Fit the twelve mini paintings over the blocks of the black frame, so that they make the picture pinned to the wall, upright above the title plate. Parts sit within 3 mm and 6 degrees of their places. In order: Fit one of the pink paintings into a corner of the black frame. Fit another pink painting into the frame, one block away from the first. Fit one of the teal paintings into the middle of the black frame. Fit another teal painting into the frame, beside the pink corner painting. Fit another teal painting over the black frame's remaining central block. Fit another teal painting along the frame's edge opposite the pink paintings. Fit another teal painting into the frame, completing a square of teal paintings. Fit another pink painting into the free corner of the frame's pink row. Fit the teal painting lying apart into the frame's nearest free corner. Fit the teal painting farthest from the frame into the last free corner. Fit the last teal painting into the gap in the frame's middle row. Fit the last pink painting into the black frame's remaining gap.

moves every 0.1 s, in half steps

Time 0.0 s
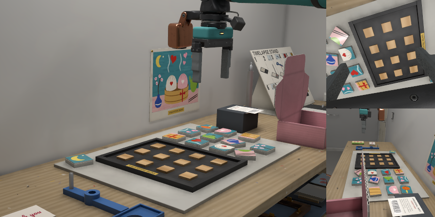C512 R531540527500600500433500426110

R501498499500500500460
R504502501500498500500
R509508505500494500500
R519524514500488500500
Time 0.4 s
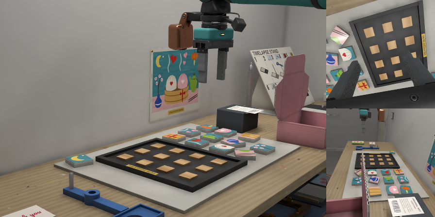C512 R531541528500600500435500424070

R533540526500480500500
R548562540500472500500
R560578550500464500500
R569592558500458500500
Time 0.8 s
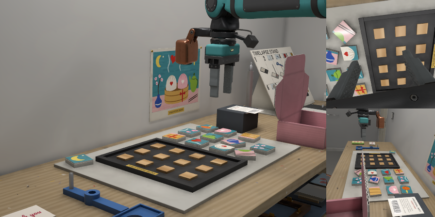C512 R538550534500600500446500416070

R575598563500454500500
R576600565501454501500
R575600563503456500500
R567598557501460499500
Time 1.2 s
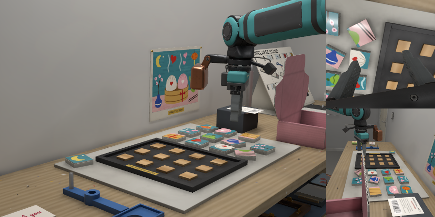C512 R553570547499600500475500403070

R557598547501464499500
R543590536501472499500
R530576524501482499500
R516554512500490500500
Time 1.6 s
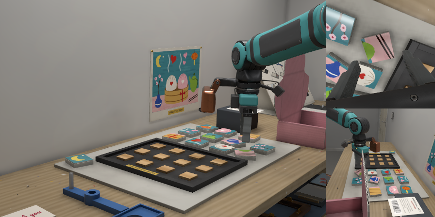C512 R560585553500600500490500401070

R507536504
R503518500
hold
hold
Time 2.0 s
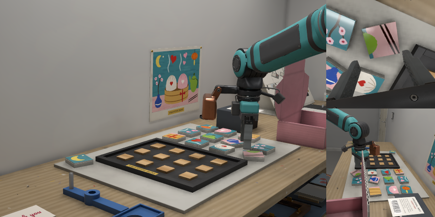C512 R561590554500600500492500400070

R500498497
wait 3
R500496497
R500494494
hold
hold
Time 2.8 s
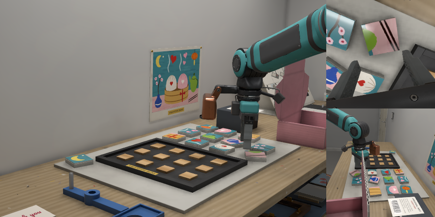C512 R561590554500600500492500400070

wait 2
R507500495
R512502492
R526506488501502499500
R534510485501504499500
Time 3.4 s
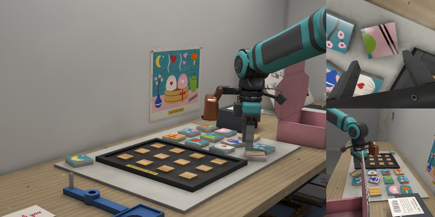C512 R563591553500600500491500400070

R534508485
R525508487501504501500
R512514492
R505522497
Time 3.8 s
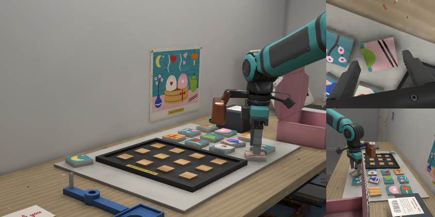C512 R567593551500600500489500401070

R503526497
R501524499
R500516497
R500508497500500500480
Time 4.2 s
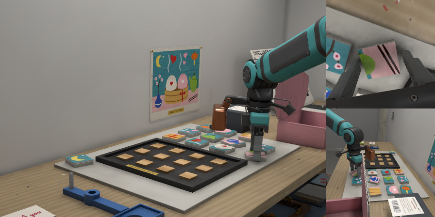C512 R568597551500600500489500401070

hold
hold
hold
R501496499
R501488499500500500494
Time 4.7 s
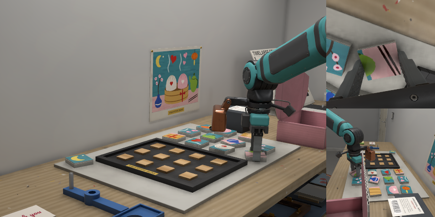C512 R568598551500600500489500401055

R500476497
R498460496
R494450492500502500500
R482450481500506500500
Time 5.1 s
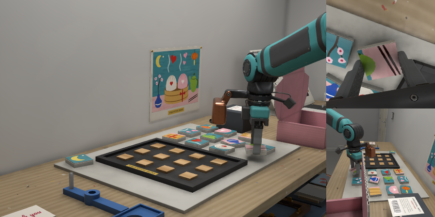C512 R567591550500600500488500401055

R464458465500512500500
R440472447500518500500
R421486430500524500500
R404494415500530500500
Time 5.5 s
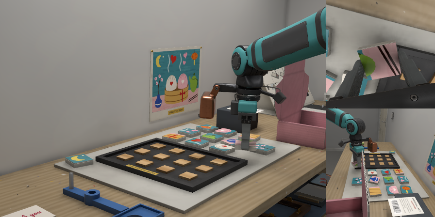C512 R556587541500600500477500403055

R394496406500534500500
R386500399499536501500
R385502398500538503500
R387506398500538503500
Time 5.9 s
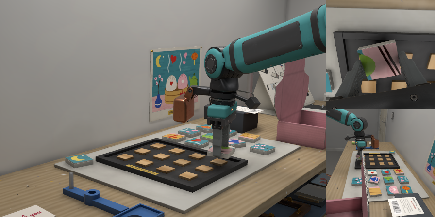C512 R537587524501600500456501410055

R392510402500536503500
R404514415499532501500
R421514430499526501500
R444512448499518501500
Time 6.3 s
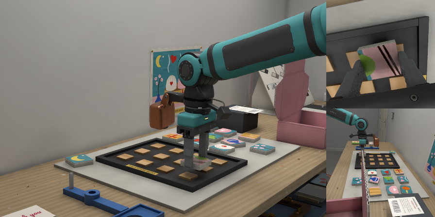C512 R520590510501600500440501420055

R464508465499512501500
R482504481
hold
hold
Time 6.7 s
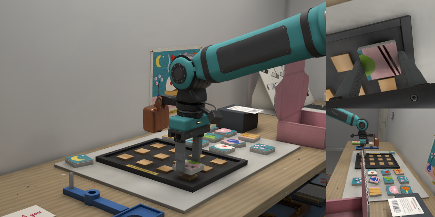C512 R517591506500600500437500423055

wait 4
R501498501
hold
hold
R501498499
hold
hold
R501506499
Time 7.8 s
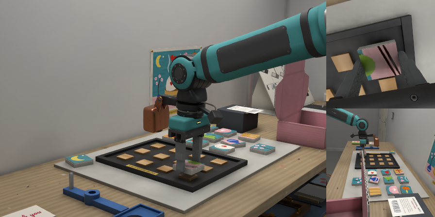C512 R517591507500600500437500423055

R500516497
R499522499
R500520500
R501520499
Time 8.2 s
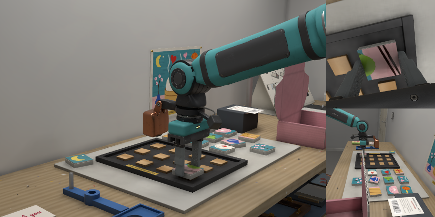C512 R517594507500600500437500423055

R501518499
R501512499
hold
hold
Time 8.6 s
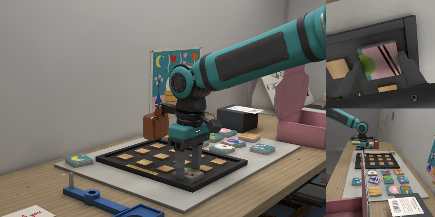C512 R517596507500600500437500423055

R501504499500500500510
R501504499500500500506
hold
hold
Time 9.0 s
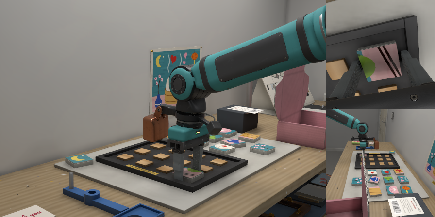C512 R517597507500600500437500423065

hold
hold
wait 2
R501492499
R501482499
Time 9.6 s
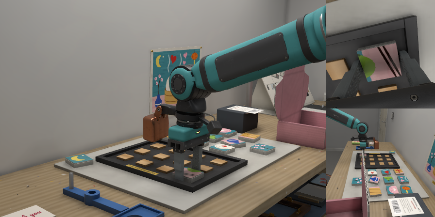C512 R517597507500600500437500423061

R501468501
R503456503
R511450515501500501509
R522454533
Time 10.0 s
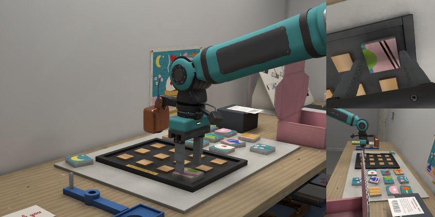C512 R517591507500600500437500423068

R538464560500498500500
R555482586
R569492612500496500500
R582498631
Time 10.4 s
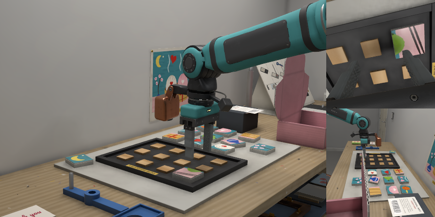C512 R525586521500600500438499422070

R590498643501496499500
R594498647501496499500
R596498648501496499500
R596498648501496499500
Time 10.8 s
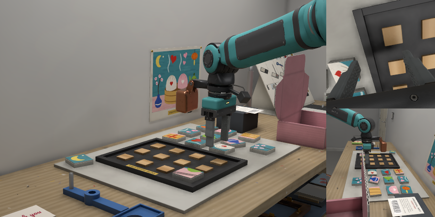C512 R541586547499600499440499420070

R594500650501496499500
R593500649501496499500
R591504647501496499500
R591508645501496499500
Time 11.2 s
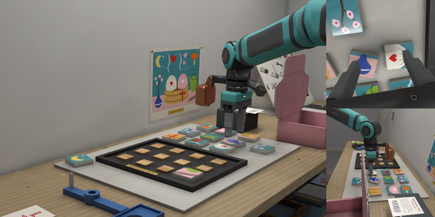C512 R555586570499600499441499419070

R585512634501496499500
R572512615503496500500
R555510586
R536508559
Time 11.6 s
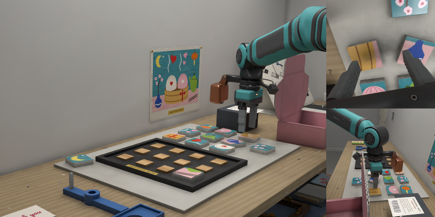C512 R571589595499600499443499418070

R521506534501498499500
R511502515
hold
R501496499501500499500
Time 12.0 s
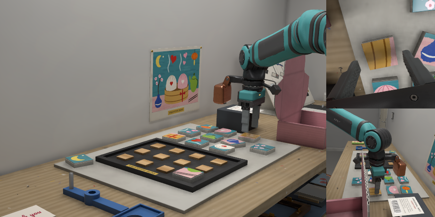C512 R573590599500600500444500417070

hold
hold
R500514497
R500530497
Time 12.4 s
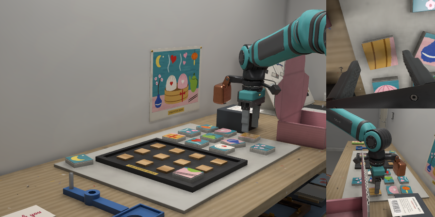C512 R573590599500600500444500417070

R499538499
R499532499
R500522497
R500512497500500500480
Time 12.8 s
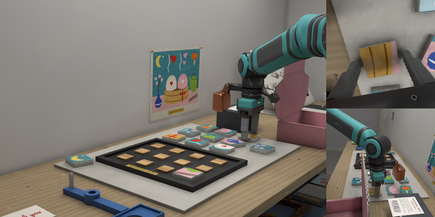C512 R573597599500600500444500417070

hold
hold
hold
R500496497
R500488497500500500494
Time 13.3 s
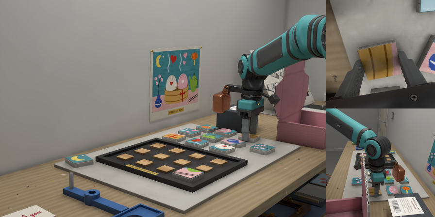C512 R573598599500600500444500417055

R500476497
R498460496
R494450492
R479450479
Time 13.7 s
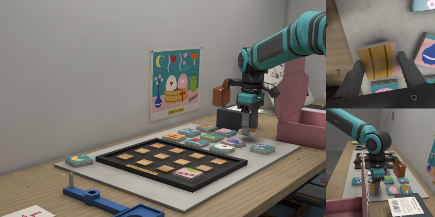C512 R572591599500600500444500417055

R458456463500502500500
R430472441
R407486421500504500500
R388494404
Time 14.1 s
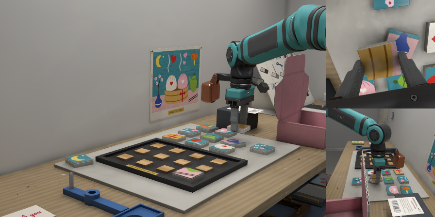C512 R560587588501600500442500418055

R376496393501504501500
R368496386
R365498384499504501500
R365498384499504501500
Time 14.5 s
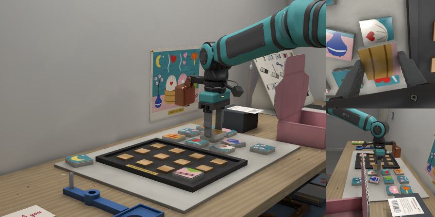C512 R537587569501600501441501419055

R364498385499504501500
R364498385499504501500
R364500385499504501500
R367506385499504501500
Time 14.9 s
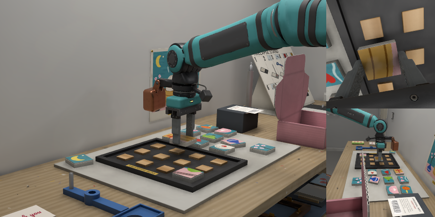C512 R516587551501600500439501421055

R371510389499504501500
R386514402499504501500
R406514419500504503500
R433512443
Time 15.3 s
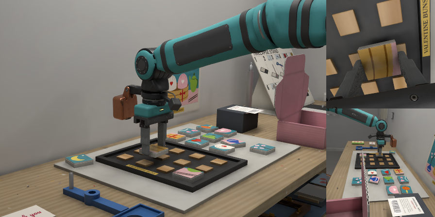C512 R494590532500600500437501422055

R455508463
R478504480
hold
hold
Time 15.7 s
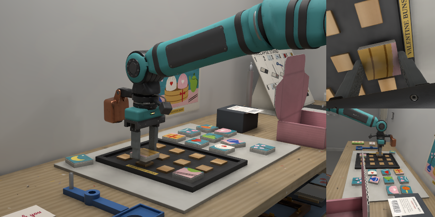C512 R489591529500600500437500422055

hold
R500506500
R500514500
R500520500
R500520500
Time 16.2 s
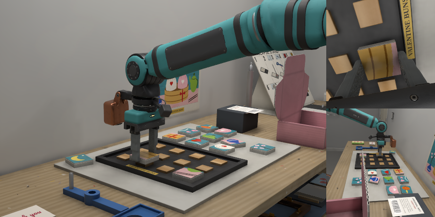C512 R489593529500600500437500422055

R501518499
R501518499
hold
hold
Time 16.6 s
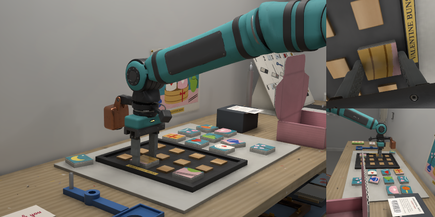C512 R489596529500600500437500423056

hold
R501502499500500500510
R501502499500500500506
hold
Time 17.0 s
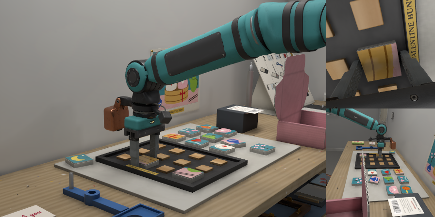C512 R489597529500600500437500423061

hold
R501494499
R500486500
R500476500
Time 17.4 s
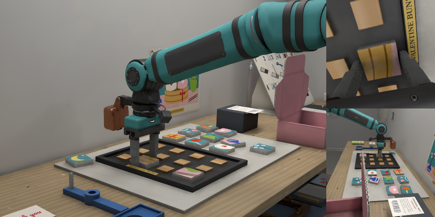C512 R489596529500600500437500423061

R501462501
R507452504500500500509
R520450520
R534458540
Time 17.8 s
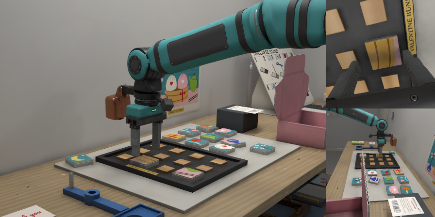C512 R491588531500600500437500423070

R555472567
R574486592
R591494612
R603498625
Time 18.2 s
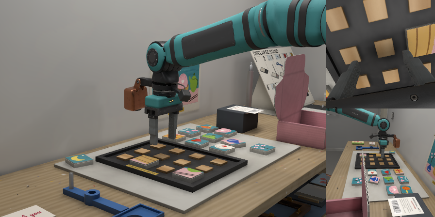C512 R504586548500600500437500423070

R609498631
R610498635501502499500
R609498633
R610498635
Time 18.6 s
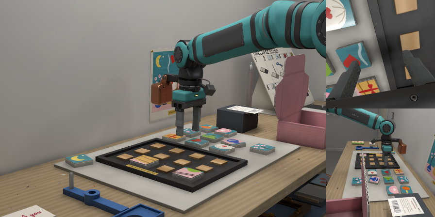C512 R523586572500600500436499423070

R610498635
R609502633
R606506631
R601508627
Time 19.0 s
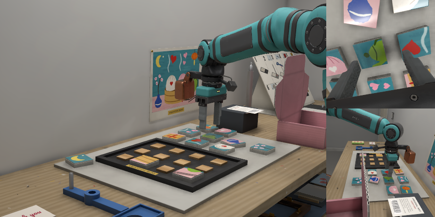C512 R542587596500600500436499423070

R591512612
R575512593
R555510565
R535506542
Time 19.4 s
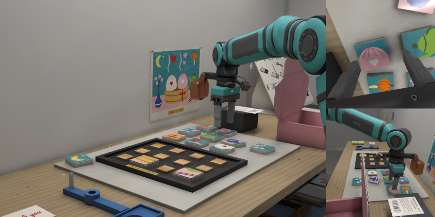C512 R554590611500600500436500423070

R517502520
hold
R500498500
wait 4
R498496496
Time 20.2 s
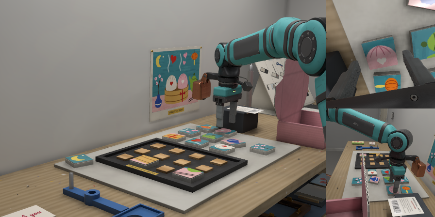C512 R556590613500600500436500423070

hold
hold
hold
R500514497
R500530497
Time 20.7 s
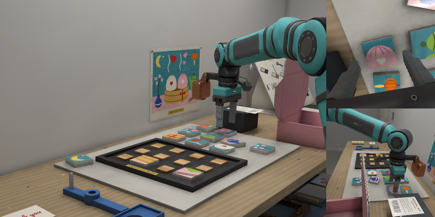C512 R556590613500600500436500423070

R500538497
R501532499
R501520499
R500512497500500500480
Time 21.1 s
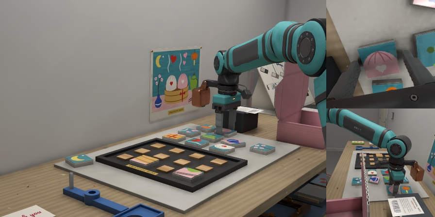C512 R556597613500600500436500423070

R500504497
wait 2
R500496497
R500488497500500500494
R500476497
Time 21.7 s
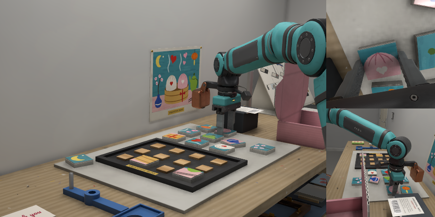C512 R555597613500600500436500423055

R500460494
R496450489500496500500
R487450472500486500500
R477456450500474500500
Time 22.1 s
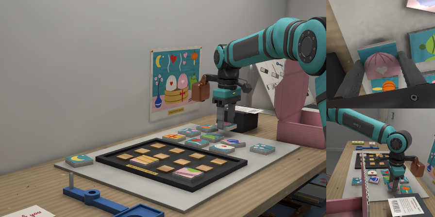C512 R555590612500600500438500421055

R460470419500456500500
R448482393500442500500
R434494370500430500500
R429496354499422501500
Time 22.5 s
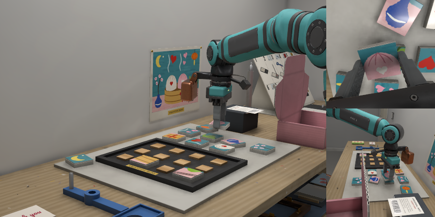C512 R546587595501600500466501406055

R422498346499416501500
R422498343499414501500
R422500343499416501500
R422500343499416501500
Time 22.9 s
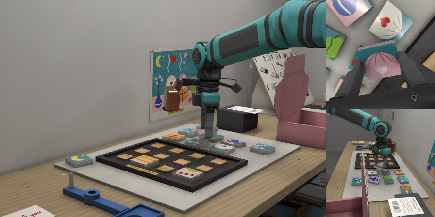C512 R533587568500600501518501402055

R422504346499416501500
R426510352500420500500
R435514368499430499500
R446514391497442500500
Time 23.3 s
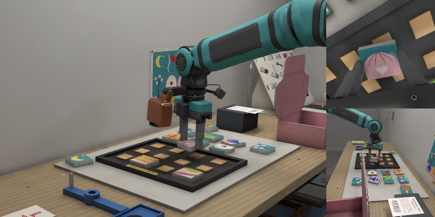C512 R521589545500600501558501418055

R463512422497458500500
R476508449499472501500
R487504472
R495500488499494501500
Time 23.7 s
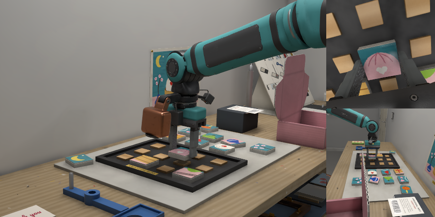C512 R515591532500600500577500436055

R498498496
hold
hold
R500506497
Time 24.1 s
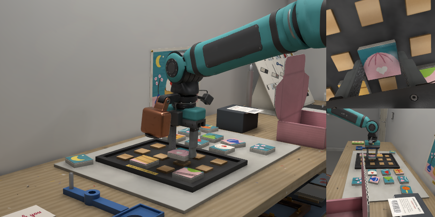C512 R514591531500600500577500436055

R500514497
R500518497
R500518497
R501518499
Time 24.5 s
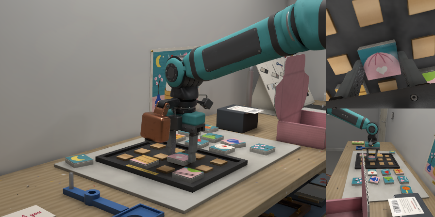C512 R514594531500600500577500436055

R501518499
R501514499500500500500
R500510497
hold
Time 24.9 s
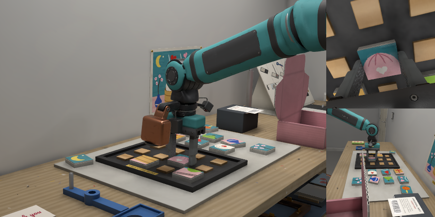C512 R514596531500600500577500436055

hold
R500504497500500500510
R500504497500500500506
R500500497
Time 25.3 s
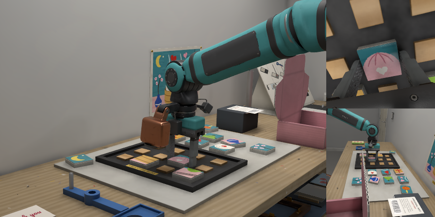C512 R514597531500600500577500437061

hold
R501490499
R501482499
R501468501
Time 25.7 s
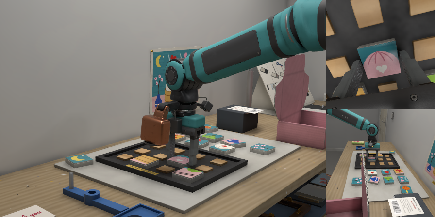C512 R514595531500600500577500436061

R503454503
R507450514500500500508
R515454532
R526466558
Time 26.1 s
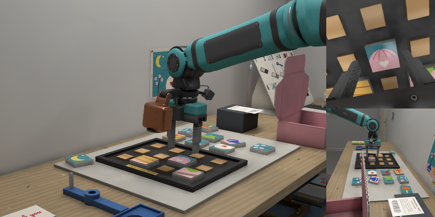C512 R515588533500600500577500436069

R538480587
R551492612
R559498630
R563498641
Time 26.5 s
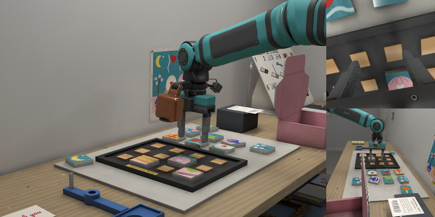C512 R524586555500600499577500436069

R564500645
R564504645
R564508642
R558510631
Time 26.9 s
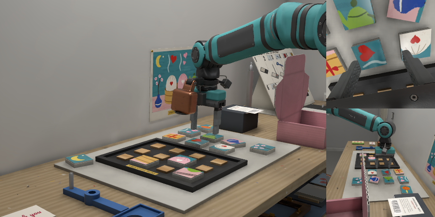C512 R535587580499600499577500436069

R550512613
R539512585
R526510558
R515506532
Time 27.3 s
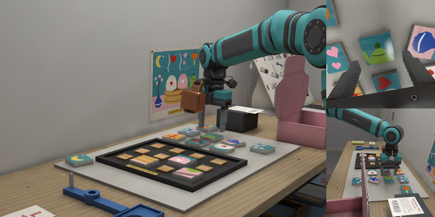C512 R542590595500600499577500436069

R507500514
hold
hold
hold
R500514497
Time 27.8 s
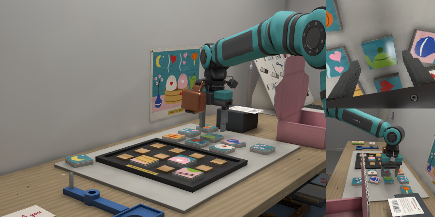C512 R542590597500600500577500436069

R500530497
R500538497
R500534497
R500522497
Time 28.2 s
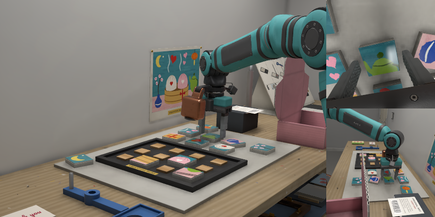C512 R542595597500600499577500436069

R500512497500500500481
hold
hold
R500498497
R500496497
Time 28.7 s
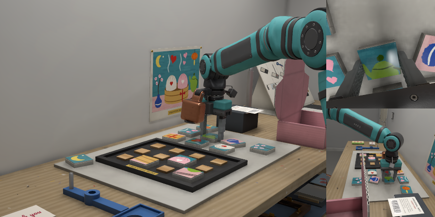C512 R542598596500600500577500436055

R500488497501500499494
R500476497
R500460494
R498450487
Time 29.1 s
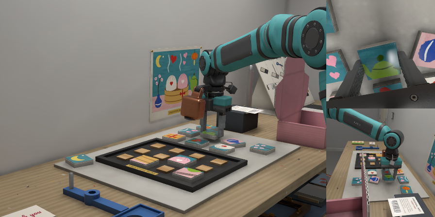C512 R542594596501600500577499436055

R495450469
R490456445
R483472410
R478484379
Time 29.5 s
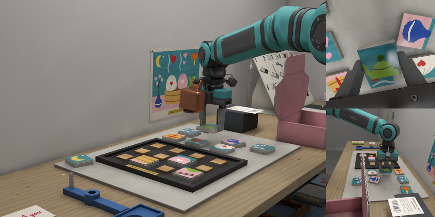C512 R540587586501600500577500436055

R475494353
R471496336499500501500
R468498328
R466500326499500501500
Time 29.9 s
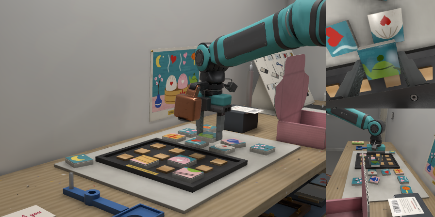C512 R535587557500600500577500436055

R468506328
R470510335
R472512353
R478514377
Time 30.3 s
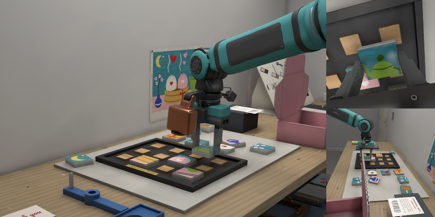C512 R530589530500600501577500436055

R485512412
R489508443
R494504471
hold
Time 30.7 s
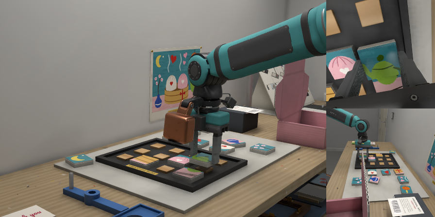C512 R528591520500600500577500436055

hold
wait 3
R503498500
hold
hold
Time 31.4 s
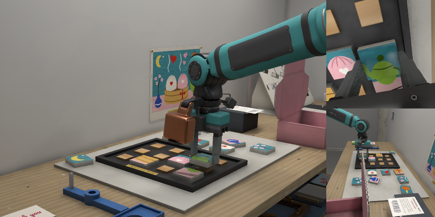C512 R528591520500600500577500436055

hold
R500506497
R500514497
R500520497
R501520499
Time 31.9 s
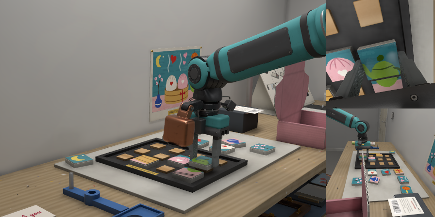C512 R528593520500600500577500436055

R501518499
R501516499
R500512497
hold
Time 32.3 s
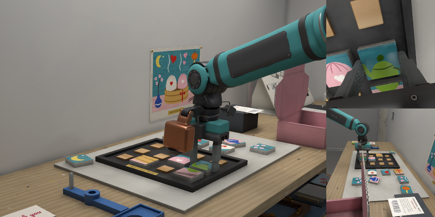C512 R528596520500600500577500437055

hold
R500504497500500500510
R500504497500500500506
hold
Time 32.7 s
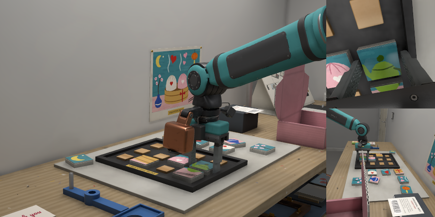C512 R528597520500600500577500437061

hold
R501494499
R501486499
R503476500
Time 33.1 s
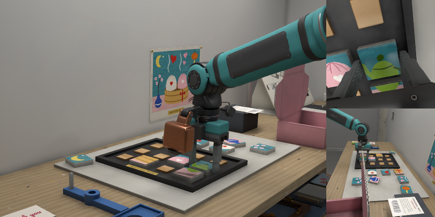C512 R528596520500600500577500437061

R503462503
R503452508501500501509
R512450526
R522458551500502500500
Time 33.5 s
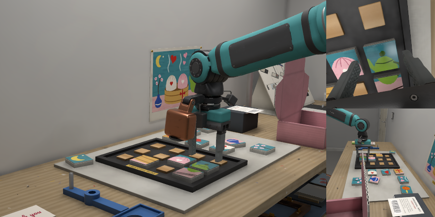C512 R529588523500600500577500437070

R535474587
R547490616500504500500
R557504641
R562510651501504499500
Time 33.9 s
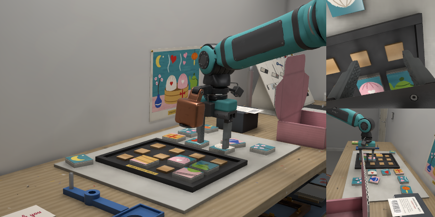C512 R537587543499600500576500435070

R558514639501504499500
R550514619
R536510583
R523506555
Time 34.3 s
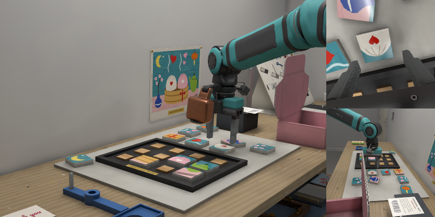C512 R545590563500600499575500434070

R512502526
hold
hold
hold
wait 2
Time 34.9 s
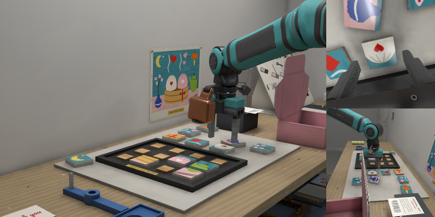C512 R546590566500600500575500434070

R500498497
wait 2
R500514497
R498530496500502500500
R498538496
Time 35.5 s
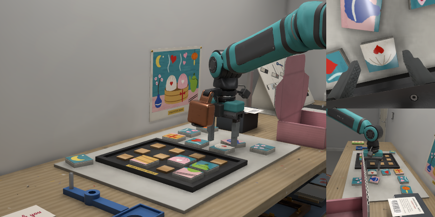C512 R546592566500600500575500434070

R500534497
R500522497
R501512499500500500480
R500504497
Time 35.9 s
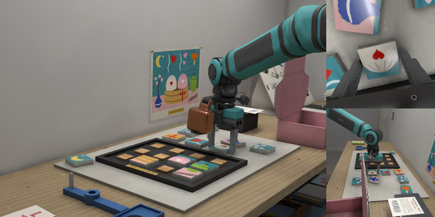C512 R546598566500600500574500433056

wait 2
R500498497
R500488497500500500494
R500476497
R500460497501502501500
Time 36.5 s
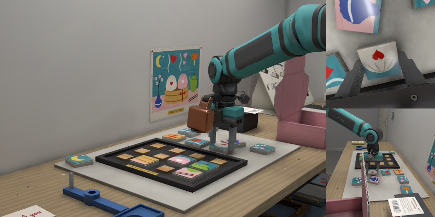C512 R546596566500600500574500433055

R498450496501506501500
R491450492500520500500
R481458488500538500500
R466472481500564500500
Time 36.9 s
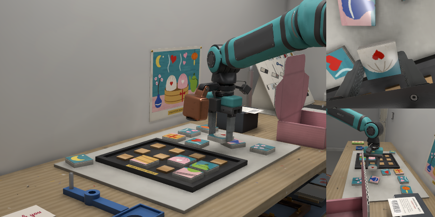C512 R544588564500600500563500423055

R456486477500584500500
R449494471500602500500
R443498468500612500500
R440498466500618500500
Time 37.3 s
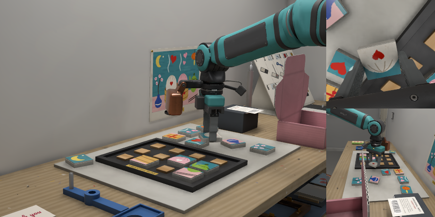C512 R534587560500600500506500400055

R438498467501618501500
R438496467501620501500
R440496466501620501500
R440496466500620500500
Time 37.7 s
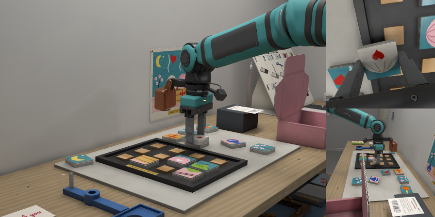C512 R524587554500600500437500422055

R441498467500620500500
R438500467500620500500
R438500467501620501500
R438502467501618501500
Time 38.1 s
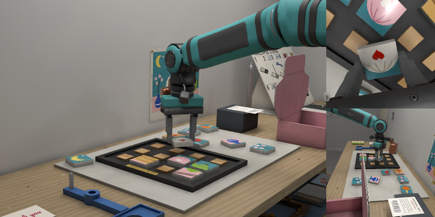C512 R513587549500600500401500484055

R440506468500618500500
R444512469500612500500
R452514473499598501500
R463512478499576501500
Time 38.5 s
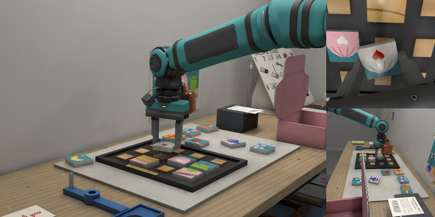C512 R503590544500600500412500548055

R475508486500552500500
R485506492500530500500
R494502495500514500500
hold
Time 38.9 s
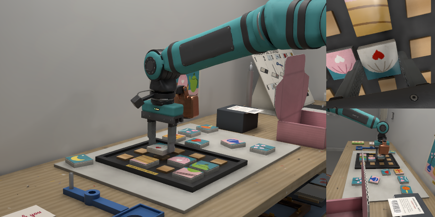C512 R500591543500600500422500563055

hold
hold
R503506500
R503514503500502500500
R503520503
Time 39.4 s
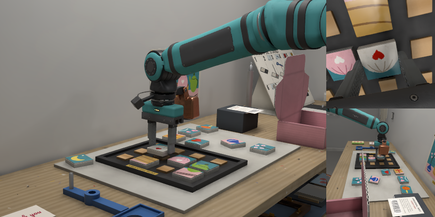C512 R501592543500600500423500563055

R501520501
R501518499
R500516497
R500510497
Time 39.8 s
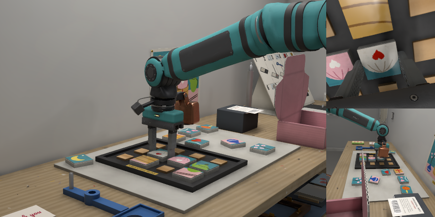C512 R501596543500600500423500564055

hold
hold
R501504499500500500510
R501504499500500500506
hold
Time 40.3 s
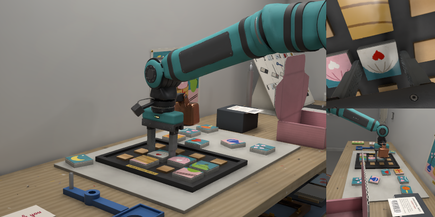C512 R501597543500600500423500564062

hold
R500490497
R500480497
R501468499
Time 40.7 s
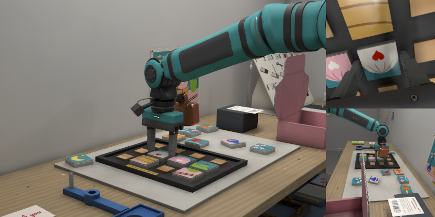C512 R501596543500600500423500564061

R504454501
R512450513500498500509
R525452530
R543466557500498500500
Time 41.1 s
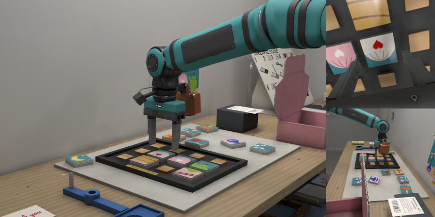C512 R503588545500600500422500563070

R562482581500498500500
R580498603500496500500
R591508618500494500500
R591512618503494500500
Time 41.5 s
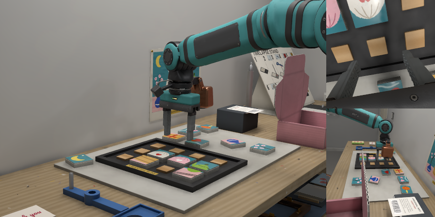C512 R515587562500600499421500562070

R582512604
R563510580503496500500
R543508554
R523506531
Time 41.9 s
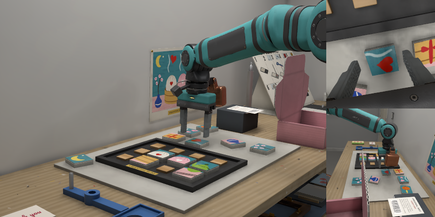C512 R527590578499600500420500559070

R512500513
hold
hold
R500498497
hold
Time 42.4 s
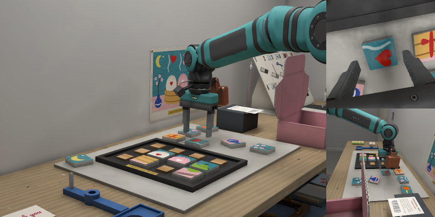C512 R529590580500600500419500559070

R500506497
R501522499
R501534499
R501536499
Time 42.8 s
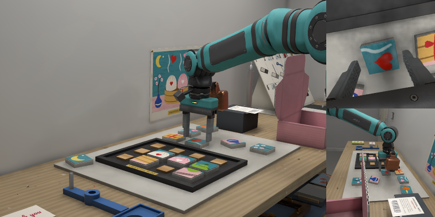C512 R529593580500600500419500559070

R500528497
R500518497
R500508497500500500480
hold
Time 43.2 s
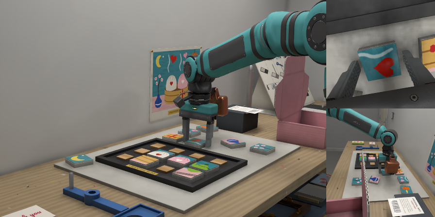C512 R529598580500600500419500559070

hold
hold
hold
hold
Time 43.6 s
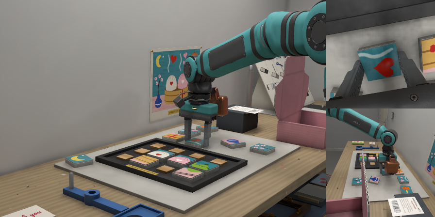C512 R529598580500600500419500559055

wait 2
R500492497500500500494
R500482497
R500468497
R498454496500502500500
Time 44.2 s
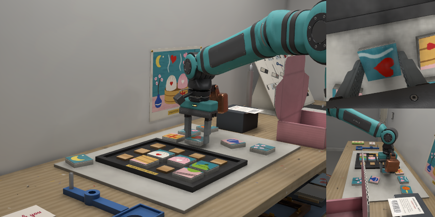C512 R529596580500600500419500559055

R495450490500514500500
R489452482500530500500
R481464470500554500500
R473480458500578500500
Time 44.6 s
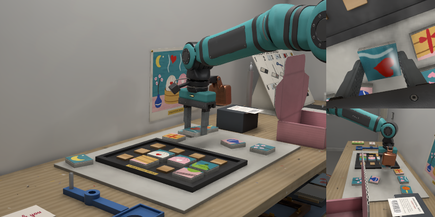C512 R527588578500600500430500572055

R466492448500598500500
R461498442500610500500
R458500439500616500500
R456506438499618499500
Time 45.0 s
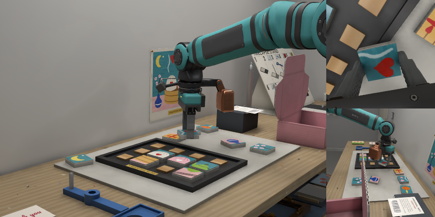C512 R519588567500600501496499600055

R458508439499614501500
R463512446499602501500
R470512455499586501500
R480510469500562500500
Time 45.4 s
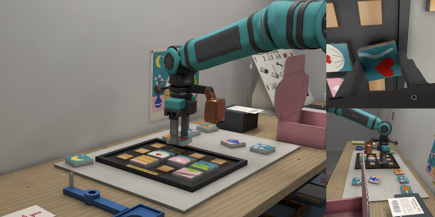C512 R513590558500600500553500584055

R487508478500540500500
R494502489
hold
hold
hold
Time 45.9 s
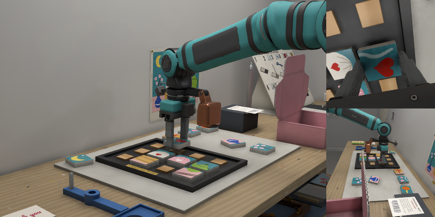C512 R512591556500600500564500577055

R500506497
R500516497
R500522497
R501520499
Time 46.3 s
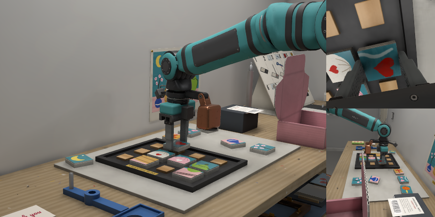C512 R512593556500600500563500577055

R501518499
R501516499
R500512497
hold
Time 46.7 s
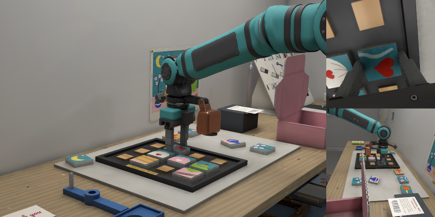C512 R512597556500600500563500577055

hold
R500502497500500500510
R500502497500500500506
hold
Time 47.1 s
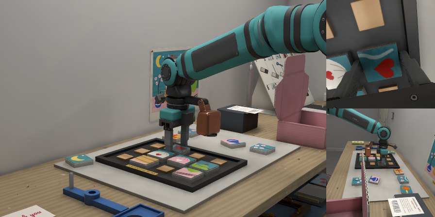C512 R512597556500600500563500577061

hold
hold
R501486499
R501476499
R501460501
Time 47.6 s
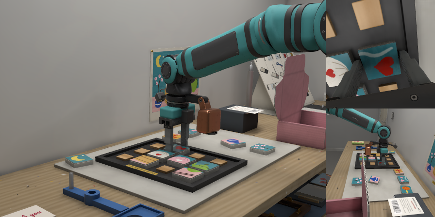C512 R512596556500600500563500577061

R503450505500500500509
R506450524
R511458545
R518474577
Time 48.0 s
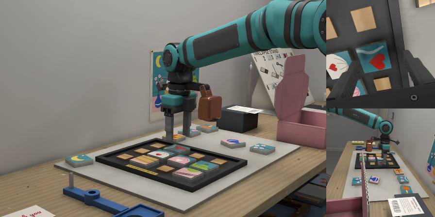C512 R513587562500600500563500577070

R525488602
R532498627
R536500641
R538504648
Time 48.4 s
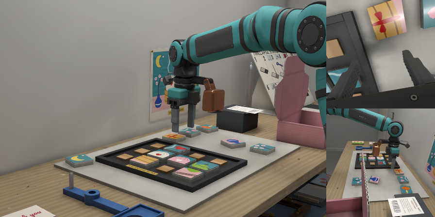C512 R518587584500600499563500577070

R536508644
R531512626
R526512603
R517510571
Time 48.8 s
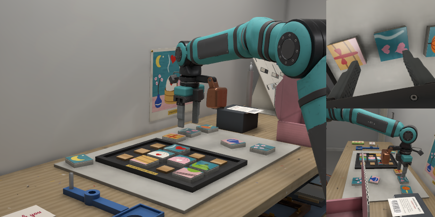C512 R523589604500600499563500577070

R513506546
R504502522
R503498508
hold
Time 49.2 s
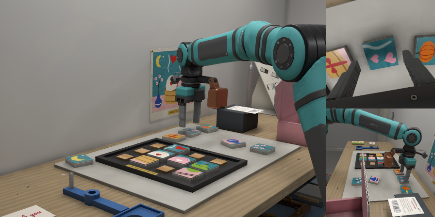C512 R525590611500600500563500577070

hold
hold
R500514497
R501528496
R501538496
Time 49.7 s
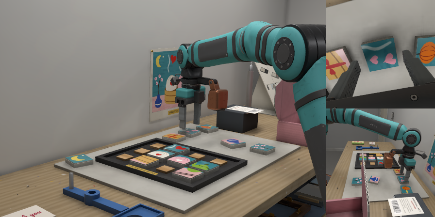C512 R525592611500600500563500577070

R501534496
R501522499
R501512499500502500480
hold
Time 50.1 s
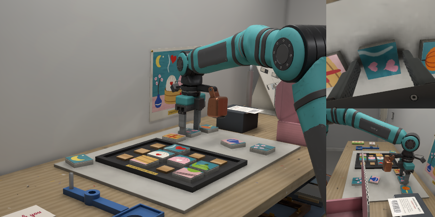C512 R525598611500600500564500577062

R500500497
hold
R500498497
R500488497500500500494
R500476497
R500460494
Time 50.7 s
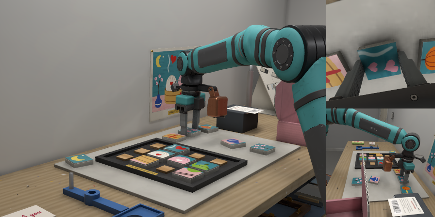C512 R525597611500600500564500577055

R499450489
R500448473
R500456452
R502470422
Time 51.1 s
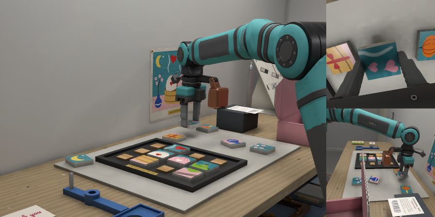C512 R525589607500600500564500577055

R501484397
R501492372
R501496360
R502500353
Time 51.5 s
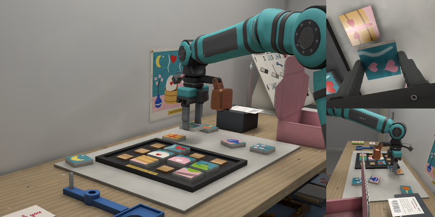C512 R525587590500600500564500577055

R502502350
R501504351
R501508357
R502512374
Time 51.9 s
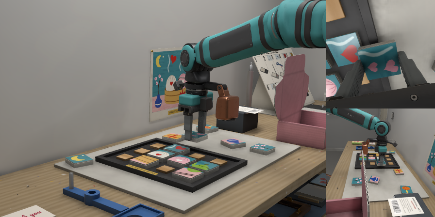C512 R525588561500600501564499577055

R502514395
R501510426
R501508450
R500504473
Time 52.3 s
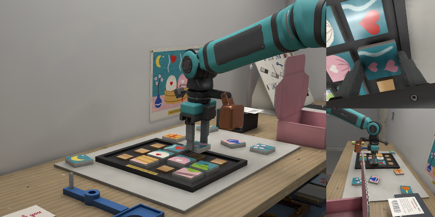C512 R526591546500600500564500577055

R501500487500498500500
hold
hold
hold
hold
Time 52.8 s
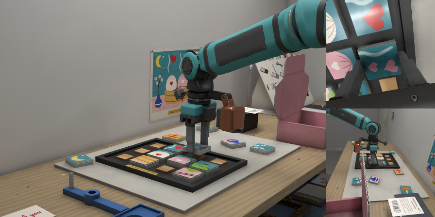C512 R526591545500600500563500577055

R501506499
R501514499
R501520499
R501520499
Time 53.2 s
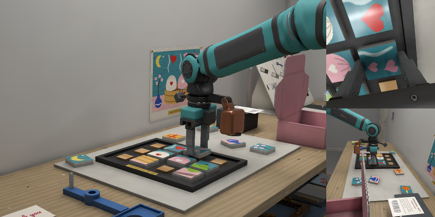C512 R526593545500600500563500577055

R500518497
R500516497
R500510497
hold
hold
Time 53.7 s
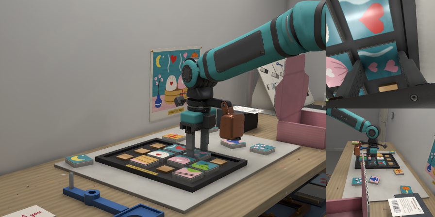C512 R526596545500600500563500577055

R500504497500500500510
R500504497500500500506
hold
hold
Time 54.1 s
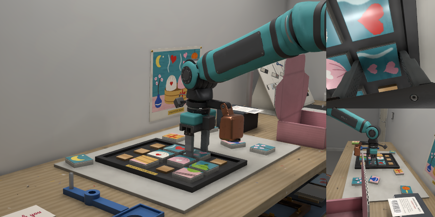C512 R526597545501600500564500577061

R501490499
R501480499
R503468500
R504454501
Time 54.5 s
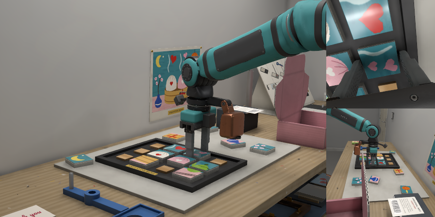C512 R526595545500600500563500577061

R512450513500504500509
R527452529500510500500
R547468555500518500500
R570482581500526500500
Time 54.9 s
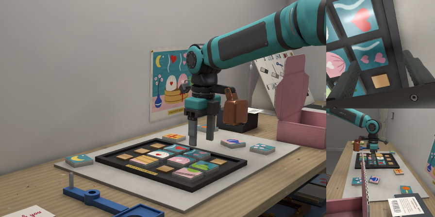C512 R530587550500600500567500574070

R590498603500532500500
R604506618500536500500
R602512617500536500500
R593514603501534499500
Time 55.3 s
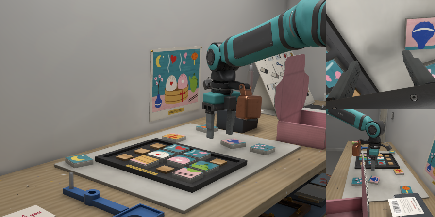C512 R544587567500600499579501561070

R572512579503526500500
R549508554503518500500
R527504529
R512502513501506499500
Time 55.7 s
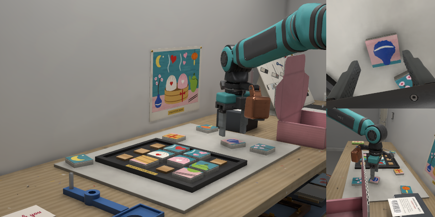C512 R556590581499600500588501548070

hold
hold
hold
R500512497
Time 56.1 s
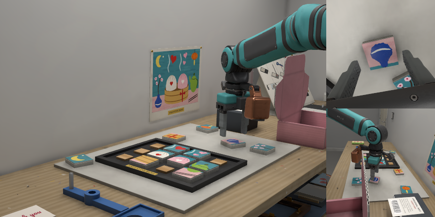C512 R557590582500600500589500547070

R501528499
R501538499
R501534499
R501522496
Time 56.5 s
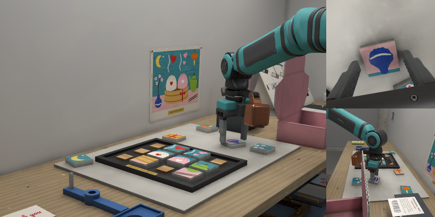C512 R557596582500600500588500547070

R500512497500500500480
hold
hold
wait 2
R500490497500500500494
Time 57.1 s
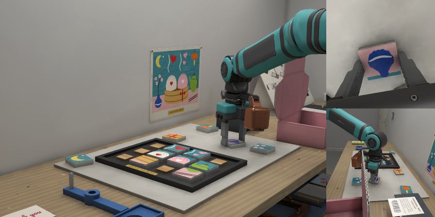C512 R557598582500600500588500547055

R500478497
R498460496500498500500
R493448493500494500500
R474450485500482500500
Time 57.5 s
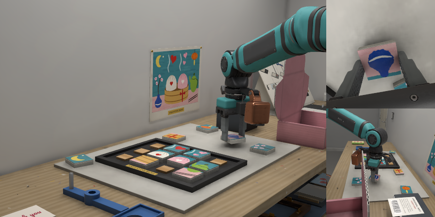C512 R557594582500600500588500547055

R452456473500468500500
R422472458500448500500
R397486444500428500500
R373496433501412501500
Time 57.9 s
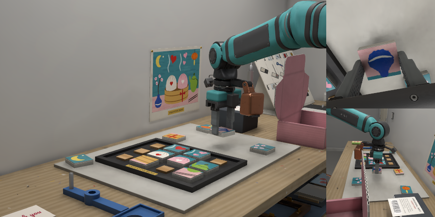C512 R545587576501600500571500570055

R356498424501402501500
R349496420499396501500
R348496419499394501500
R346498420499394501500
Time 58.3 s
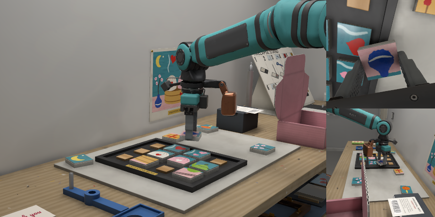C512 R522587564501600500525500597055

R346500420500394503500
R349504420500396503500
R355510423499400501500
R371514432500410500500
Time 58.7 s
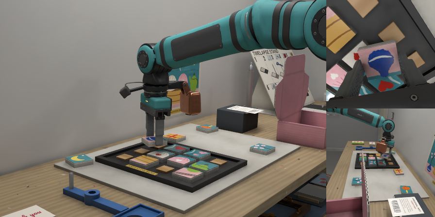C512 R493588549501600500454500589055

R393514443500426500500
R424510459500448503500
R452506473500466503500
R477504487499482501500
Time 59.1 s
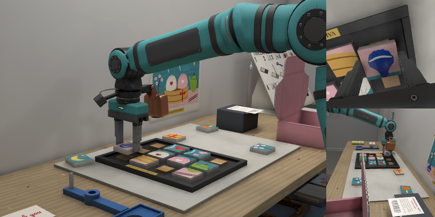C512 R477591540500600500425500566055

R491500495
hold
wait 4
R503496500
hold
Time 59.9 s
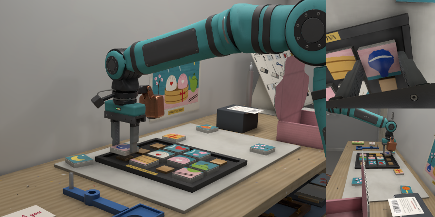C512 R475591540500600500423500563055

hold
R503498500
hold
hold
R501506499
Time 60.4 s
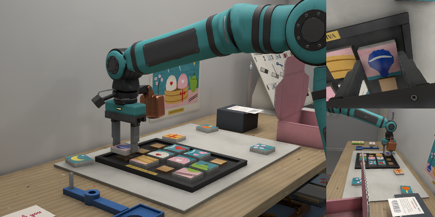C512 R476591540500600500423500563055

R501514499
R501520499
R501520499
R501518499
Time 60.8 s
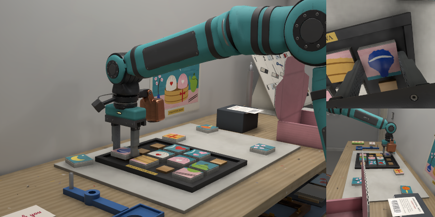C512 R476594540500600500423501563055

R500516500501500501500
R500512500
hold
hold
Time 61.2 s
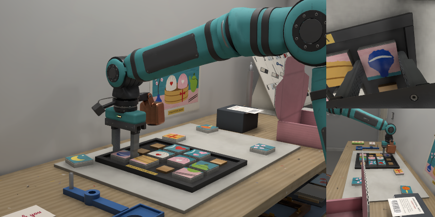C512 R476596540500600500423500563055

R501504499500500500510
R501504499500500500506
R501498499
R501486499
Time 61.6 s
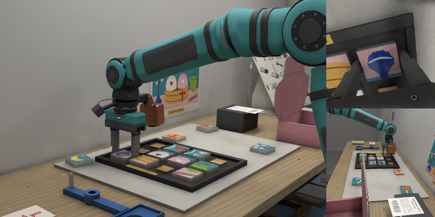C512 R476597540500600500423500563061

R501474499
R499460499
R493450496500502500509
R473452492500508500500
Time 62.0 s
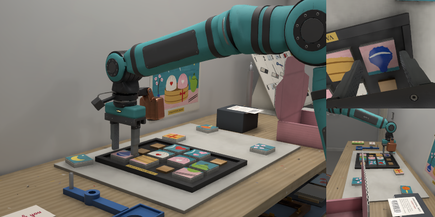C512 R476593540500600500423500564061

R449462485500514500500
R415482478500520500500
R393498473500526500500
R385510470500528500500
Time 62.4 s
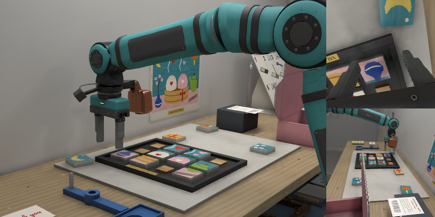C512 R463587537500600500430500572070

R393512473501526501500
R421510478501520501500
R448508486499512501500
R475502492499506501500
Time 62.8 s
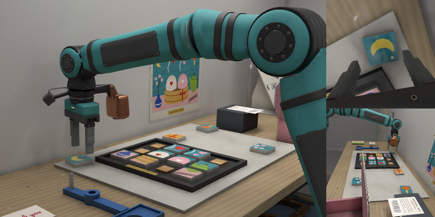C512 R447590533500600500441500581070

R490500496
hold
hold
hold
R503514500
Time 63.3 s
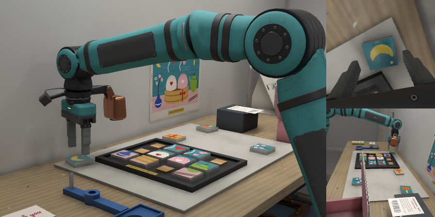C512 R445590533500600500441500581070

R503530500
R503538500
R501534499
R501522499
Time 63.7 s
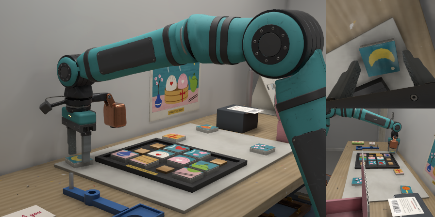C512 R446596533500600500441500581070

R501512499500500500480
hold
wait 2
R503498500
R503490500500500500494
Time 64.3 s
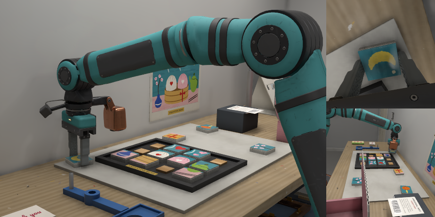C512 R445598533500600500441500581055

R503478500
R504460501500502500500
R510450504500506500500
R526450515500518500500
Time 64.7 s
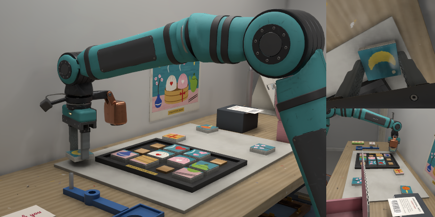C512 R446592533500600500442500582055

R547458528500532500500
R577472549500554500500
R605486566500572500500
R627496580500588500500
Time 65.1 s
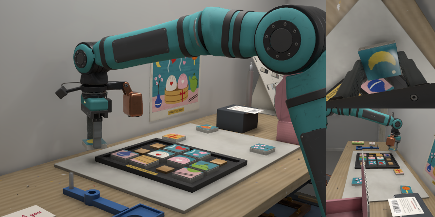C512 R457587541500600500468500595055

R640500589500598500500
R645504593501602499500
R643510592501600499500
R627512580501588499500
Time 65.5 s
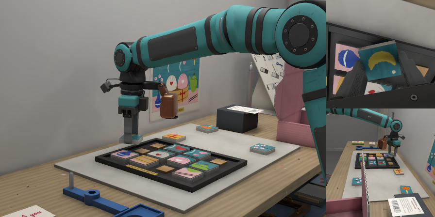C512 R482588557499600500528500596055

R605514566501574499500
R574510546501554499500
R547508531501534499500
R525504514500518500500
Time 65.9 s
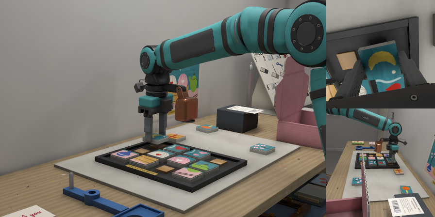C512 R497591567500600500561500579055

hold
R503498500
hold
hold
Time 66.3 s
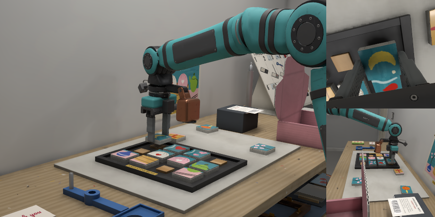C512 R498591568500600500564500577055

R500506497
R500512497
R499518499
R499518499
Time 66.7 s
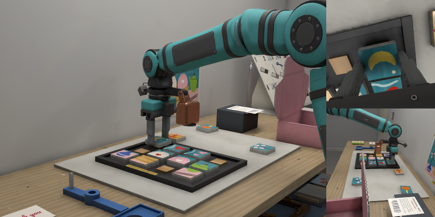C512 R498594568500600500564500577055

R500518497
R500516497
R501512499
hold
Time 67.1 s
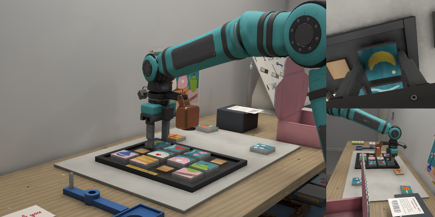C512 R498596568500600500564500577055

hold
R501502499501500499510
R501502499500500500506
hold
hold
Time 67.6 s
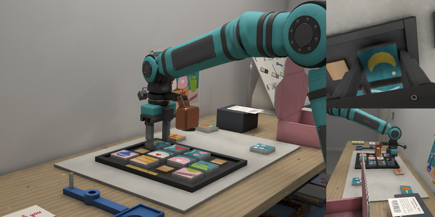C512 R498597568500600500564500577061

hold
R501486496
R500476497
R501460499
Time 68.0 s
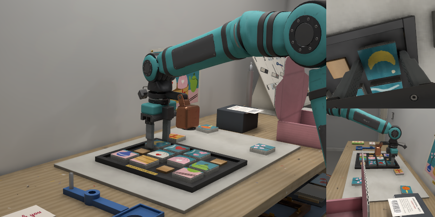C512 R498595568500600500564500577061

R506450505501500499509
R517450520
R531458538500502500500
R549474565500506500500
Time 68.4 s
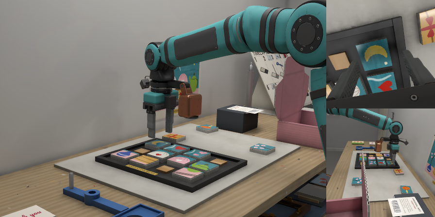C512 R500588570500600500564500577070

R566486588500508500500
R583494608500508500500
R594496620500510500500
R599500627500510500500
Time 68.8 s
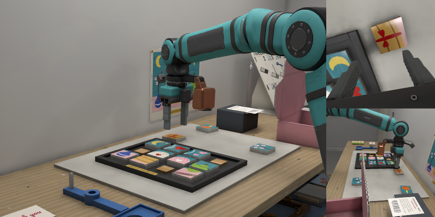C512 R512586586500600500567500574070

R599500630501510499500
R597506626501510499500
R594510620501510499500
R582512607503508500500
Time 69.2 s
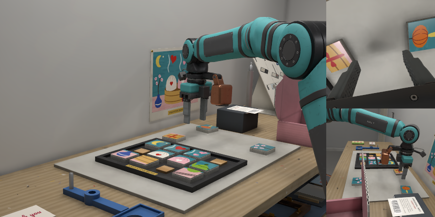C512 R529587609500600499571501570070

R568512589503508500500
R549510562
R532506539501504499500
R515504519
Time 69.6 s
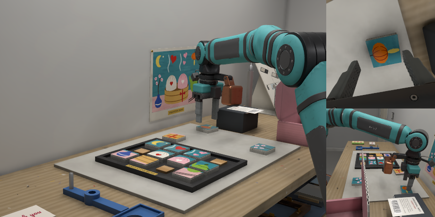C512 R541590625500600500574500567070

hold
hold
hold
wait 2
R498496496
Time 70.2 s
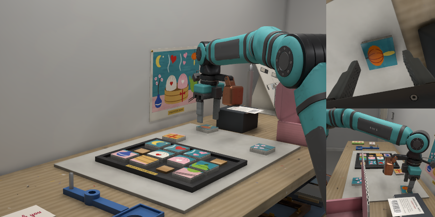C512 R542590626500600500575500566070

hold
hold
hold
R500512497
R501528496
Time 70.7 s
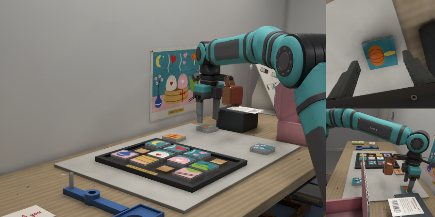C512 R541590626500600500575500566070

R501536496
R501532496
R500522497
R500512497500500500480
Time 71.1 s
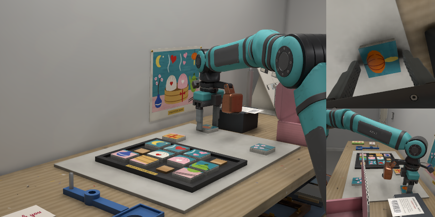C512 R542596626500600500575500566070

hold
hold
hold
hold
R500488497500500500494
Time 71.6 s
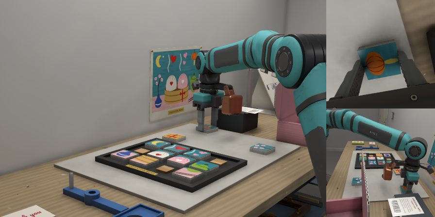C512 R542598626500600500575500566055

R500476497
R501460496500498500500
R499448492501492501500
R500448476501478501500
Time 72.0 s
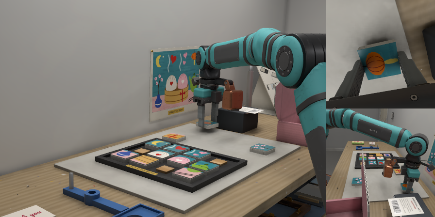C512 R542592625500600500574500568055

R499456456500458500500
R497470431500432500500
R496486408500410500500
R494492386500390500500
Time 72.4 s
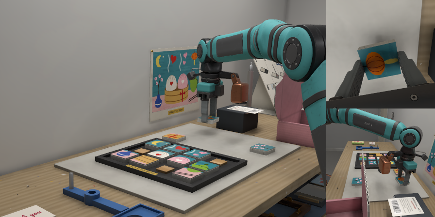C512 R541587615500600500545500589055

R495496373500378500500
R495496367500370500500
R495498367500366500500
R494496364500366500500
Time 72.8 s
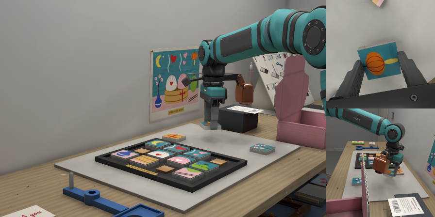C512 R540587596500600500479500598055

R494496364500366500500
R496496366500366500500
R496498366500366500500
R495498367500366500500
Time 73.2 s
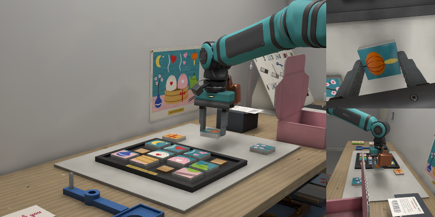C512 R539587572500600500414500551055

R493500366500366500500
R495504367500368500500
R495510373500374500500
R497512388499388501500
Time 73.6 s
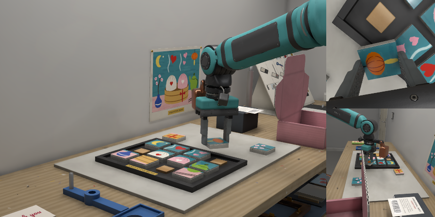C512 R538588546500600501407501463055

R497514407497408500500
R497512434497434500500
R499508456500456500500
R499504477
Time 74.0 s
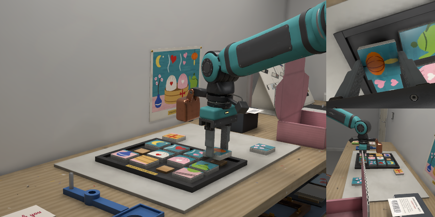C512 R538591534500600500432500427055

hold
R500498497500498500500
hold
hold
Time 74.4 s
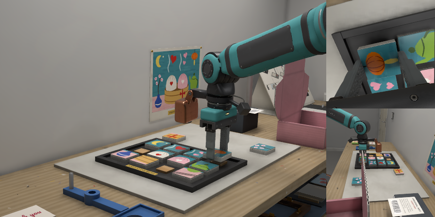C512 R538591532500600500437500423055

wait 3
R501498499
hold
hold
R498498496
R497498495
R494498492
R493500493
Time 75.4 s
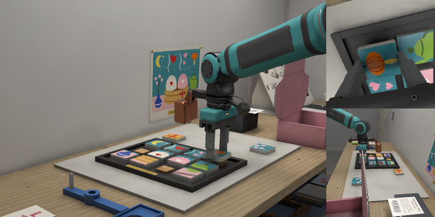C512 R537591532500600500437500423055

R494506495
R498514496
R500518497
R501518499
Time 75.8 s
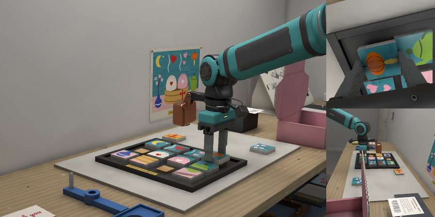C512 R536593531500600500437500423056

R501524499
R500526497
R500522497
hold
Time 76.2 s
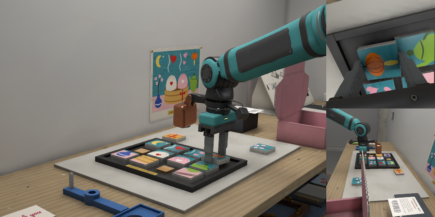C512 R537594531499600499437499423056

hold
R500506497
R500494497
R500484497
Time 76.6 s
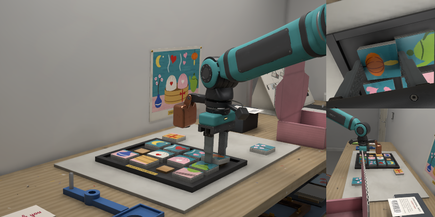C512 R536594531499600499437499423056

R501478499
R503478497
hold
hold
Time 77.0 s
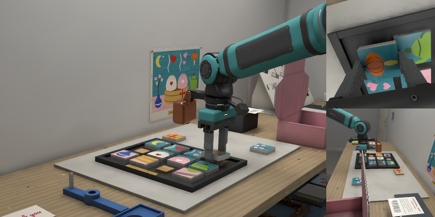C512 R536591531500600500437500423056

hold
R504500504504500498500
R509500511510500495500
R514502515512500492500
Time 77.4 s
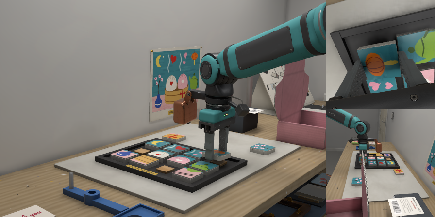C512 R537592532501600502437503423056

R514500515512500492500
R510500509
hold
R503498500
hold
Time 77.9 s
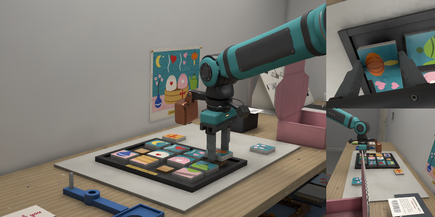C512 R539592534505600508437509423056

hold
R501506499501500499500
R501512499
R501518499
R501518499
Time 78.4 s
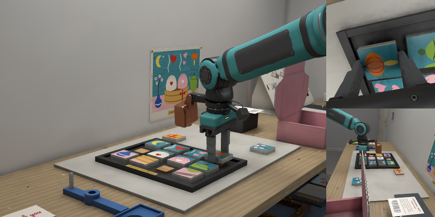C512 R539594534506600508437510423056

R501518499
R500518497
R500512497
R500506497
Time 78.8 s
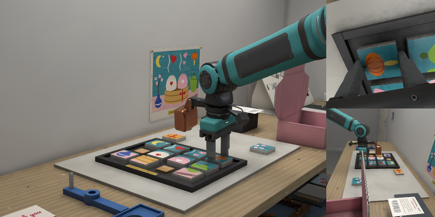C512 R539597534505600508437509423056

hold
R501506499501500499500
hold
R501506499501500499510
R501506499501500499505
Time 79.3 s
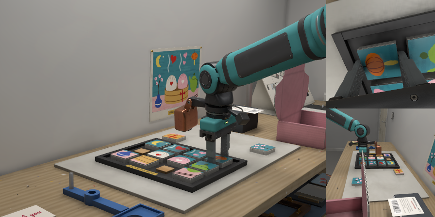C512 R539597534505600507437509423056

hold
hold
R500506497
R500498497
R501486499
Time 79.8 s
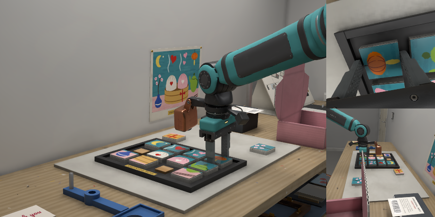C512 R539596534506600508437510423061

R503468500
R507450504501500501509
R519448514499500501500
R534456528499502501500
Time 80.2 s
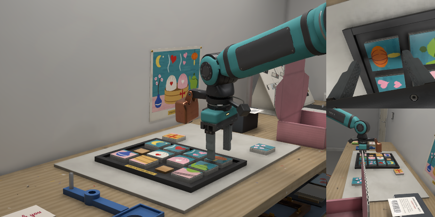C512 R540590535505600508437509423070

R555474546496502502500
R573486565497502503500
R591496578495502503500
R602500587495504503500
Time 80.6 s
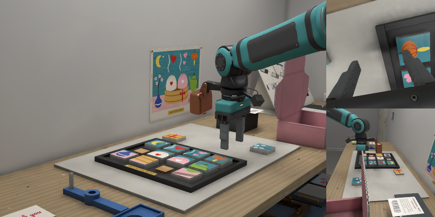C512 R552587545504600505436506423070

R606504591495504503500
R602508590496502504500
R591510578496502504500
R576510565
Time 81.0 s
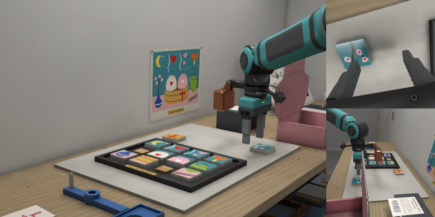C512 R567588560501600502435502424070

R554508545497502500500
R534504528
R518502513
hold
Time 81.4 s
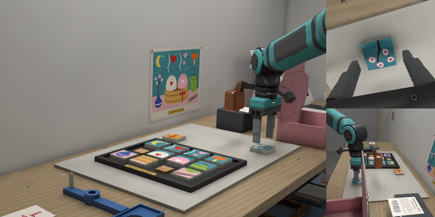C512 R577590568500600500434500425070

hold
hold
R499514499
R500530500
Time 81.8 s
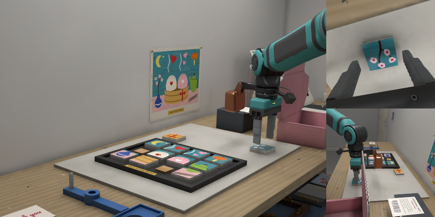C512 R577591568500600500434500425070

R501538499
R500534497
R500522497
R500512497501500501480
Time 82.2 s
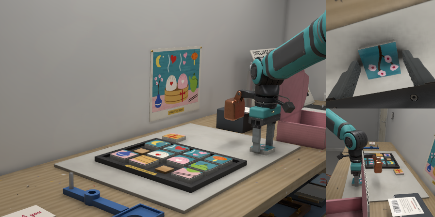C512 R577597568500600500434500425070

hold
hold
hold
hold
R500488497500500500494
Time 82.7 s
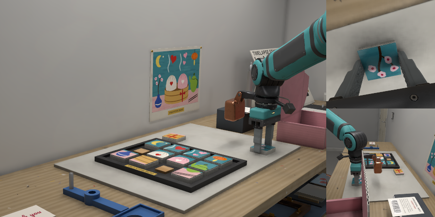C512 R577598568500600500434500425055

R500476497
R497460497500502500500
R490450496500504500500
R471450493500514500500
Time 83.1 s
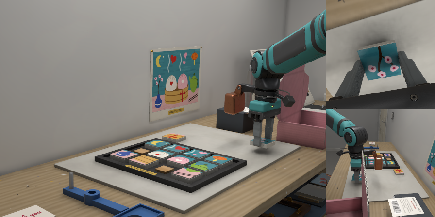C512 R576591568500600500433500426055

R445458489500526500500
R411472483500542500500
R384486477500556500500
R357494472500568500500
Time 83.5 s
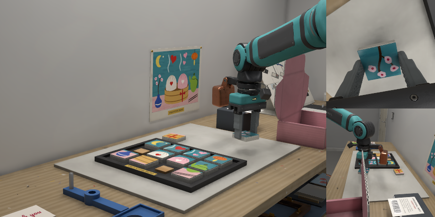C512 R563587566500600500418500443055

R339498470500578500500
R328498468501582501500
R326498467501584501500
R326498467500584503500
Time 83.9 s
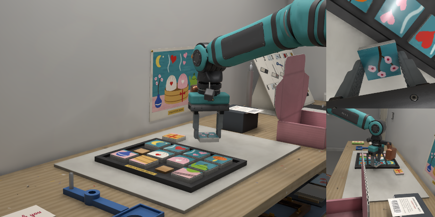C512 R530587560501600500400501494055

R326500467500584503500
R329506470499582501500
R335510469499580501500
R357514472499570501500
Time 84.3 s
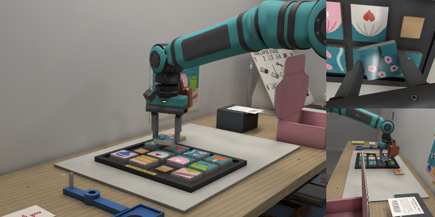C512 R501589555501600500410501543055

R379514476501558501500
R414510483501542501500
R444508488500528500500
R473502495499516501500
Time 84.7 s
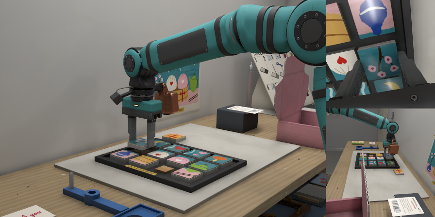C512 R486591552501600500422500563055

hold
hold
hold
R504498501500498500500
R507498504
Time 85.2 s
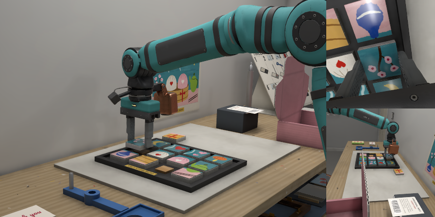C512 R485591552500600500424500565055

R510498506
R510500506500498500500
R507506504
R504514501
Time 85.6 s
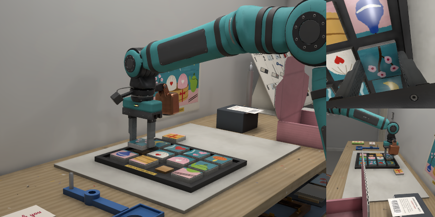C512 R486591553500600500423500564055

R503518500
R501518499
R500518500
R500516500
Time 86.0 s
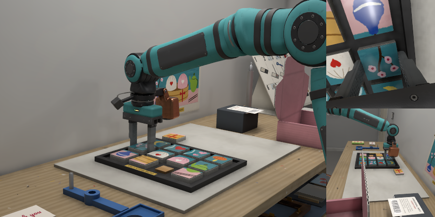C512 R487595554500600499423500564055

R501512499
hold
hold
R501504499501500501510
R501504499501500501506
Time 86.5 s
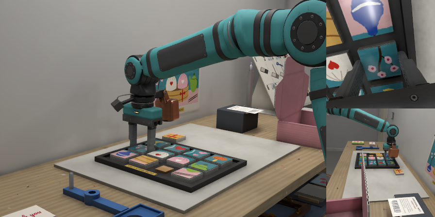C512 R487596554500600500423500564055

hold
hold
hold
hold
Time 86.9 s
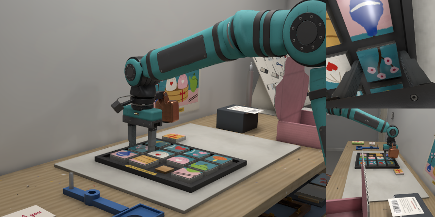C512 R487597554500600500423500564061

R503494497
R501484499
R501474499
R501460501
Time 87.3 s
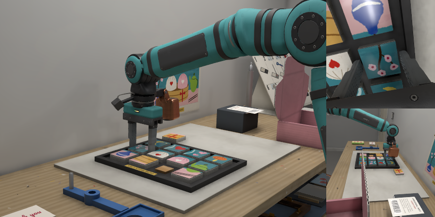C512 R487595554500600500423500564061

R506452505501500499509
R514450523
R528458544500498500500
R547476576500496500500
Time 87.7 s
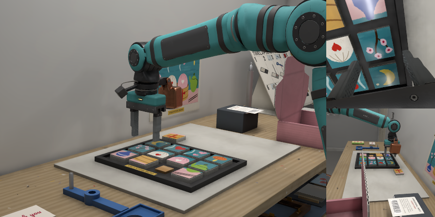C512 R489588558500600501423500564070

R563490601500496500500
R577502624500494500500
R582508631500494500500
R577512621500494500500
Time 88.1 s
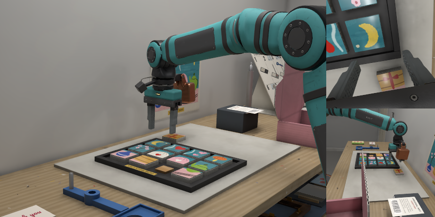C512 R503588581500600500421500561070

R564512602
R548510572501498499500
R531508546501498499500
R516502522
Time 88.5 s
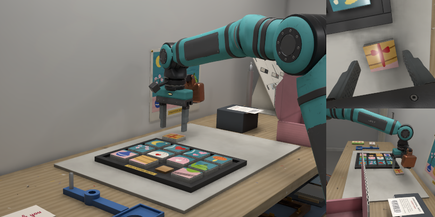C512 R511590594500600499419500559070

hold
hold
hold
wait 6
R500512497
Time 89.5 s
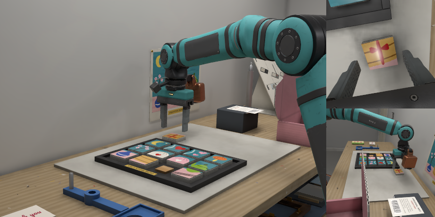C512 R511590594500600500419500559070

R500528497
R500538497
R500534497
R500522497
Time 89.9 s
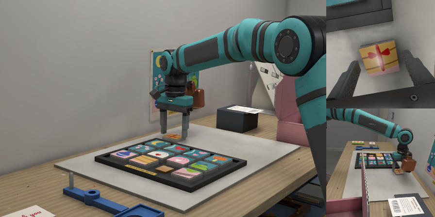C512 R511596594500600500419500559070

R500512497500500500480
hold
hold
hold
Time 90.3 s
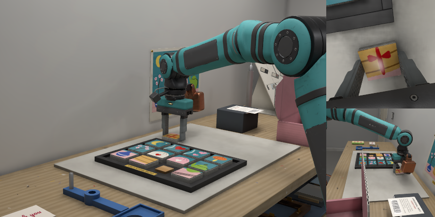C512 R511598594500600500419500559055

hold
R501488499501500501494
R501476496
R501460496500498500500
R499450492500492500500
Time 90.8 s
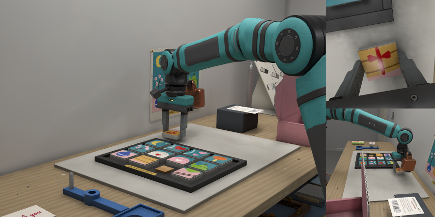C512 R511595594500600500419500559055

R497450479500478500500
R495456463500462500500
R493470441500438500500
R491484423500416500500
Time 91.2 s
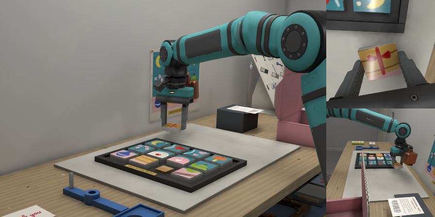C512 R510587587500600500406500535055

R487492406500398500500
R485496393500386500500
R486498389500378500500
R486498386500374500500
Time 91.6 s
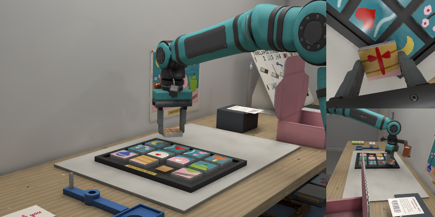C512 R508587569501600500406501466055

R487498387500374500500
R486496386499376501500
R486496386499376501500
R486498386499376501500
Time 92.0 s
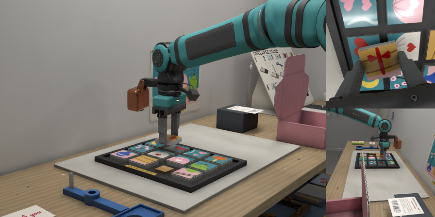C512 R505587549500600501457501410055

R486500386499374499500
R486502389499376499500
R486504392499378499500
R486508395499382501500
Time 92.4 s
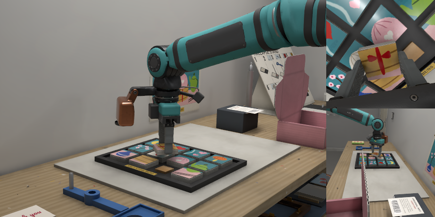C512 R503588532501600501522501402055

R490512406499396501500
R492514421497414500500
R494512444499438499500
R495508463499460499500
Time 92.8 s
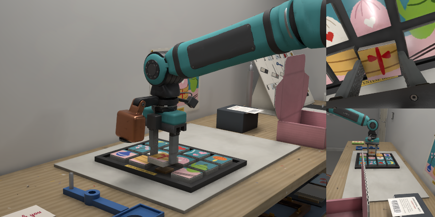C512 R501591517500600500573500432055

R497504482500478500500
hold
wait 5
R503498500
hold
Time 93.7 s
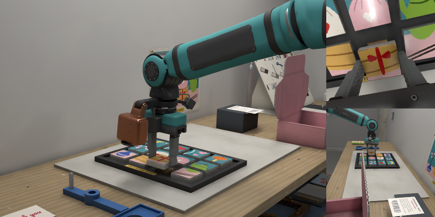C512 R501591516500600500577500436055

hold
hold
R500498497
hold
R498498496
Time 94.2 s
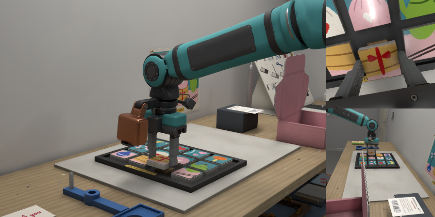C512 R501591515500600500577500436055

R498500496
R498506496
R500512497
R501518499
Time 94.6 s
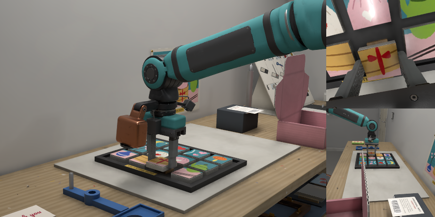C512 R501592515500600500577500436055

R501520499
R501518499
R501516499
R501516499
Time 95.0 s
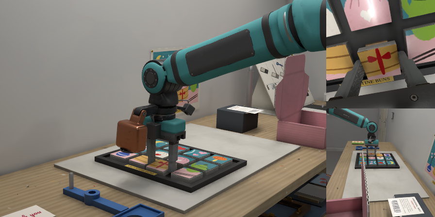C512 R501595515500600501577500436056

hold
hold
R503504503488502511500
R503500503477502520500
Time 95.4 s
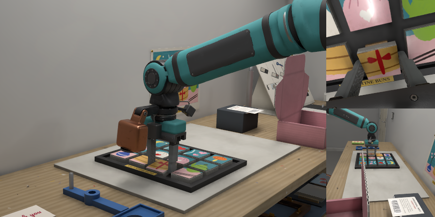C512 R501596515499600499577500436056

R504498504478500518500
R504502501
R503508500
R503514500
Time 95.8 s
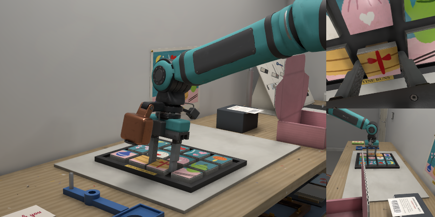C512 R501595515491599490577500436056

hold
hold
hold
R503504500488500511500
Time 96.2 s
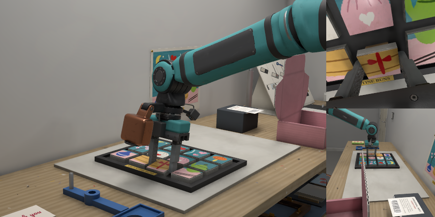C512 R501596515490599489577500436055

R504498501478500518500
R504498501480500517500
R504502501
R503508500
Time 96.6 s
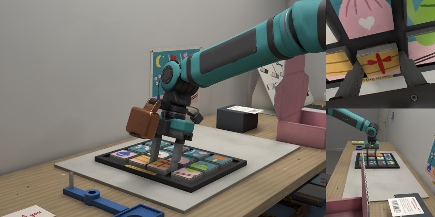C512 R501596516482596479577501436055

R503514500499500501500
hold
hold
hold
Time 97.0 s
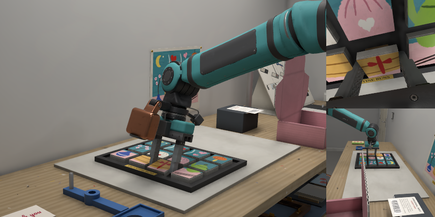C512 R501596516481596479577501436056

R501494499
R500482497
R498472496
R498468496
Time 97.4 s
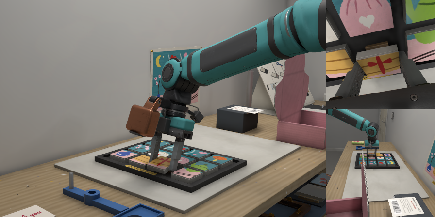C512 R501594515482596479577501436055

R500478497
hold
hold
hold
R504498501493500505500
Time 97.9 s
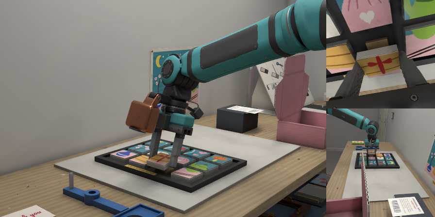C512 R501592515482596479577501436055

R506502505487500512500
R509506508481500515500
R509510508483502517500
R506508505
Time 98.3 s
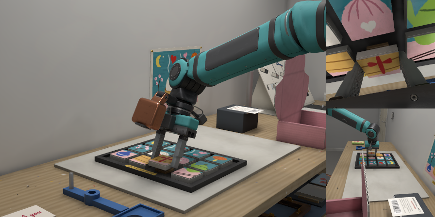C512 R502593517474592470577501436055

hold
hold
hold
R501502499
R501508499
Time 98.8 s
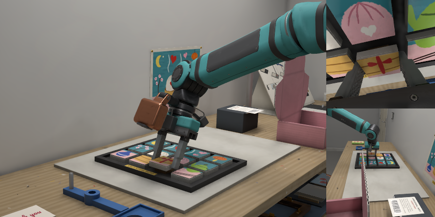C512 R502594517472591469577501436055

R501510499
R501510499
R501508499
R501506499
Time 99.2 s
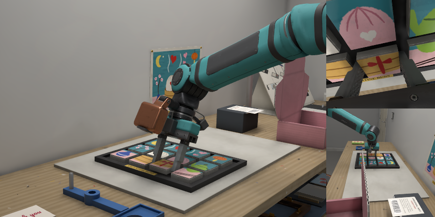C512 R502596517472591469577501436055

hold
R500502500
R500502500500500500500
hold
hold
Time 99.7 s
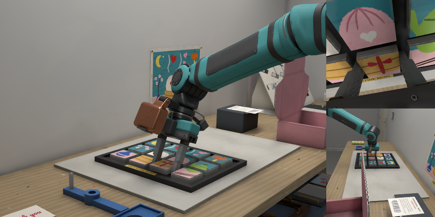C512 R502596517473591468577500436055

R500500500504500498509
R500498500509500492500
R503500500519500485500
R503500500527500478500
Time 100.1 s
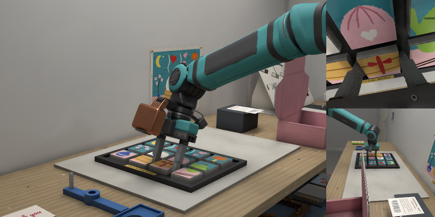C512 R502596517475592471577500436056

R503500500531500474500
R503502500531500474500
R501502501530500475500
R501502501528500477500
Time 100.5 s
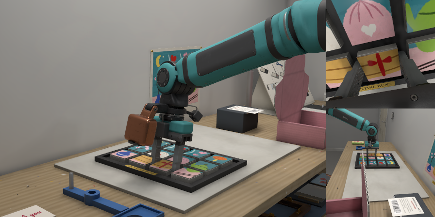C512 R503597518492599490577500436056

R501502499520500483500
R501502499512500489500
R501502499
hold
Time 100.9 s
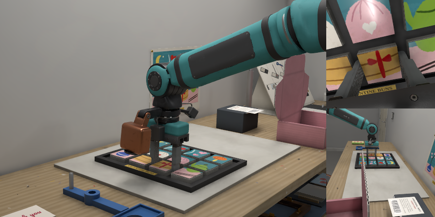C512 R503597518500600500577500436056

hold
R501502499500500500510
R501502499500500500505
hold
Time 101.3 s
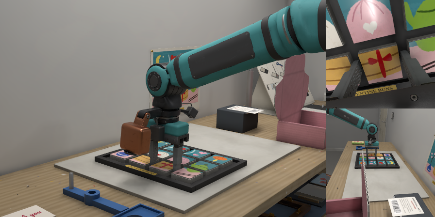C512 R503597518500600500577500436064

hold
R500500497
R500492497
R500480497
R501454499
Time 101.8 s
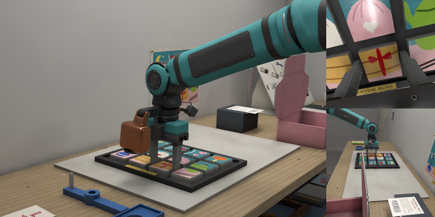C512 R503596518500600500577500436061

R503428497500500500519
R505402497
R509384492
R513372488
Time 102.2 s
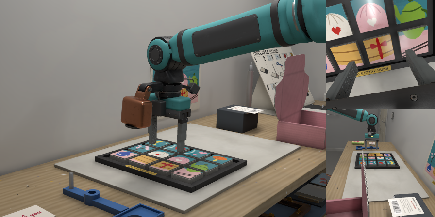C512 R503582517500600500577500436080

R519370482
R523382477
R527402476
R525430477
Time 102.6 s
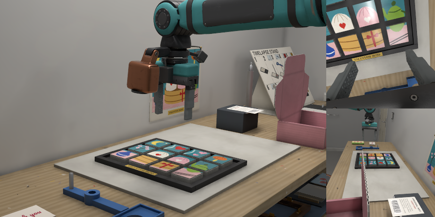C512 R507559513500600500577500436080

R523454480
R516476485
R509488490
R507496493
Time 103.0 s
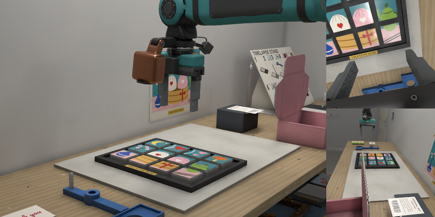C512 R510555511500600500577500436080

hold
hold
hold
hold
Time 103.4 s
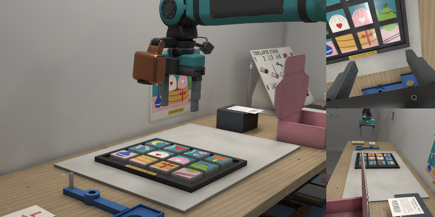C512 R510555511500600500577500436080

hold
hold
hold
hold
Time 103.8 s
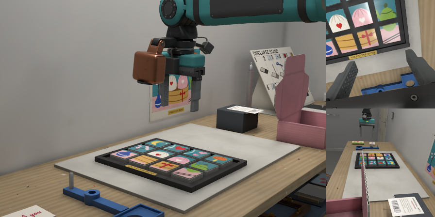C512 R510555511500600500577500436080

done
